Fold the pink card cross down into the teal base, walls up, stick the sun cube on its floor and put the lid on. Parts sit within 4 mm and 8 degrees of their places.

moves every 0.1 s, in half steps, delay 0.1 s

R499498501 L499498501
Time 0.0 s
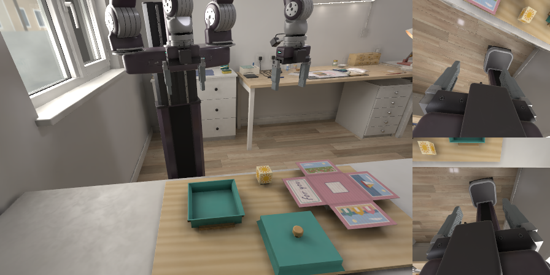C527 R478543414499600501403500474094e453426439 L565548429500600500403500475094e543431458

B504502494
B515506479
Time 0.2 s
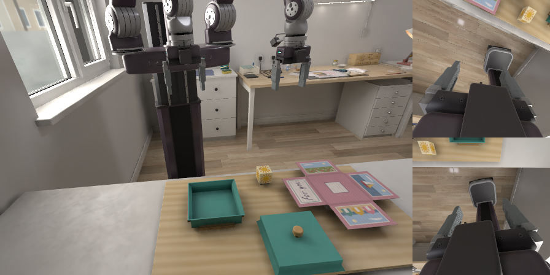C527 R478543414499600500403499475094e453426439 L565548429500600500403500475094e543431457

R499500499 B528510461
B536513449
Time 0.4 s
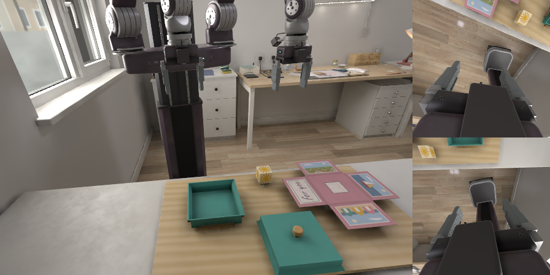C527 R476543409500600500402500480094e453426434 L564547419500600499402500481094e544431448

B538514447
B532512456
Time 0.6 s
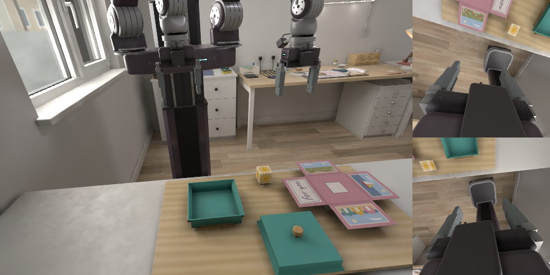C527 R475544399499600501401499488094e453426428 L563549402500600500401500489094e545431433

L495496506 B520508472
hold
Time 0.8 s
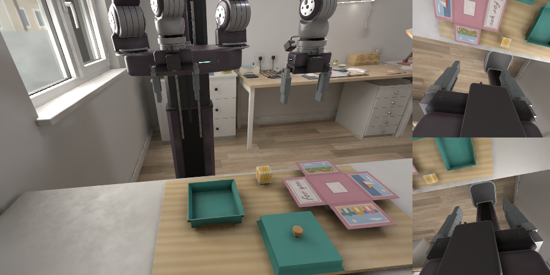C527 R474544392499600502400499493094e453426424 L562549391500600501400500494094e545431425

hold
hold
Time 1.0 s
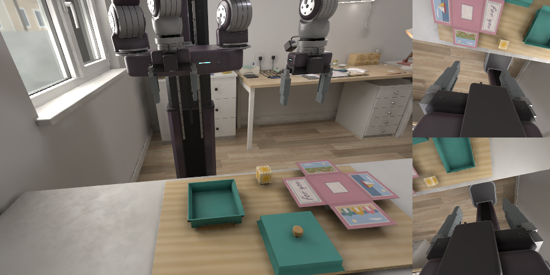C527 R472543395499600501400500493094e453425425 L561548393500600500400500494094e545431426

hold
hold
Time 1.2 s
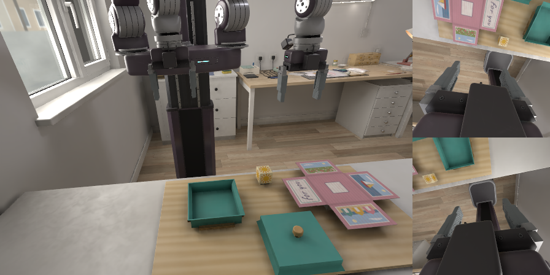C527 R472543396500600500400500493094e453426424 L561548395500600499400500494094e545431426

hold
hold
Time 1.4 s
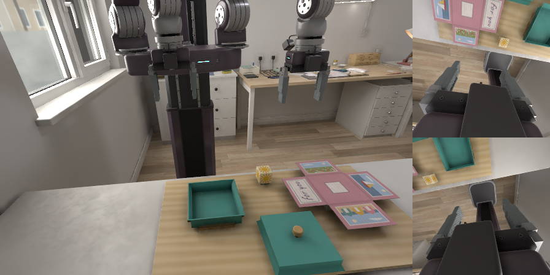C527 R473544394499600501400499493094e453426424 L562549393500600500400500494094e545431425

hold
hold
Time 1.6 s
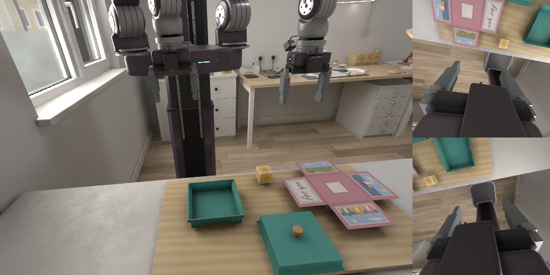C527 R473543394499600501400499493094e453426424 L561548393500600500400500494094e545431425

hold
L507512504497494497460
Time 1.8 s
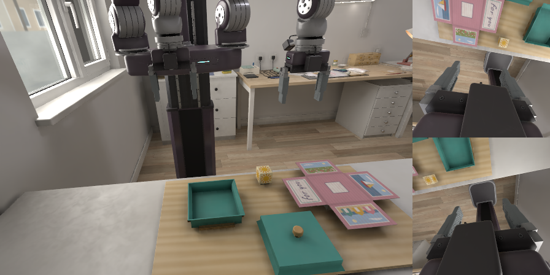C527 R473543395499600501400499493094e453426424 L561548393500600500400500494094e545431425

L519526506493488496460
L526536510486484492460
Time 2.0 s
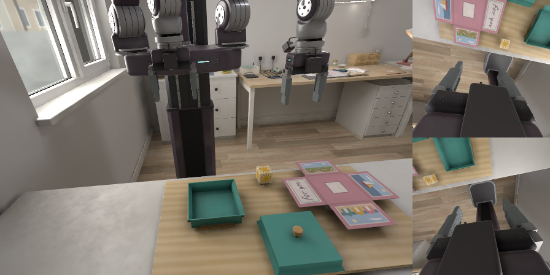C527 R473543394499600501400499493094e453426424 L563551394501600497401501489055e547433425

L530542514478480488470
L530540514475478485500
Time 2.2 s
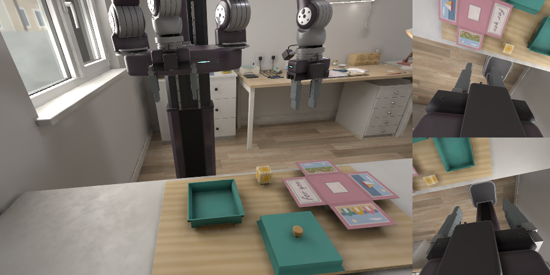C527 R473543394499600501400499493094e453426424 L567556395506599490402504482025e549435425

L529538513474480484500
L527538512472480483500
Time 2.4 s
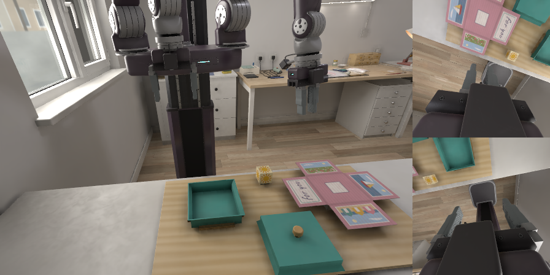C527 R473543395499600501400499493094e453426424 L570561396512598481404507474025e552438424

L527536512472480483500
L527536512472480483500
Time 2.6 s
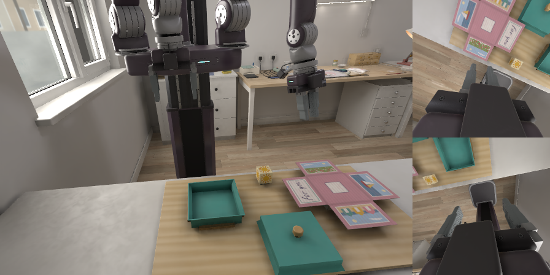C527 R473543395499600501400499493094e453426424 L574565397519594473407509466025e555443424

L525534512471480484500
L522532512470482486500
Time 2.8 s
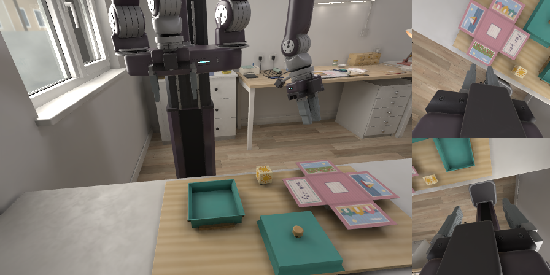C527 R473543394499600501400499493094e453426424 L577569398527590465410510458025e558449423

L520532510468484487500
L516530509467486494500
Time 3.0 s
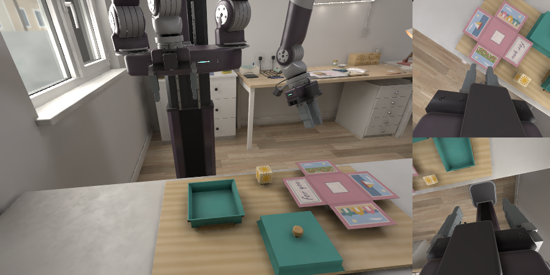C527 R473543395499600501400499493094e453426424 L579573399533584457413509451025e562456423

L512526508466490501500
L510524507464494507500
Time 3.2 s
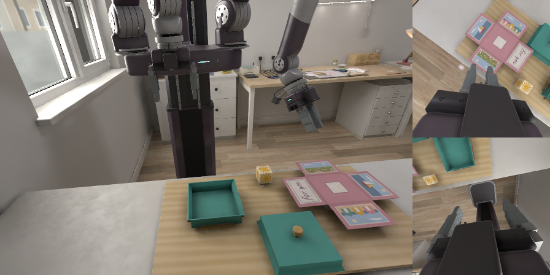C527 R473543394499600501400500493094e453426424 L581577399535578448415502447025e567463425

L507522507464494510500
L505520507465496514500
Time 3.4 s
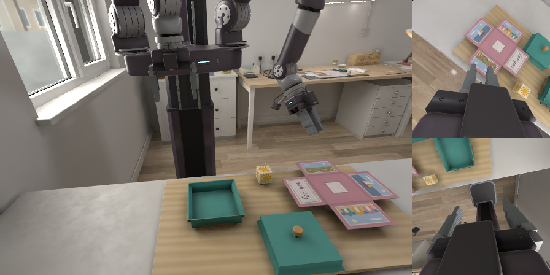C527 R473543395499600501400499493094e453426424 L582579400533572439417492445025e572470429

L503520506465498517500
L502520504468500520500
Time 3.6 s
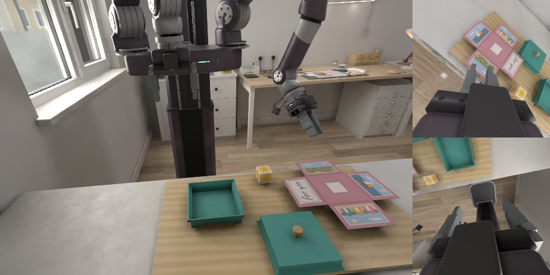C527 R473543395499600501400500493094e453426424 L583582400529566430418479446025e578476435

L500518506470502521500
L500516506471504522500
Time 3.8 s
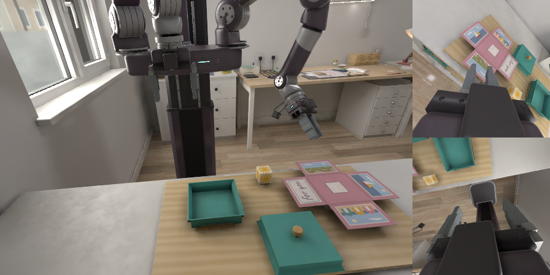C527 R473543394499600501400500493094e453426424 L584584401524560423420467450025e582482440

L499516507471504525500
L499514507473506527500
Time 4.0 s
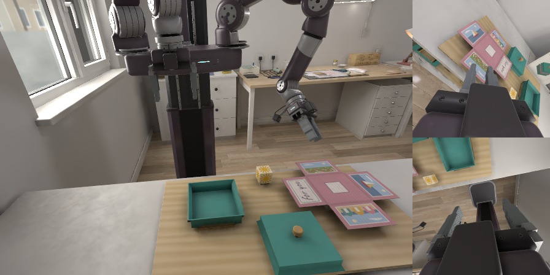C527 R473543395499600501400500493094e453426424 L584586401517553417423455455025e586488446

L497514506476506527500
L497514506480506528500
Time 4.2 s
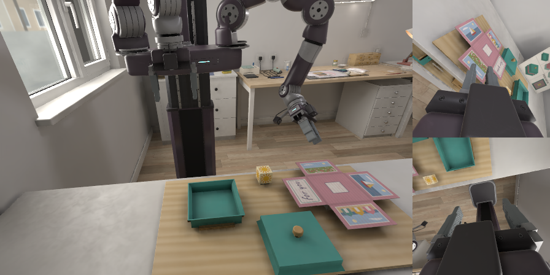C527 R473543395499600501400499493094e453426424 L584588402510547412427443462025e588493451

L496514507480508531500
L498514509483510530500
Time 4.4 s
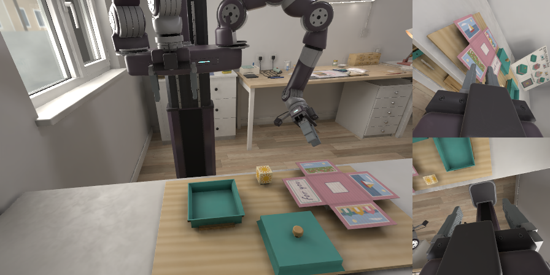C527 R473543395499600501400500493094e453426424 L584590402502541409434432468025e590498455

L498512509483510530500
L496512507486512530500
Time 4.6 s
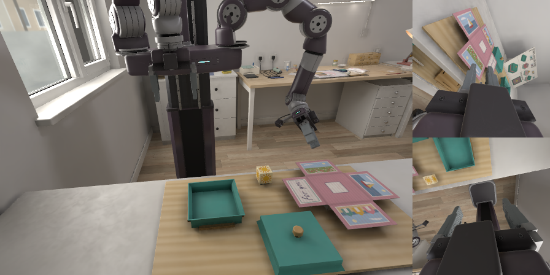C527 R473543395499600501400499493094e453426424 L583592403494535406441423475025e591503458

L493512507487512532500
L493512507489512533500
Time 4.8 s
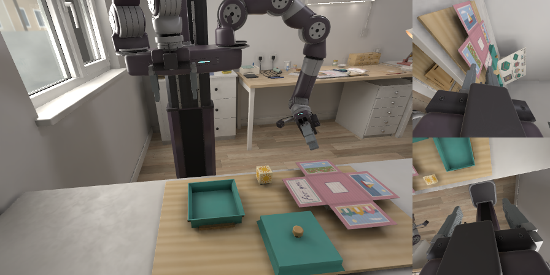C527 R473543395499600501400499493094e453426424 L583593404486529405450415481025e592508460

L493510507490512532500
L495510509493514531500
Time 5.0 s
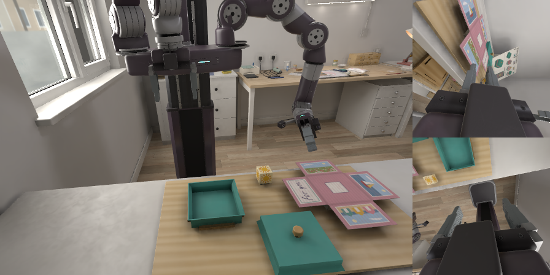C527 R473543395499600501400499493094e453426424 L583595405478523405460409487025e592513462

L495510509494516533500
L495510509494516533500
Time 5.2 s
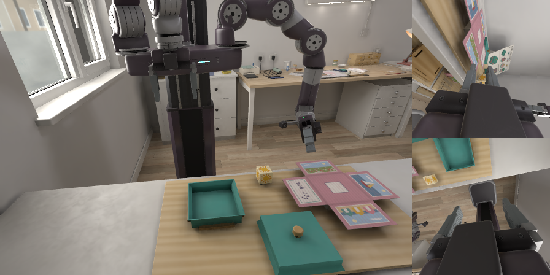C527 R473543395499600501400499493094e453426424 L582596406469518407471405491025e591518462

L493510507496514531500
L493510507498514531500
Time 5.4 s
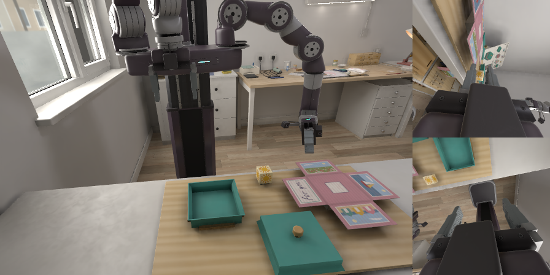C527 R473543395499600501400499493094e453426424 L582597406462512408483402494025e590523463

L493510507498516528500
L495506506499512521500
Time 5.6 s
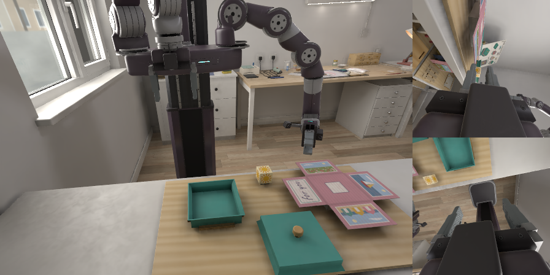C527 R473543395499600501400499493094e453426424 L581599407455508411494400495025e588529463

L496502504501508514500
L497500503
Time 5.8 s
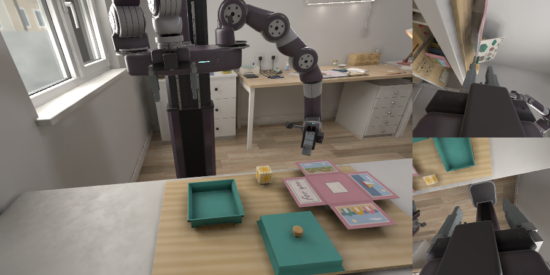C527 R473543395499600501400499493094e453426424 L581599408452505412499400494025e587531463

L499500501500500503500
L499498501
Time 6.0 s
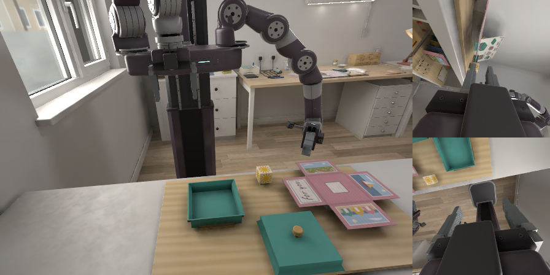C527 R473543395499600501400499493094e453426424 L581599408452505413501400494025e586532463

hold
L499500499
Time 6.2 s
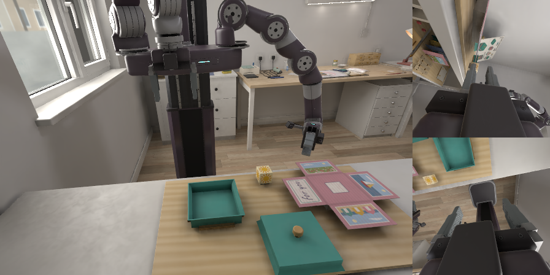C527 R473543395499600501400499493094e453426424 L581599408452505412501400494025e586532463

L497508489
L496516478
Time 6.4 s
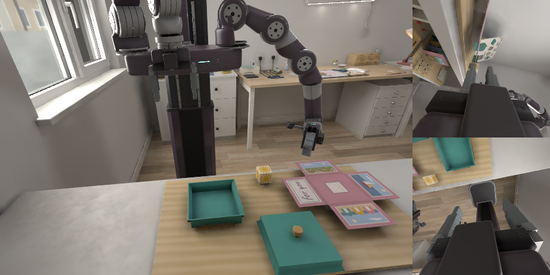C527 R473543395499600501400499493094e453426424 L581600407452505413501400494025e586533462

L497516468
L494512462
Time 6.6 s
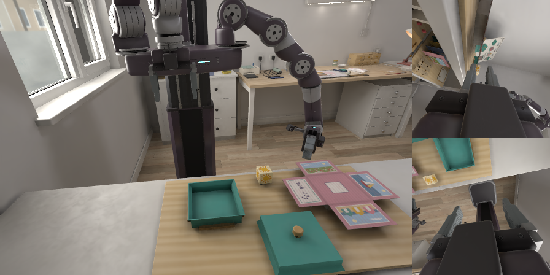C527 R473543395499600501400499493094e453426424 L581602403452504413501400494025e583536459

L491506459
L490502458
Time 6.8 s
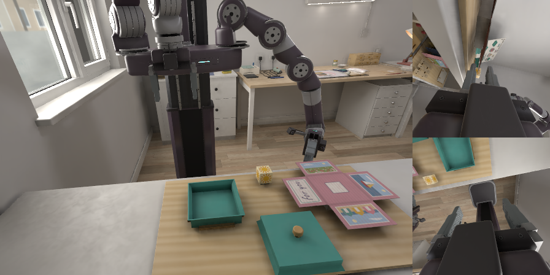C527 R473543395499600501400499493094e453426424 L580603398452504413501400494025e582538456

L491500462
L492498471
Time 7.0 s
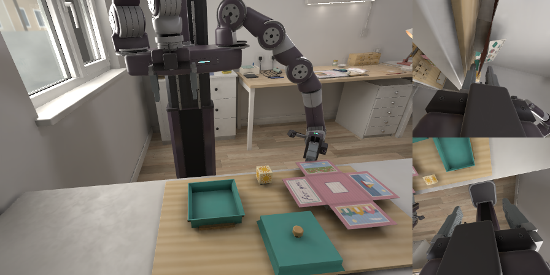C527 R473543394499600501400499493094e453426424 L579604394452504413501400494025e581538453

L494498483
hold
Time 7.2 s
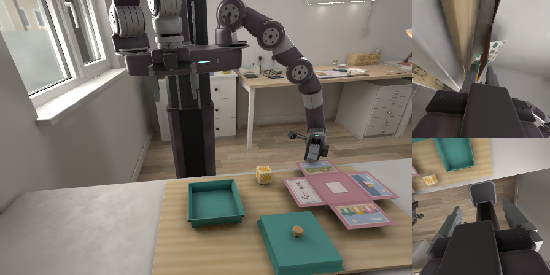C527 R473543394499600501400499493094e453426424 L578604391452504412501400494025e580538452

hold
L497496503499500499475
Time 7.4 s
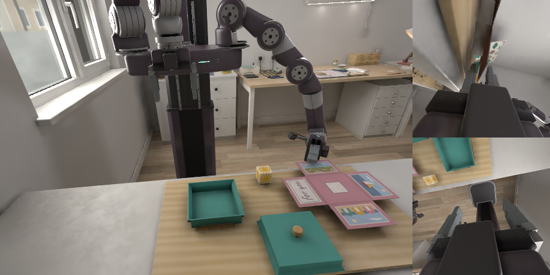C527 R473543395499600501400499493094e453426424 L578604391452504412501400494025e580538452

hold
L499498501500500500500
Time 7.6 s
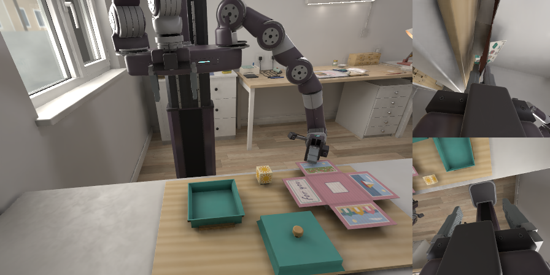C527 R473543395499600501400499493094e453426424 L578604391452504412500400495005e580538452

L499498501
hold
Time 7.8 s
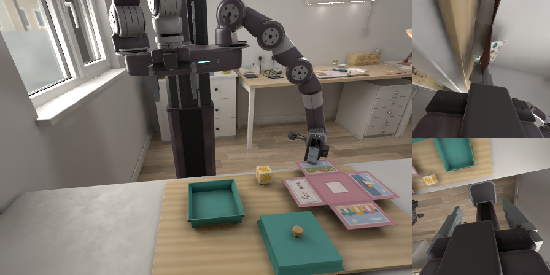C527 R473543394499600501400499493094e453426424 L578604391452504412501400495005e580538452

hold
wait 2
L497496503
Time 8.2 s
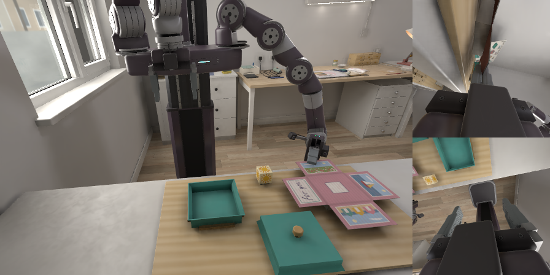C527 R473543395499600501400499493094e453426424 L578604391452504412501400495005e580538452

hold
hold
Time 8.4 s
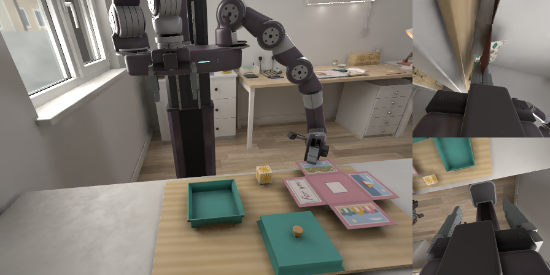C527 R473543395499600501400499493094e453426424 L578603392452504412501400495005e581538452

L497496500
hold
L496494502
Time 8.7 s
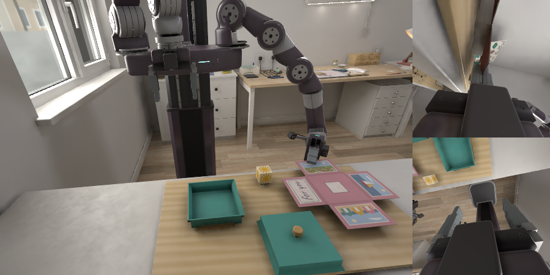C527 R473543395499600501400499493094e453426424 L578603391452504412501400495005e581538452

L493478502
L486458501
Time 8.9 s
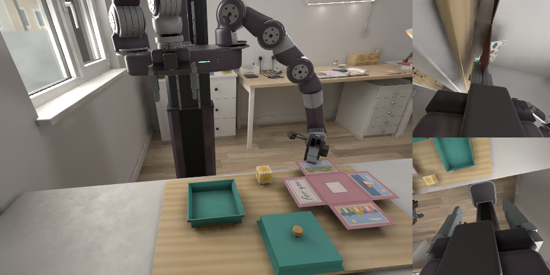C527 R473543394499600501400499493094e453426424 L578603391452504412501400495005e582535451

L470436500
L455422499
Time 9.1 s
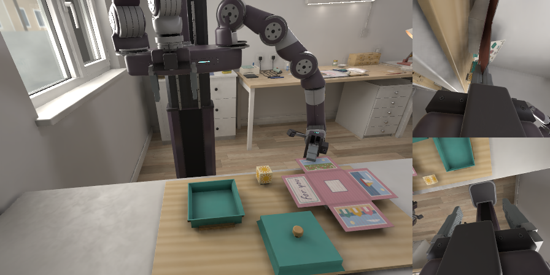C527 R473543395499600501400499493094e453426424 L576598391453505412500400494005e586526449

L433428496
L413448494
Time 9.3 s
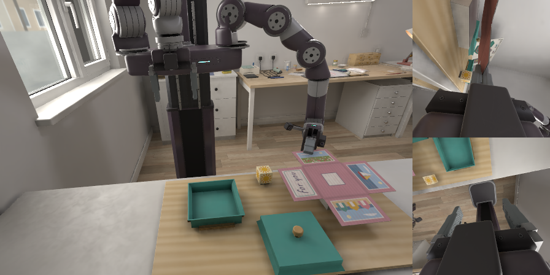C527 R473543394499600501400499493094e453426424 L571589391453505412500400494005e588517446

L402470494
R500500500500500500460 L394488495
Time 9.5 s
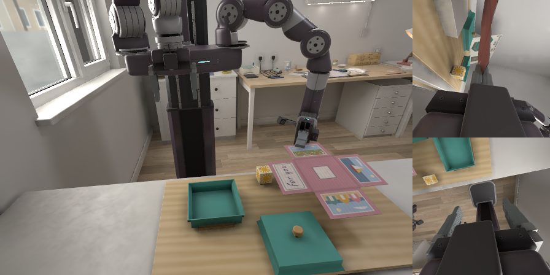C527 R473543395499600501400499493094e453426424 L561585390452505412500400494005e587513442

R508512488500500500460 L392496493
R516528474500500500460 L391498495500500500500
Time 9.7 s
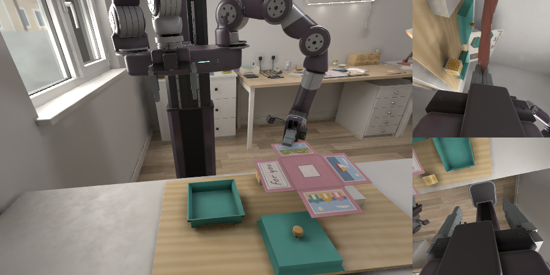C527 R473544394499600501400499493079e454427423 L549584389452505412501400495005e583514437

R526546456499500499486 L392498493
R537560442 L392500493
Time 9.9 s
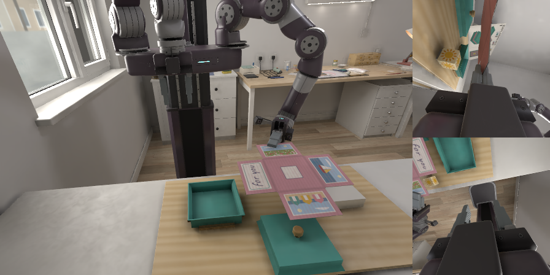C527 R476548390499600501400499493050e457432418 L537584389452505412500400494005e576515430

R543568436 L395502493
R544570434 L395504493
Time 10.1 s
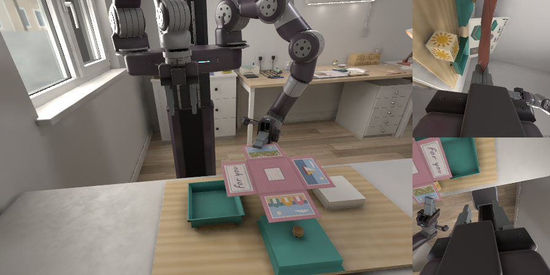C527 R480555383499600501400499493050e461440412 L526584388452505412500400494005e567518423

R542568433 L398510496
R542568433 L401516499500500500500
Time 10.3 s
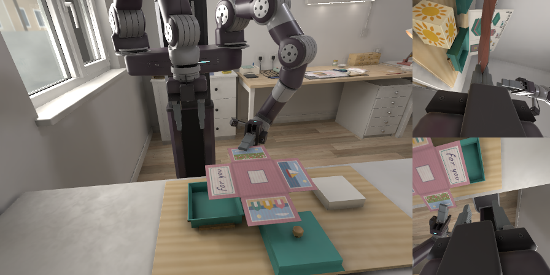C527 R485563376499600501400499493050e465450406 L514585386452505412501400494005e554520415

R543568436 L407524498
R541562440497500497500 L415530498
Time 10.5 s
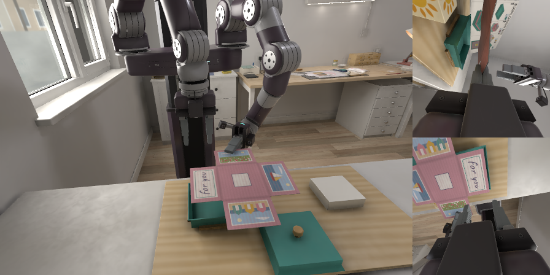C527 R490571368499600501400499493050e468460402 L504587386452505413501400494005e538524410

R532548453 L433524499
R521532468 L453518501e411512505
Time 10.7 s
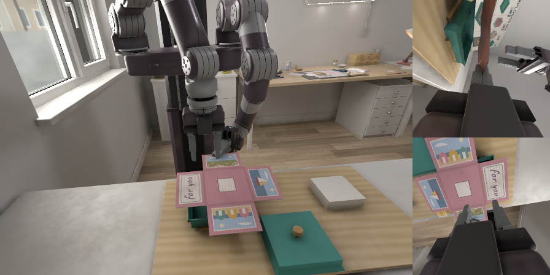C527 R494577362499600501400499493050e470469399 L495591386452504413501400495005e524527409

R511516485 L475510501e454504509
R504502496 Le485500505
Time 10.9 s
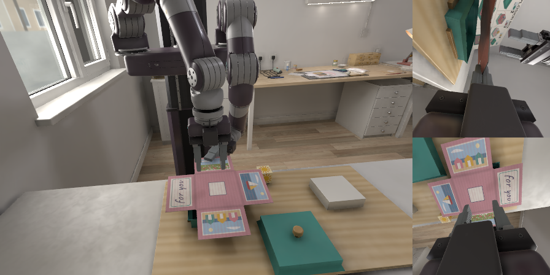C527 R496581359499600501400500493050e470472398 L491592385452504412501400495005e518528410

hold
hold
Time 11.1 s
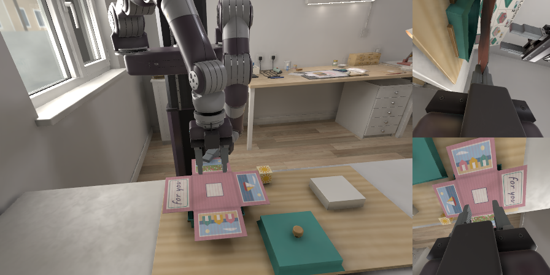C527 R496581359500600500400500493050e470472398 L491593385452504412501400495005e518527410

hold
hold
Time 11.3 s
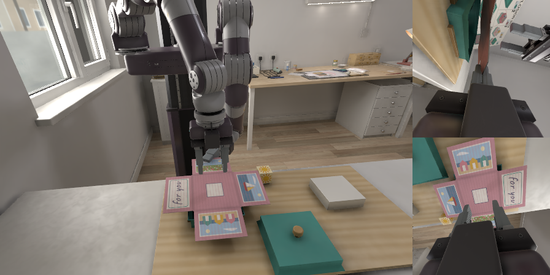C527 R496581359500600500400500493050e470472398 L491593385452504412501400495005e518527410

hold
R497496503
hold
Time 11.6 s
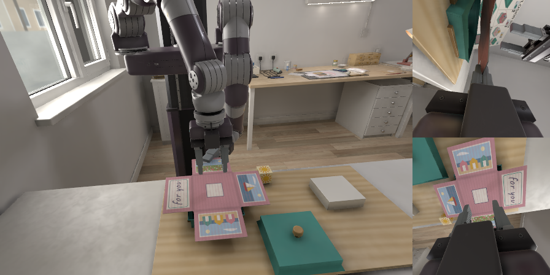C527 R496581359500600500400500493050e470472398 L491593385452504412501400495005e518527410

hold
hold
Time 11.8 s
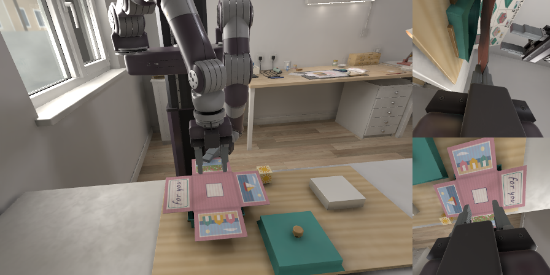C527 R496580359500600500400500493050e470472398 L491593385452504412501400495005e518527410

L496512502
Re499502501 L494524503e494516521
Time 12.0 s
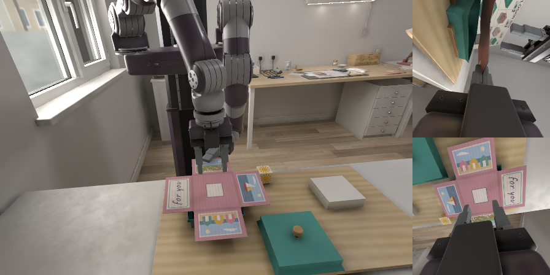C527 R496580359500600500400500493050e470472398 L491594385452504412501400495005e517528410

L494528503e495518526
R499498501e499502501 L494526503e497516524
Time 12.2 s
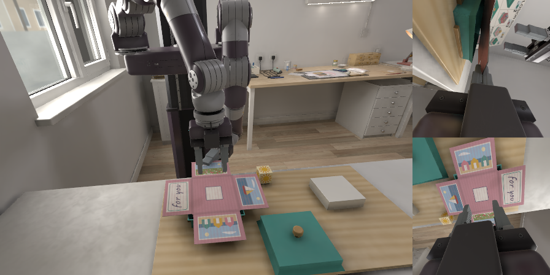C527 R496580359500600500400500493050e470472399 L490597385452504412501400495005e517531414

L497522503e498514520
L499516501501500501517e500510511
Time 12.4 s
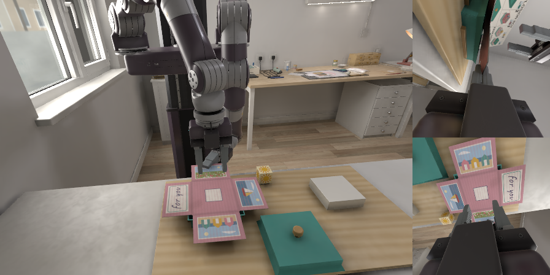C527 R496580359500600500400500493050e470472399 L490600385452504412501400495005e517532416

L499508501e502506504
L499502501e500500500
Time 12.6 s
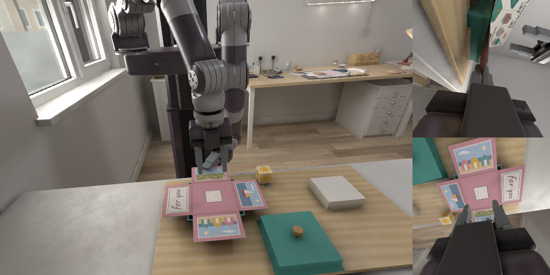C527 R496581359500600500400500493050e470472399 L490601385452504412502400494022e517533417

Le501498499
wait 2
Re499502501 L511496518e519498512
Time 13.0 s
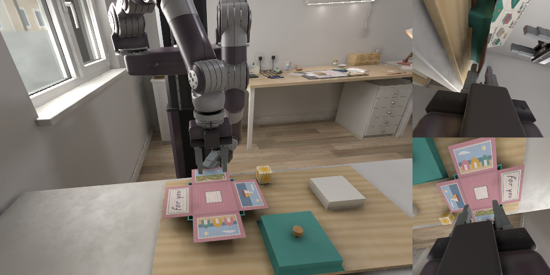C527 R496580359500600500400500493050e470472399 L490601385452504412502400494022e517533417

Re497504503 L524496536e545500522
Re497504503 L539496549e572504528
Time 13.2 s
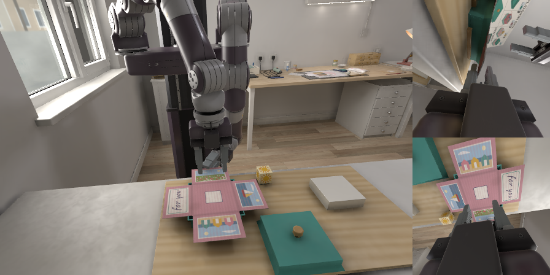C527 R496580359500600500400500493050e470472399 L492601388452504412502400494022e521533419

L545496555501500496500
L544492538504498484500
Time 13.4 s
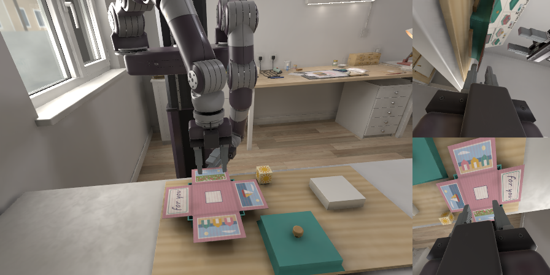C527 R496580359500600500400500493050e470472399 L496601393452505412501400494022e531534422

L539490517506494473500
L534488504509494467500
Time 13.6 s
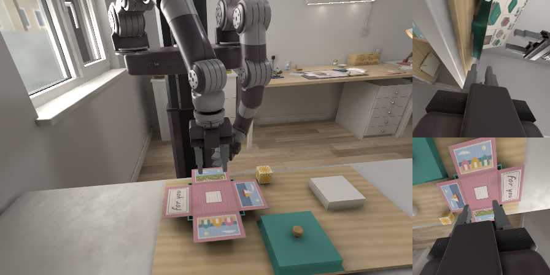C527 R496580359500600500400500493050e470473399 L502600397454510412494401492022e539530423

L533488500510494466500
L532490497510494466500
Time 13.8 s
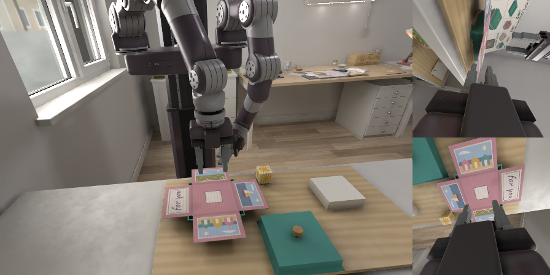C527 R496581359500600500400500493050e470473399 L506599397458519411481403488022e543525422

L532492497511494464500
L531492499513496465500
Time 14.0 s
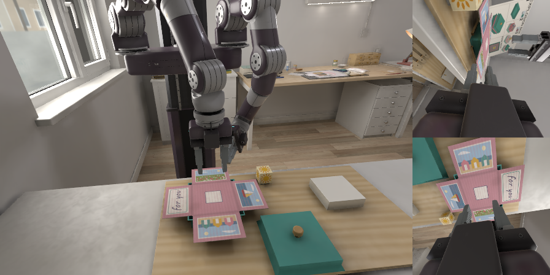C527 R496581359500600500400500493050e470473399 L509598396463528411469406484022e544519421

R499502501 L528492499513496465500
R496518502 L528492496513496465500
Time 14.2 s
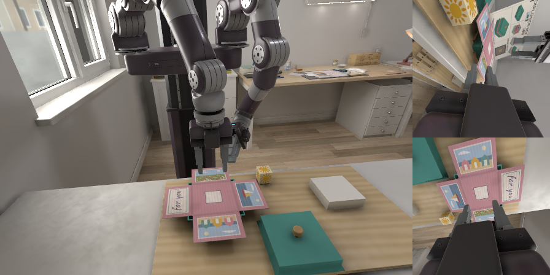C527 R496581359500600500400500493050e470473399 L513597396469536412457412479022e544514419

R496536502 L527494497513496465500
R496554502 L527494497513496465500
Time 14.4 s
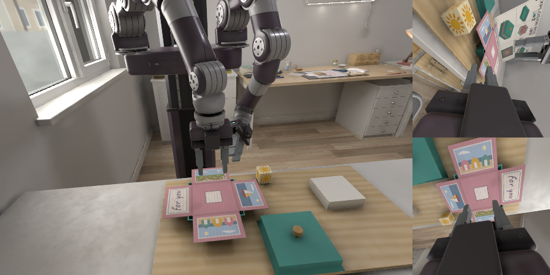C527 R496583359500600500400500493050e470476398 L516596396475544414446420474022e542509416

R497564503 L527494497516498465500
R497566503 L525494496517500467500
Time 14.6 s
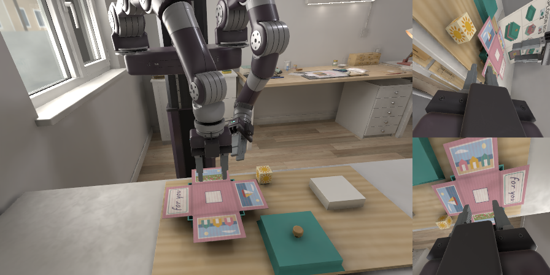C527 R496590359500600500400500493050e470483398 L519596395482551416436429470022e539504414

R496560502e504552490 L525494496518500468540e482474484
R496546502e501524493 L524496498520500469540e462450479
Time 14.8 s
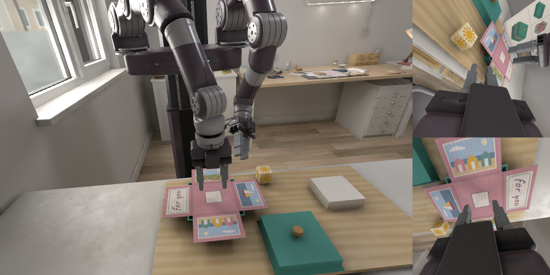C527 R496598359500600501400500493050e471489397 L522595395489558420428439466027e537500411

R497530503 L524494495523500469522
R497522503 L521494495524504471500
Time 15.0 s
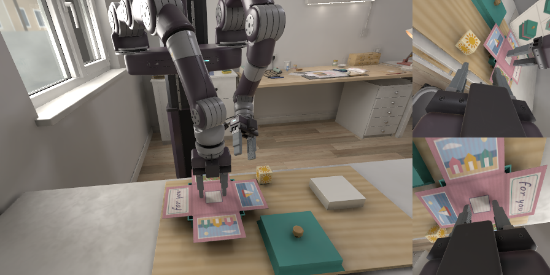C527 R495602359500600500400500493050e471491396 L525595394496565425422451462062e533494410

R500516500 L520494494524506473500
R499522501 L520496494527508476500
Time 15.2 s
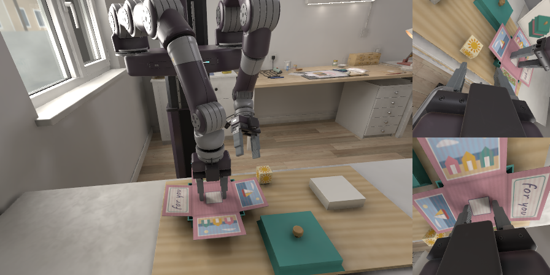C527 R495604359500600500400500493050e471493396 L527594394502572431416463460064e530488408

R499526501 L521498492530510482500
R497526503 L518498489532512486500
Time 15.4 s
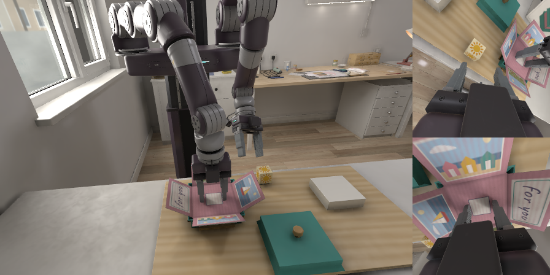C527 R496606359500600500400500493050e471496396 L530594393506579438412475459064e530482407

R499522501 L518496489532516489500
R499524501 L515496489532518492500
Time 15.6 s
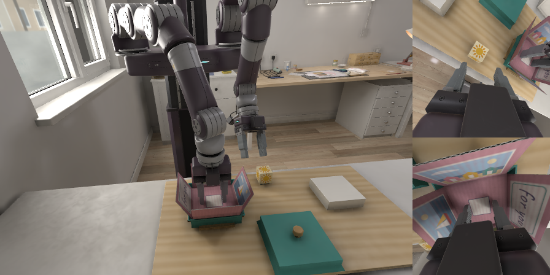C527 R495607359500600500400500493050e471497396 L532594392507585448409484461064e531477406

R499518501 L514498488532518494500
R499508501 L512496487531518496500
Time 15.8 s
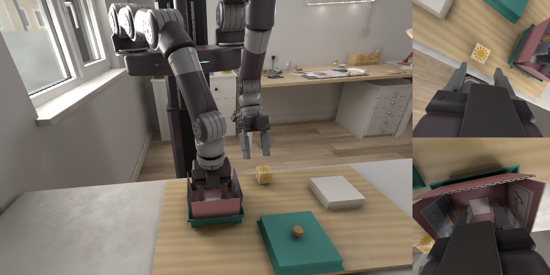C527 R495610359500600501400500493050e471499397 L534594390506591458406491466064e532472405

R497504503 L508496488531518496500
R497502503 L505498488531518499500
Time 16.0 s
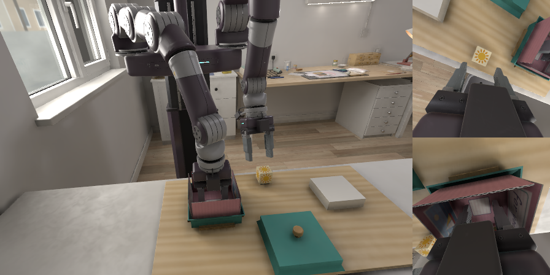C527 R496611359500600500400500493050e471500397 L535594389505595468404496472064e533469404

R497502503 L505498488531520502500
L505500486530520503500
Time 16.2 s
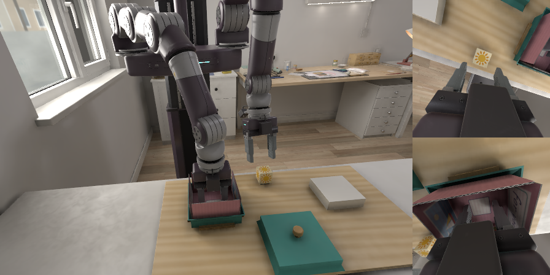C527 R495611359500600500400500493050e471500397 L536594387503598479402499479064e534468403

L502500486528518502500
L501500490523514502500
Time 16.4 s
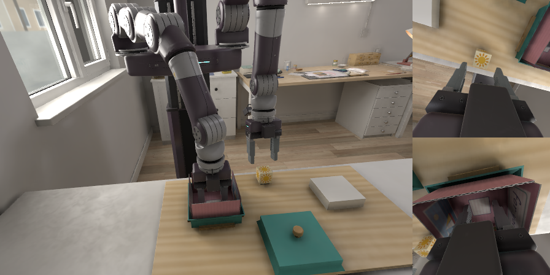C527 R495611359500600500400500493050e471500397 L536594385501600490401500487064e534468402

R497502503 L500498494514510502500
L499498499507504501500
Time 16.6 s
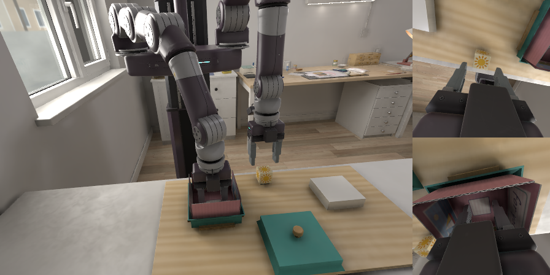C527 R495611359500600500400500493050e471500397 L537594384500600498400500492064e534468401

hold
hold
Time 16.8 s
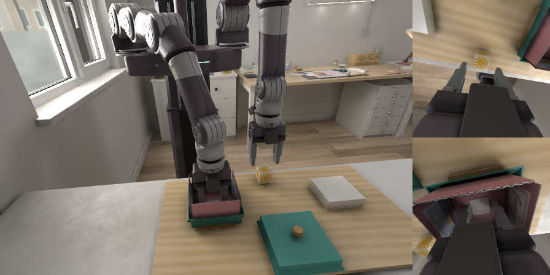C527 R495611359500600500400500493050e471500397 L537594384500600500400500493064e534469401

R497482503 L498516496
R497458503 L498532493500502500500
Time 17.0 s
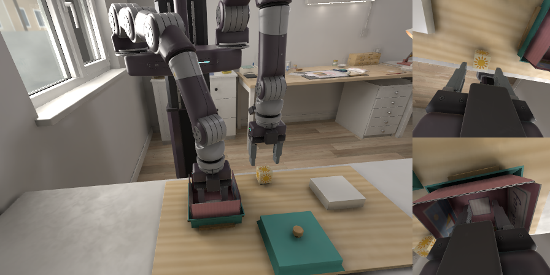C527 R495611359500600500400500493050e471499397 L537594384500600500400500492064e534470400

R500428500 L498542496
R499406501 L497544500
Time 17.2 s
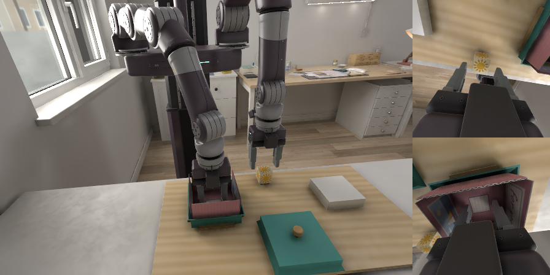C527 R495605359500600500400500493050e471491396 L537599383500600501400500493064e534475399

R494394503 L499540501
R483396504 L499532501499500499474
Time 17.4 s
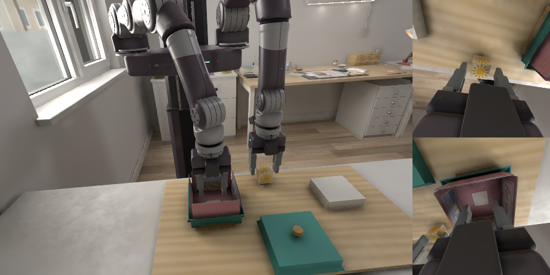C527 R495594359500600500400500493050e471480397 L537604383500600501400500493064e534480398

R452422508 L499518501
R420450510
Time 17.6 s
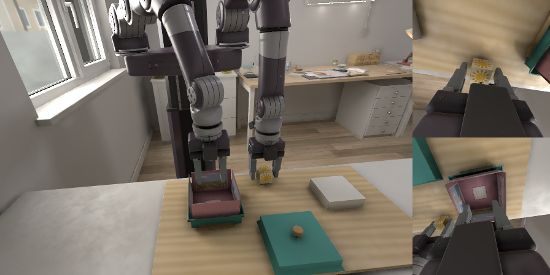C527 R493584359500600499400500493050e468470397 L537607383500600500400500493044e534482398

R397476511
R392490512
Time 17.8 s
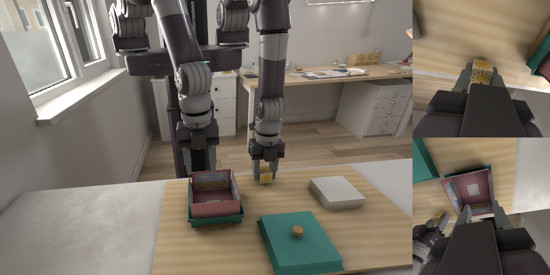C527 R483580361501600499400501493050e462464396 L537607383500600500400500493043e534482398

R390494513 L496502502500500500493
R390494513
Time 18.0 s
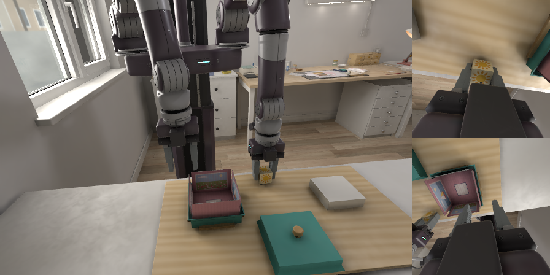C527 R472579362501600500400501493050e456461394 L537607383500600500400500493043e534482398

R394496512
R400496511
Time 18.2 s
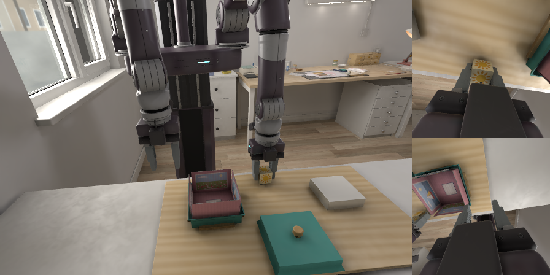C527 R460579363501600500400501493050e448458393 L537607383500600500400500493043e534482398

R423496510
R447498508
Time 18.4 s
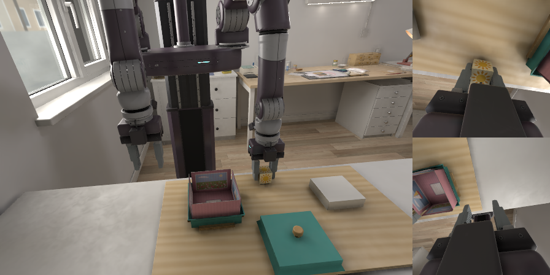C527 R450579365501600500400501493050e443457392 L537607383500600500400500493043e535482398

R472498504
R490498502
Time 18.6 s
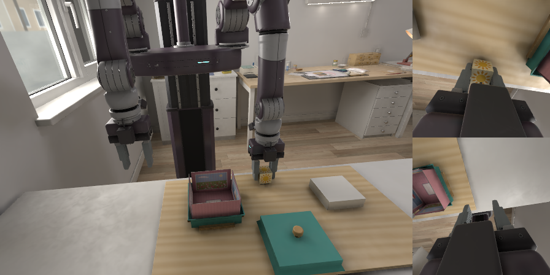C527 R446579365501600500400501493050e440456392 L537607383500600500400500493043e535482398

hold
hold
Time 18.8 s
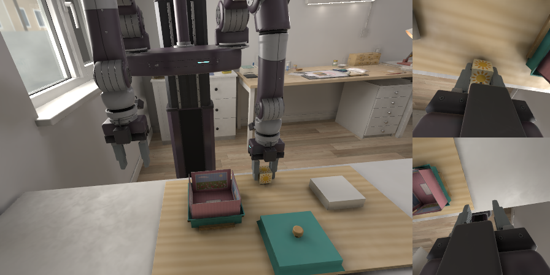C527 R445578365500600500400500493050e440456392 L537607383500600500400500493043e534482398

L497482503
L496460502
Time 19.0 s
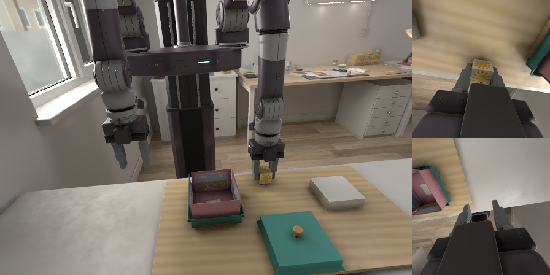C527 R446578365500600500400500493050e440456392 L537607383500600500400500493043e534481398

L493432499
L486416495
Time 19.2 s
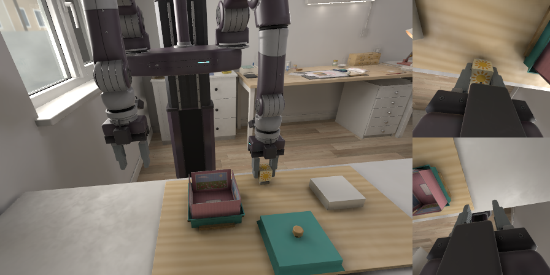C527 R445579365500600500400500493050e440456392 L536602382500600500400500493043e534474399

L467418483
L443434467
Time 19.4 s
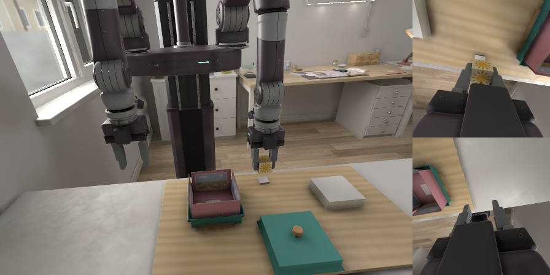C527 R445578365500600500400500493050e440456392 L534592381500600500400500493043e531466401

L424460455
L414482448
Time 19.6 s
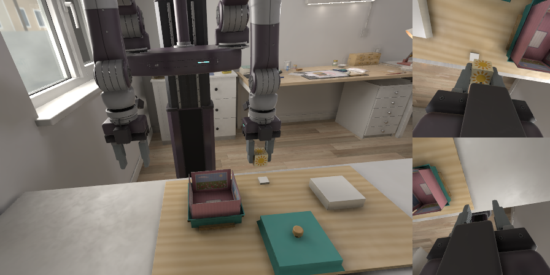C527 R445578365500600500400500493050e441456392 L527586377501600500400501493043e524463401

L411496449
L410500447
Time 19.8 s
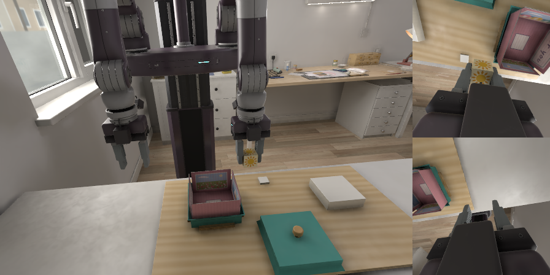C527 R445578365500600500400500493050e441456392 L518585372501600501400501493043e517464399

L411504449499498501500
L416510450
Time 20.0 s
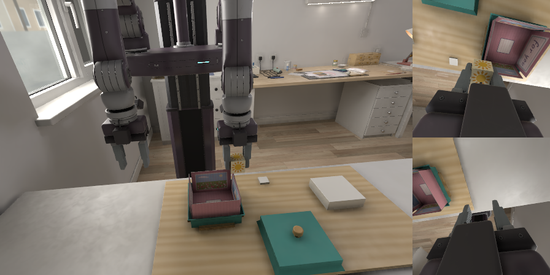C527 R445578365500600500400500493050e441456392 L508585366501600501400501493043e511467398

L436534463
L461556478
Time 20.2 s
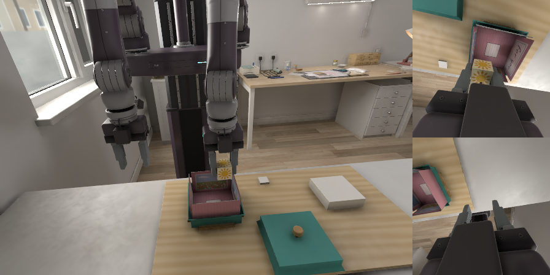C527 R445578365500600500400500493050e441456392 L499587361501600501400501493043e506473397

L483556489
L494544497
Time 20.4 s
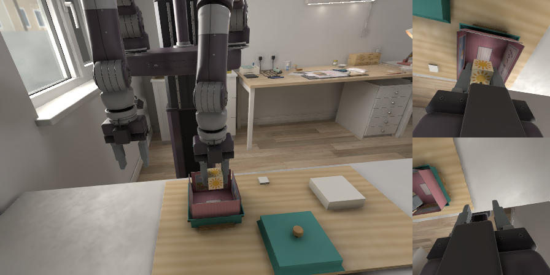C527 R445578365500600500400500493050e441456392 L496594359501600501400501493043e505479396

L499524501
hold
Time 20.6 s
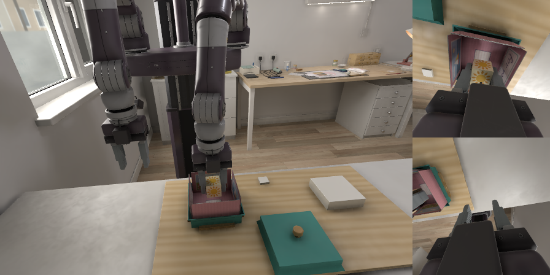C527 R445578365500600500400500493050e441456392 L496598359500600501400500493043e505482395

hold
hold
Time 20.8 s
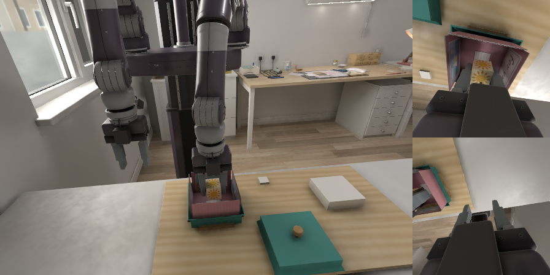C527 R445578365500600500400500493050e441456392 L496598359500600500400500493043e505482395

hold
hold
L503500503
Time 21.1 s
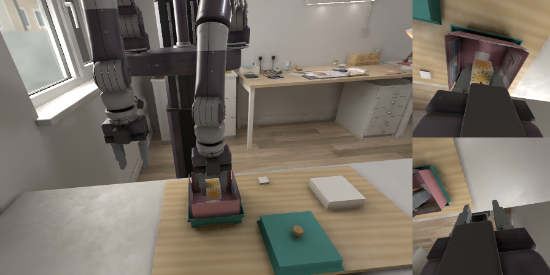C527 R445578365500600500400500493050e441456392 L496598359500600500400500493043e505482395

hold
hold
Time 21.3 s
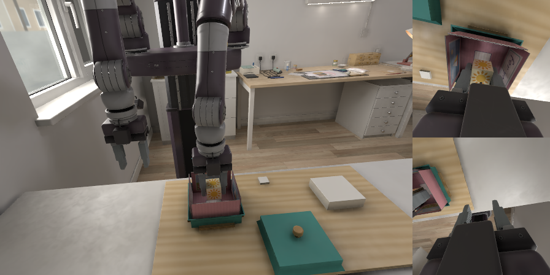C527 R445578365500600500400500493050e441456392 L496599359500600500400500493043e505482395

hold
L501514499
L500528494
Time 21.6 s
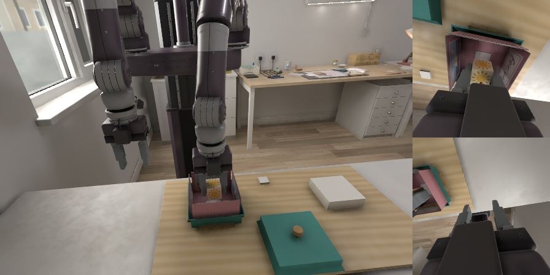C527 R445578365500600500400500493050e441456392 L496599359500600500400500493043e505484395

L498532496
L499526499
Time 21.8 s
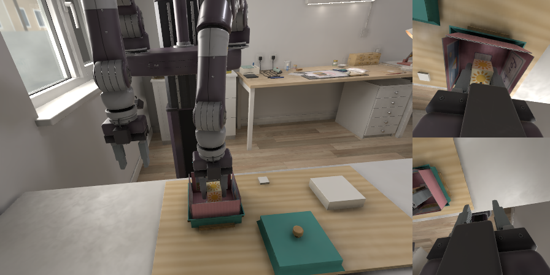C527 R445578365500600500400500493050e441456392 L496603358500600501400500493043e505488395

L500518503
L500510503
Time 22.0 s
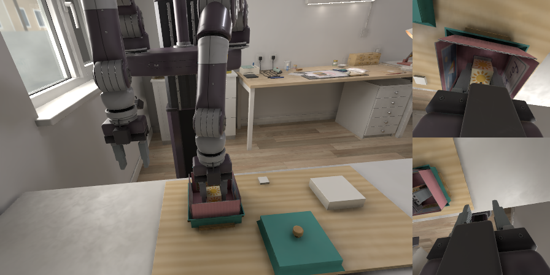C527 R445579365500600500400500493050e441456392 L496606358500600501400500493043e505490395

L500508503
L500504500
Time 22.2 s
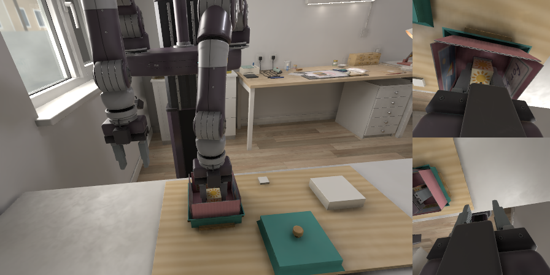C527 R445578365500600500400500493050e441456392 L496607358500600500400500493043e505491395

L500504500
L500504503
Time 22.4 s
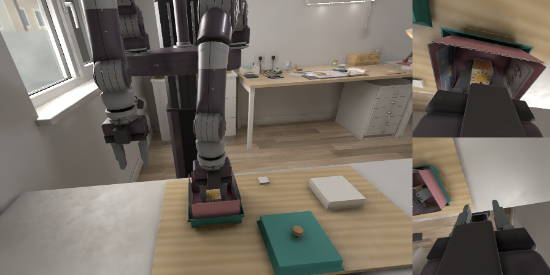C527 R445578365500600500400500493050e441456392 L496607358500600500400500493043e505492395

L500504503
L500506503
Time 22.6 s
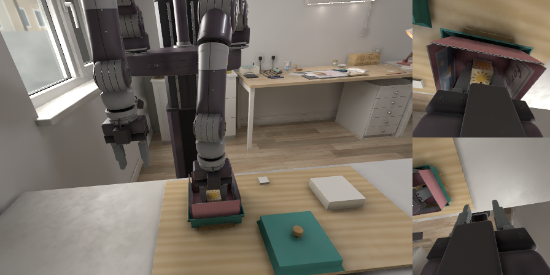C527 R445578365500600500400500493050e441456392 L496608358500600500400500493043e505492395

hold
hold
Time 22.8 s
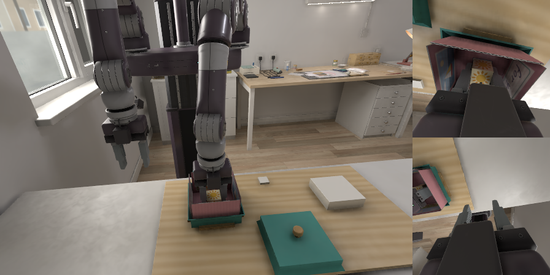C527 R445578365500600500400500493050e441456392 L496608358500600500400500493043e505492395

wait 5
L502502504
L502498504500502500512
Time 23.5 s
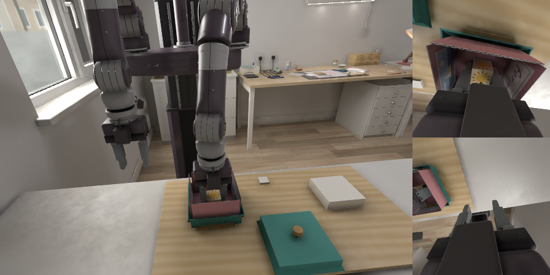C527 R445578365500600500400500493050e441456392 L496608358500600500400500493043e505492395

L502496504
L500492503
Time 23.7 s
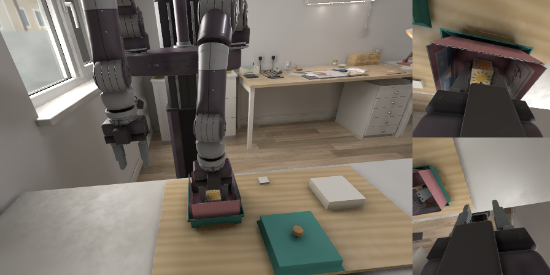C527 R445579365500600500400500493050e440456392 L496608358500600501400500493055e505492395

L500476503
L500454503
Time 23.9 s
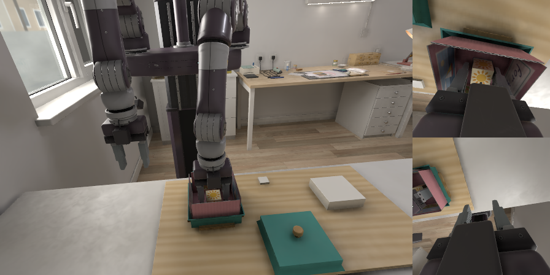C527 R445578365500600500400500493050e441456392 L496607358500600501400500493055e505489395

L501428501
L504410498
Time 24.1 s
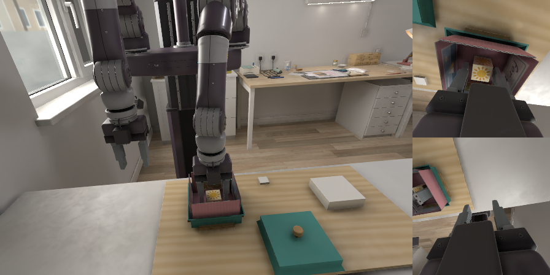C527 R445578365500600500400500493050e441456392 L496601358500600500400500493055e505482395

L524414489
L550428475
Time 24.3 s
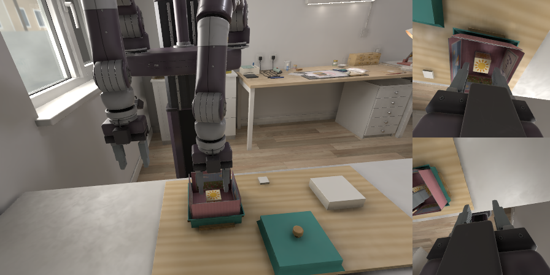C527 R445578365500600500400500493050e441456392 L497591357500600500400500494055e507474396

L575458463
L590488455
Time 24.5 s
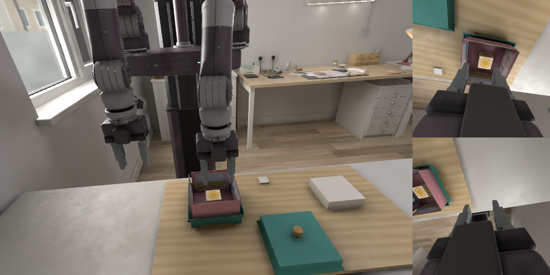C527 R445578365500600500400500493050e441456392 L503584354500600500400500494055e512472396

L596502449497502500500
L594508451493508499491
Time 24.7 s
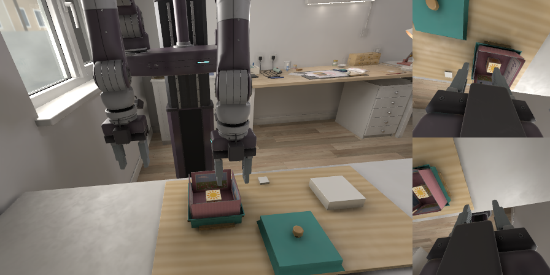C527 R445578365500600500400500493050e440456392 L513584348500600500400500494055e519475394

L591514451487516499500
L589518451482522502500
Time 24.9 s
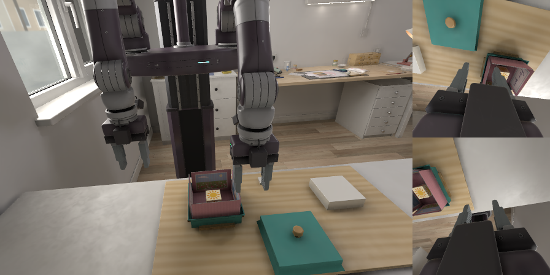C527 R445579365500600500400500493050e441456392 L523585342499600497400499498046e525479393

L579522456479526502500
L566522460479526499500
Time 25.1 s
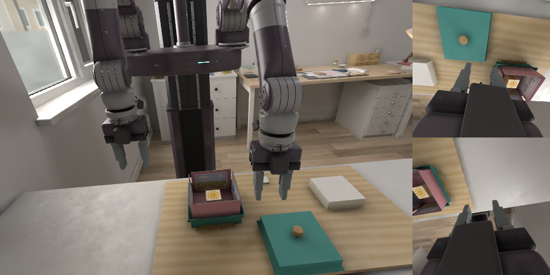C527 R445578365500600500400500493050e440456392 L533587337497600491400498507046e531483393

L548518471483522498500
L532510480487516499500
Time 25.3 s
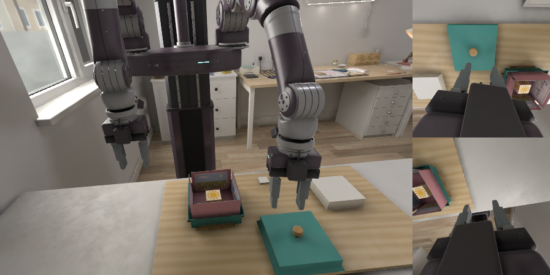C527 R446578365500600500400500493050e441456392 L539590333496599484401499516046e535487393

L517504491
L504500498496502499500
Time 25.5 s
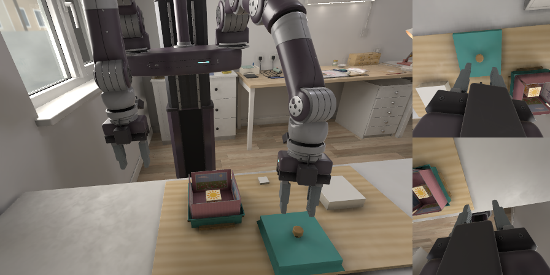C527 R446578365500600500400500493050e441456392 L542591331495598481402499521046e536488393

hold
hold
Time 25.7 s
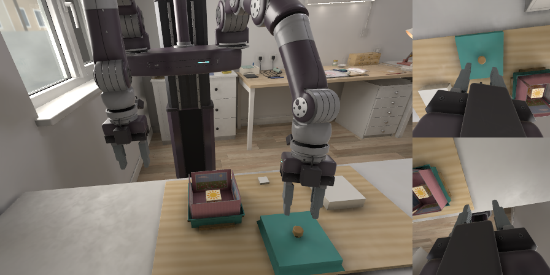C527 R445578365500600500400500493050e441456392 L543591330495598480402500522046e536488393

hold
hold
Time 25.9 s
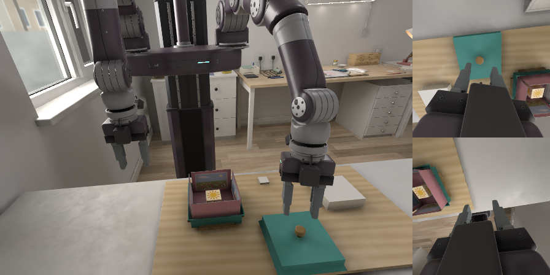C527 R445578365500600500400500493050e441456392 L542591330495598480402500522046e536488393

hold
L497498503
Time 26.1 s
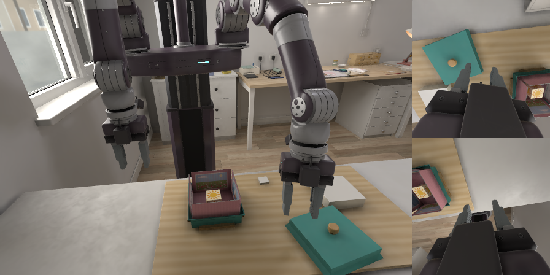C527 R445578365500600500400500493050e441456392 L542591330495598480402500522046e536488393

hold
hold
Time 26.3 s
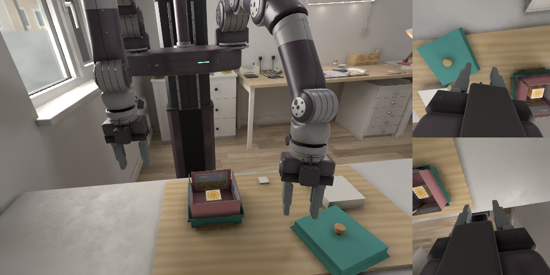C527 R445578365500600500400500493050e441456392 L542591330495598480402500522046e536488393

hold
L517500502499492499500
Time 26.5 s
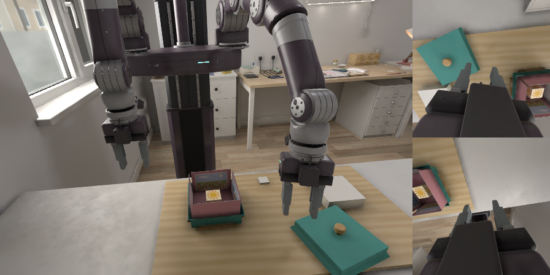C527 R445578365500600500400500493050e441456392 L542591330495598480402500522046e536488393

L537502501497486500500
L555504502494480500500
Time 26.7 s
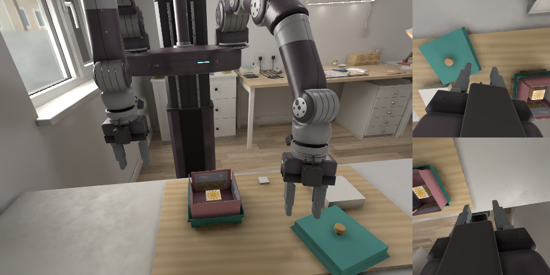C527 R445578365500600500400500493050e441456392 L546591330497598478401500517046e538488394

L569506501494474500500
L575506501494472500500
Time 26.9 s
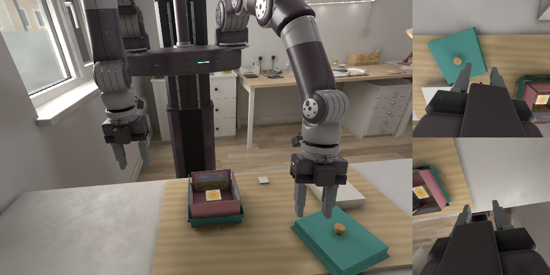C527 R445578365500600500400500493050e441456392 L554592330499597476400500507046e542490395

L572510498492474500500
L548522495493484499500
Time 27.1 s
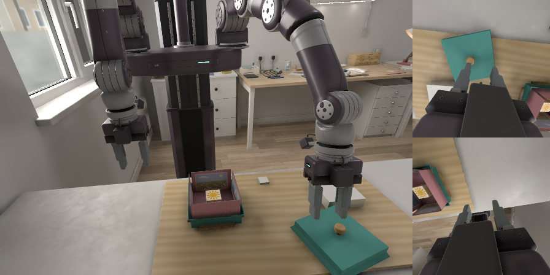C527 R446578365500600500400500493050e441456392 L562594330501596474400500497046e546493396

L520534494499492499500
L505534491
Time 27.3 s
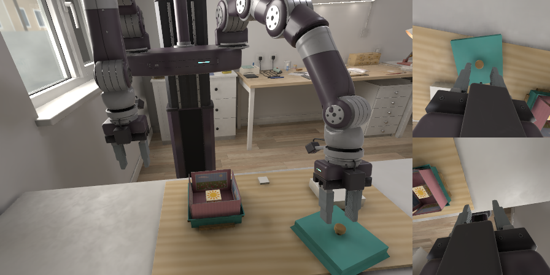C527 R446578365500600500400500493050e441456392 L565598329501596473400500494046e547498396

L500530492499500499500
L497516497
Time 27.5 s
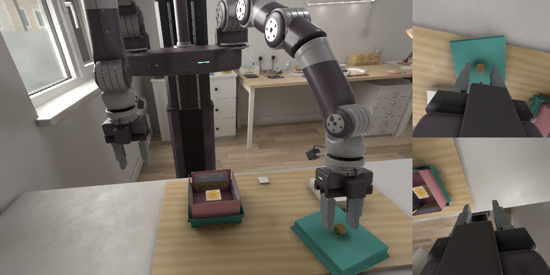C527 R445578365500600500400500493050e441456392 L565601327502596473400500493046e547504397

hold
hold
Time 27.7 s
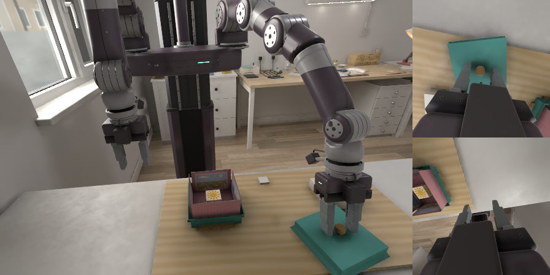C527 R446578365500600500400500493050e441456392 L565602327502596473400500493046e547505397

L497498503500500500471
hold
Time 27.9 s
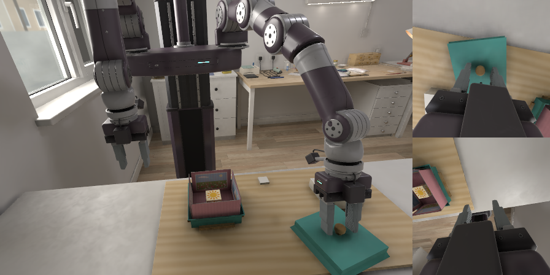C527 R446578365500600500400500493050e441456392 L565602327502596473400500493035e547505397

hold
hold
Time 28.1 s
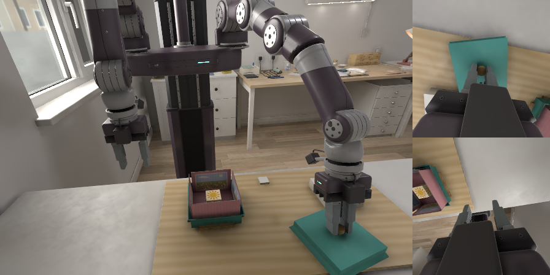C527 R446578365500600500400500493050e441456392 L565602327502596473400500493021e547505397

hold
L500498503500500500494
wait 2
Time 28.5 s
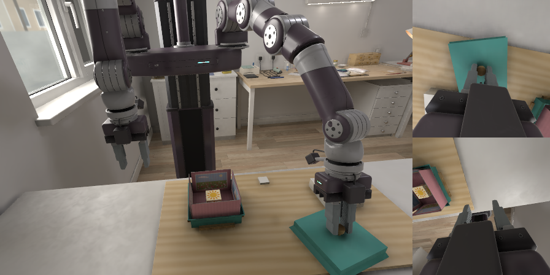C527 R445578365500600500400500493050e441456392 L565602327502596473400500493021e547505397

hold
L497478503
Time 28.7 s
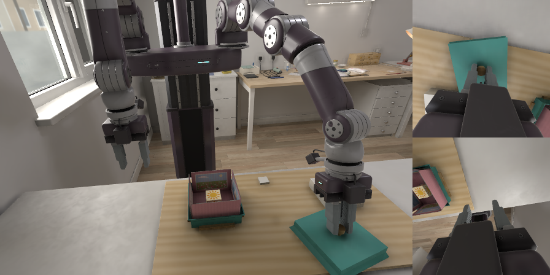C527 R445578365500600500400500493050e441456392 L565602327502596473400500493021e547505397

L499456501
L499430501
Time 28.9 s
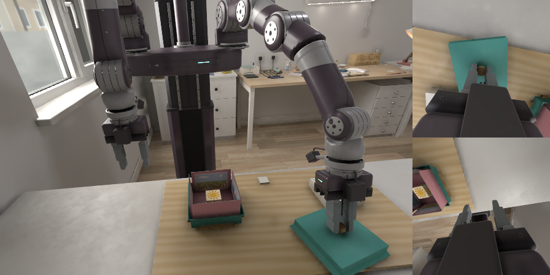C527 R446579365500600500400500493050e441456392 L565598327502596472400500493021e547500396

L496412504
L479406511500502500500
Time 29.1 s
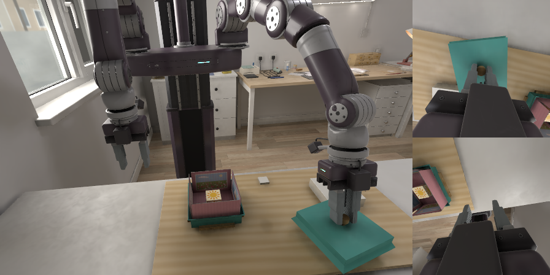C527 R446578365500600500400500493050e441456392 L565589327502596472400500493021e547490396

L460414520500504500500
L435444530501508501500
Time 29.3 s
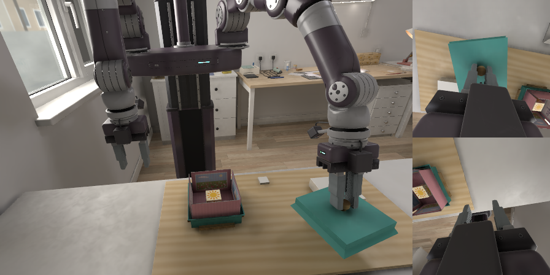C527 R446578365500600500400500493050e441456392 L561580329502596472400500495021e545479397

L414474538503510500500
L404492539503512500500
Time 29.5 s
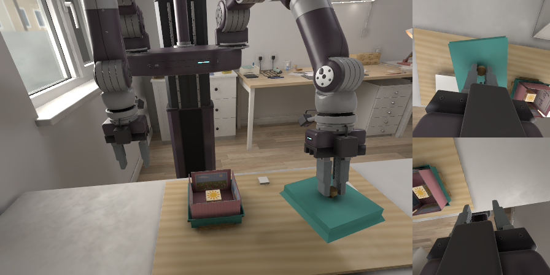C527 R446578365500600500400500493050e441456392 L552577333501596472400500498021e540472397

L403500541501512501500
L404502542501512501500
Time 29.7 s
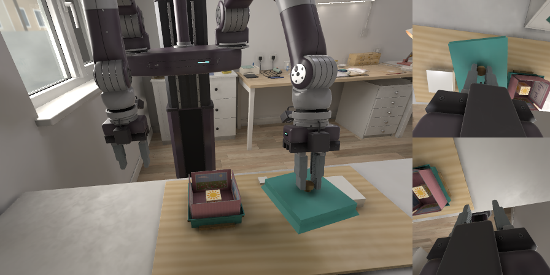C527 R445578365500600500400500493050e441456392 L542577337500596473400500503021e535468398

L404502542500512500500
L403502544500512500500
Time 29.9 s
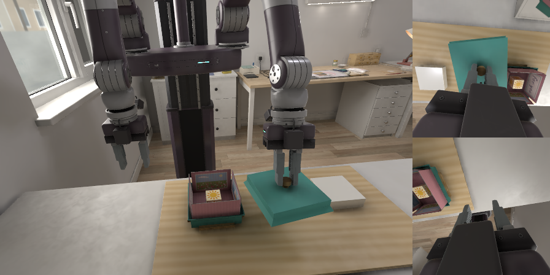C527 R445578365500600500400500493050e441456392 L531577342499596473400501507021e529465399

L404502542500512503500
L405502541500510503500
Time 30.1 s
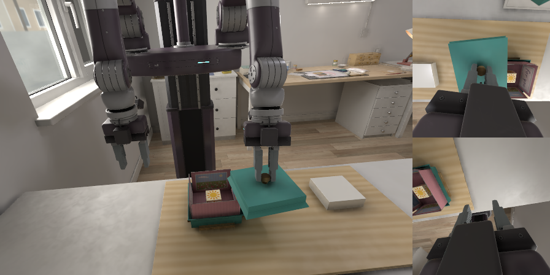C527 R445578365500600500400500493050e441456392 L521578346497596473401500512021e523463400

L405502541500510500500
L407502539500512500500
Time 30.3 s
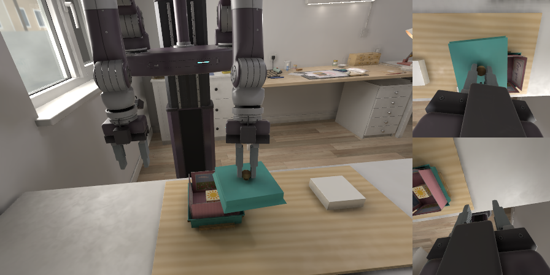C527 R445578365500600500400500493050e441456392 L511578351496596472401501515021e516462401

L414502535501510501500
L433500528501508501500
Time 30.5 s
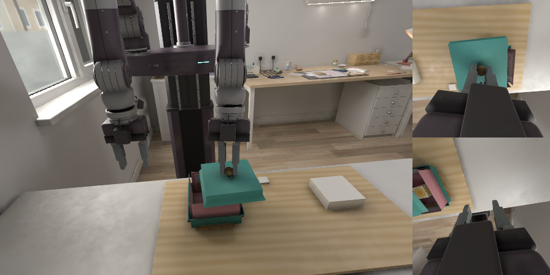C527 R445578365500600500400500493050e441456392 L502579355495596473402500519021e510461401

L454500520500506500500
L475498510
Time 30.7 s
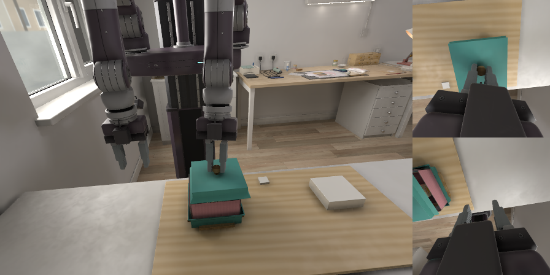C527 R445578365500600500400500493050e441456392 L496579357494596473402500521021e507460402

hold
L499498501500500500500
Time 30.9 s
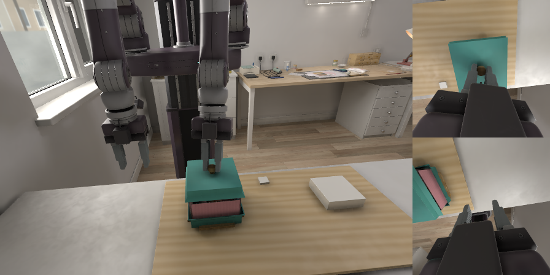C527 R445578365500600500400500493050e441456392 L495579357494596473402500522021e506460402

hold
hold
L500506503
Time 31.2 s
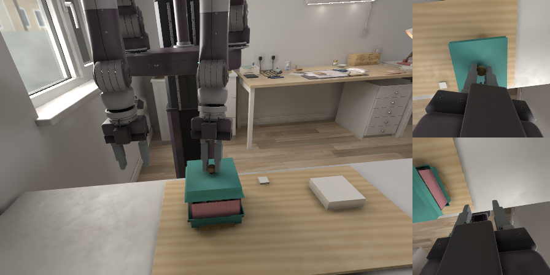C527 R445578365500600500400500493050e441456392 L495579357494596473402500522021e506460402

L500514503500498500500
L500516503
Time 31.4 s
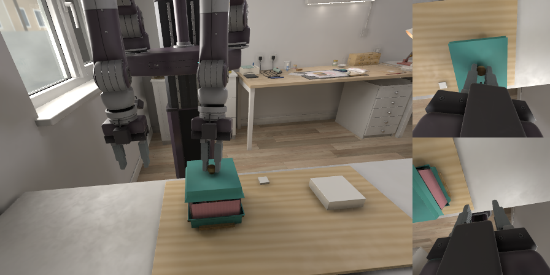C527 R445578365500600500400500493050e441456392 L495580358494596473402500522021e506462401

L500516503
L501514501
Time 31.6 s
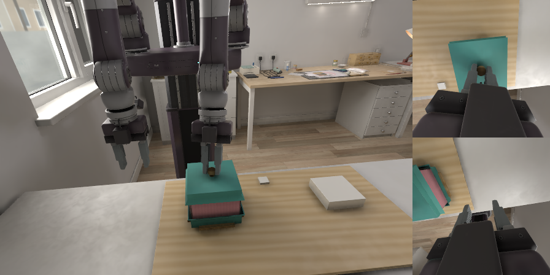C527 R445578365500600500400500493050e441456392 L495582358494596474402500521021e506464401

L501514501
L500514503
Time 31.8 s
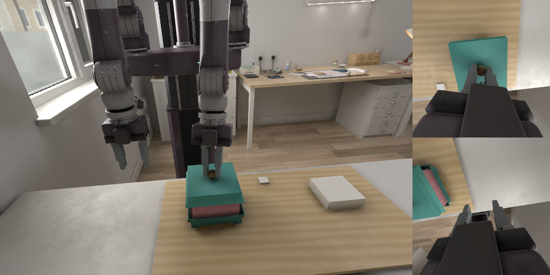C527 R445578365500600500400500493050e441456392 L496584357494596474402500521021e506465400

Re501502499 L500514503e500520503
L500512503e502516504
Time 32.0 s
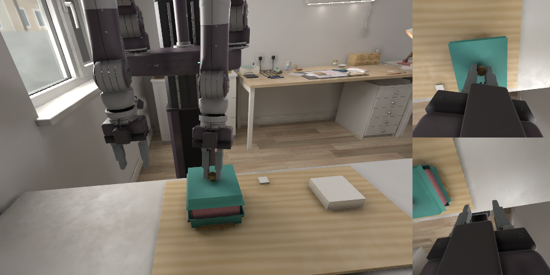C527 R445578365500600500400500493050e441456392 L496586357494596474402500521021e506467400

Re501502499 L500508503e500512503
L499504501e499510499
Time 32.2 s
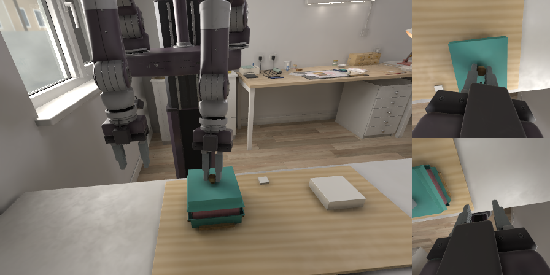C527 R445579365500600500400500493050e441456392 L496587358494596473402500521021e506468401

L499504501e500508497
L500504503e500506500
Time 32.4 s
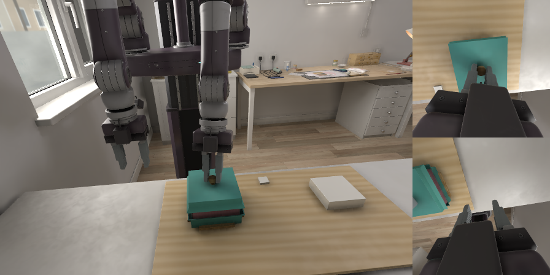C527 R445578365500600500400500493050e441456392 L496588357494596474402500521021e506469400

Re501502499 L500502503e500506503
hold
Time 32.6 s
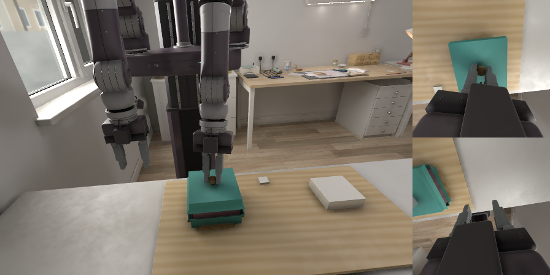C527 R445579365500600500400500493050e441456392 L496588357494596473402500521021e506469401

hold
hold
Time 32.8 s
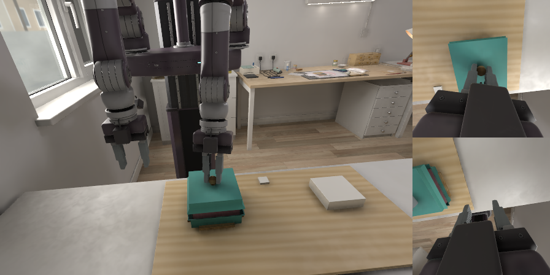C527 R445578365500600500400500493050e441456392 L496588357494596473402500521021e506469401

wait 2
L497500503
L497498503500500500524
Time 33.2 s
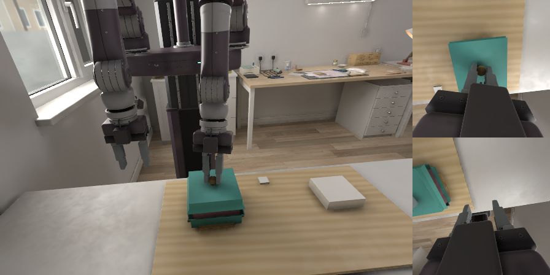C527 R445578365500600500400500493050e441456392 L496588357494596473402500521021e506469401

hold
hold
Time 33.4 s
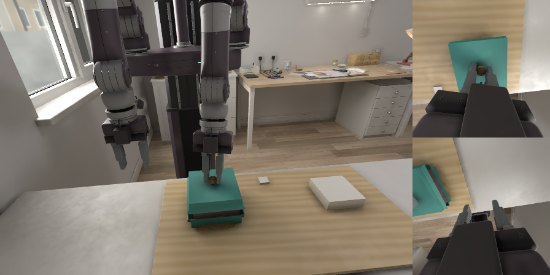C527 R445579365500600500400500493050e441456392 L496588357494596473402500521045e506469401

L500496503
L500494503
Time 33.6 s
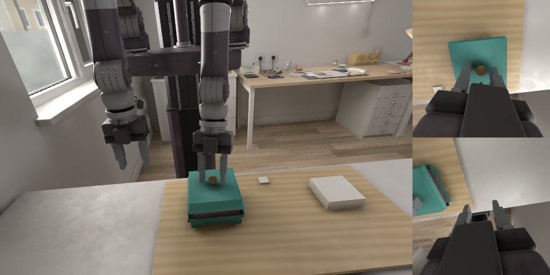C527 R445578365500600500400500493050e441456392 L496588357494596473402500521045e506469401

L500482506
L500464508
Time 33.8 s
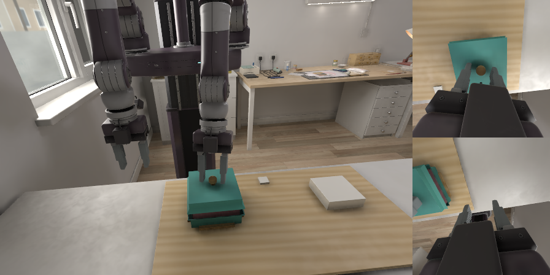C527 R445578365500600500400500493050e441456392 L496588358494596473402500521045e506468401

L502440513
L511426515
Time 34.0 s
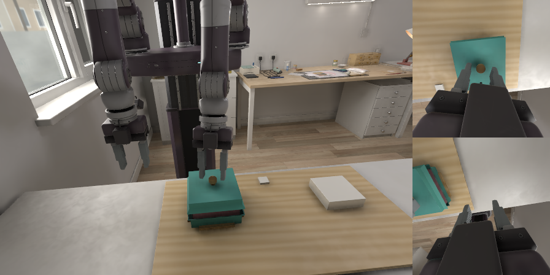C527 R445579365500600500400500493050e441456392 L496583359494596473402500521045e507462404

L536432517
R500498503 L563446520
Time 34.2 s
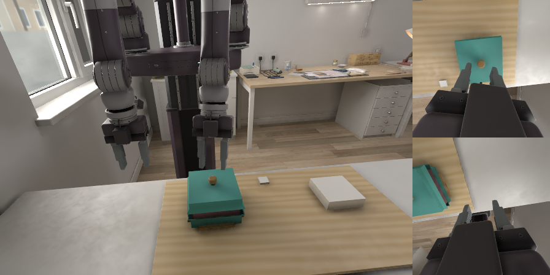C527 R445578365500600500400500493050e441456392 L498574360494596473402500521045e509455407

L583464519
L593478517
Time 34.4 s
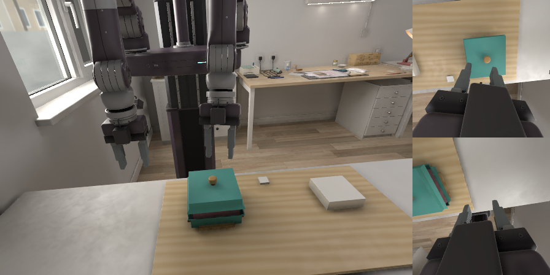C527 R445579365500600500400500493050e440456392 L505569362494596473402500521045e516452412

L590486517
L581488515
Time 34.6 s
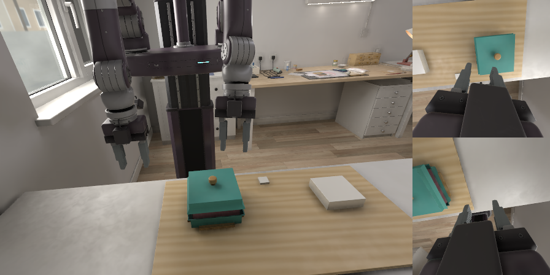C527 R445578365500600500400500493050e440456392 L515567363493596473402499521045e522452416

L563490511
L543494510
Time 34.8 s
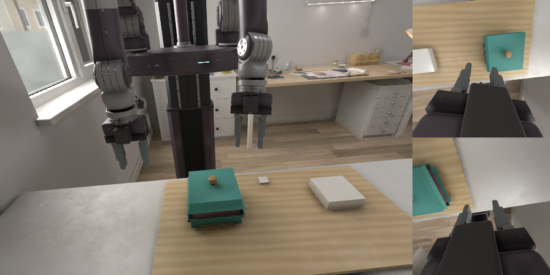C527 R445578365500600500400500493050e440456392 L523566364493596473402499521045e526452418

L521496506
hold
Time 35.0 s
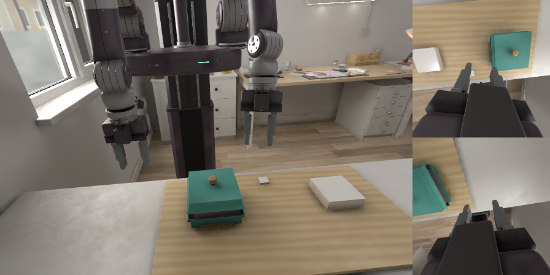C527 R445578365500600500400500493050e440456392 L527566365493596473402499521045e527452418

hold
hold
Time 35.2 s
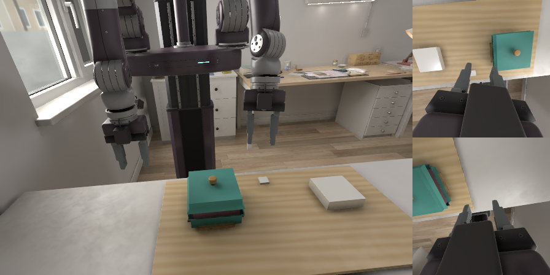C527 R445578365500600500400500493050e441456392 L528565365494596473402499521045e527452418

hold
hold
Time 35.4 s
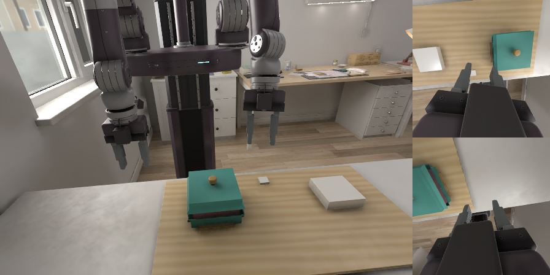C527 R445578365500600500400500493050e441456392 L528565365494596473402500521045e527452418

hold
hold
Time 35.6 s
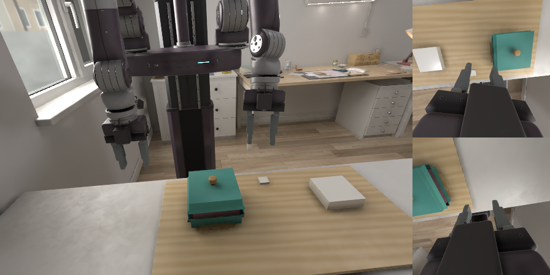C527 R445578365500600500400500493050e441456392 L528565365494596473402500521045e527452418

hold
hold
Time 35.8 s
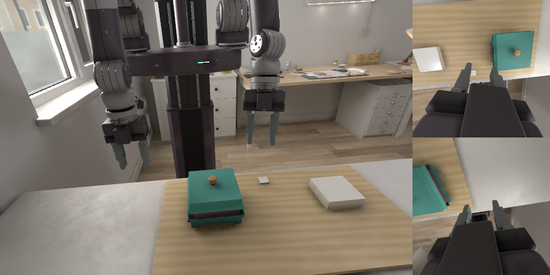C527 R445578365500600500400500493050e441456392 L528565365494596473402500521045e527452418

hold
hold
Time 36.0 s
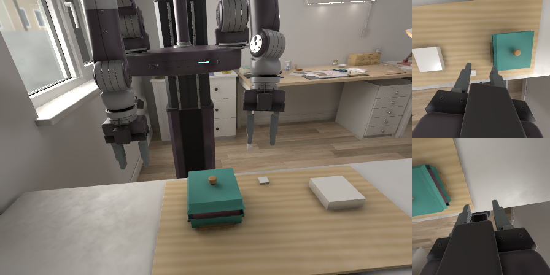C527 R445578365500600500400500493050e441456392 L528565365494596473402500521045e527452418

done
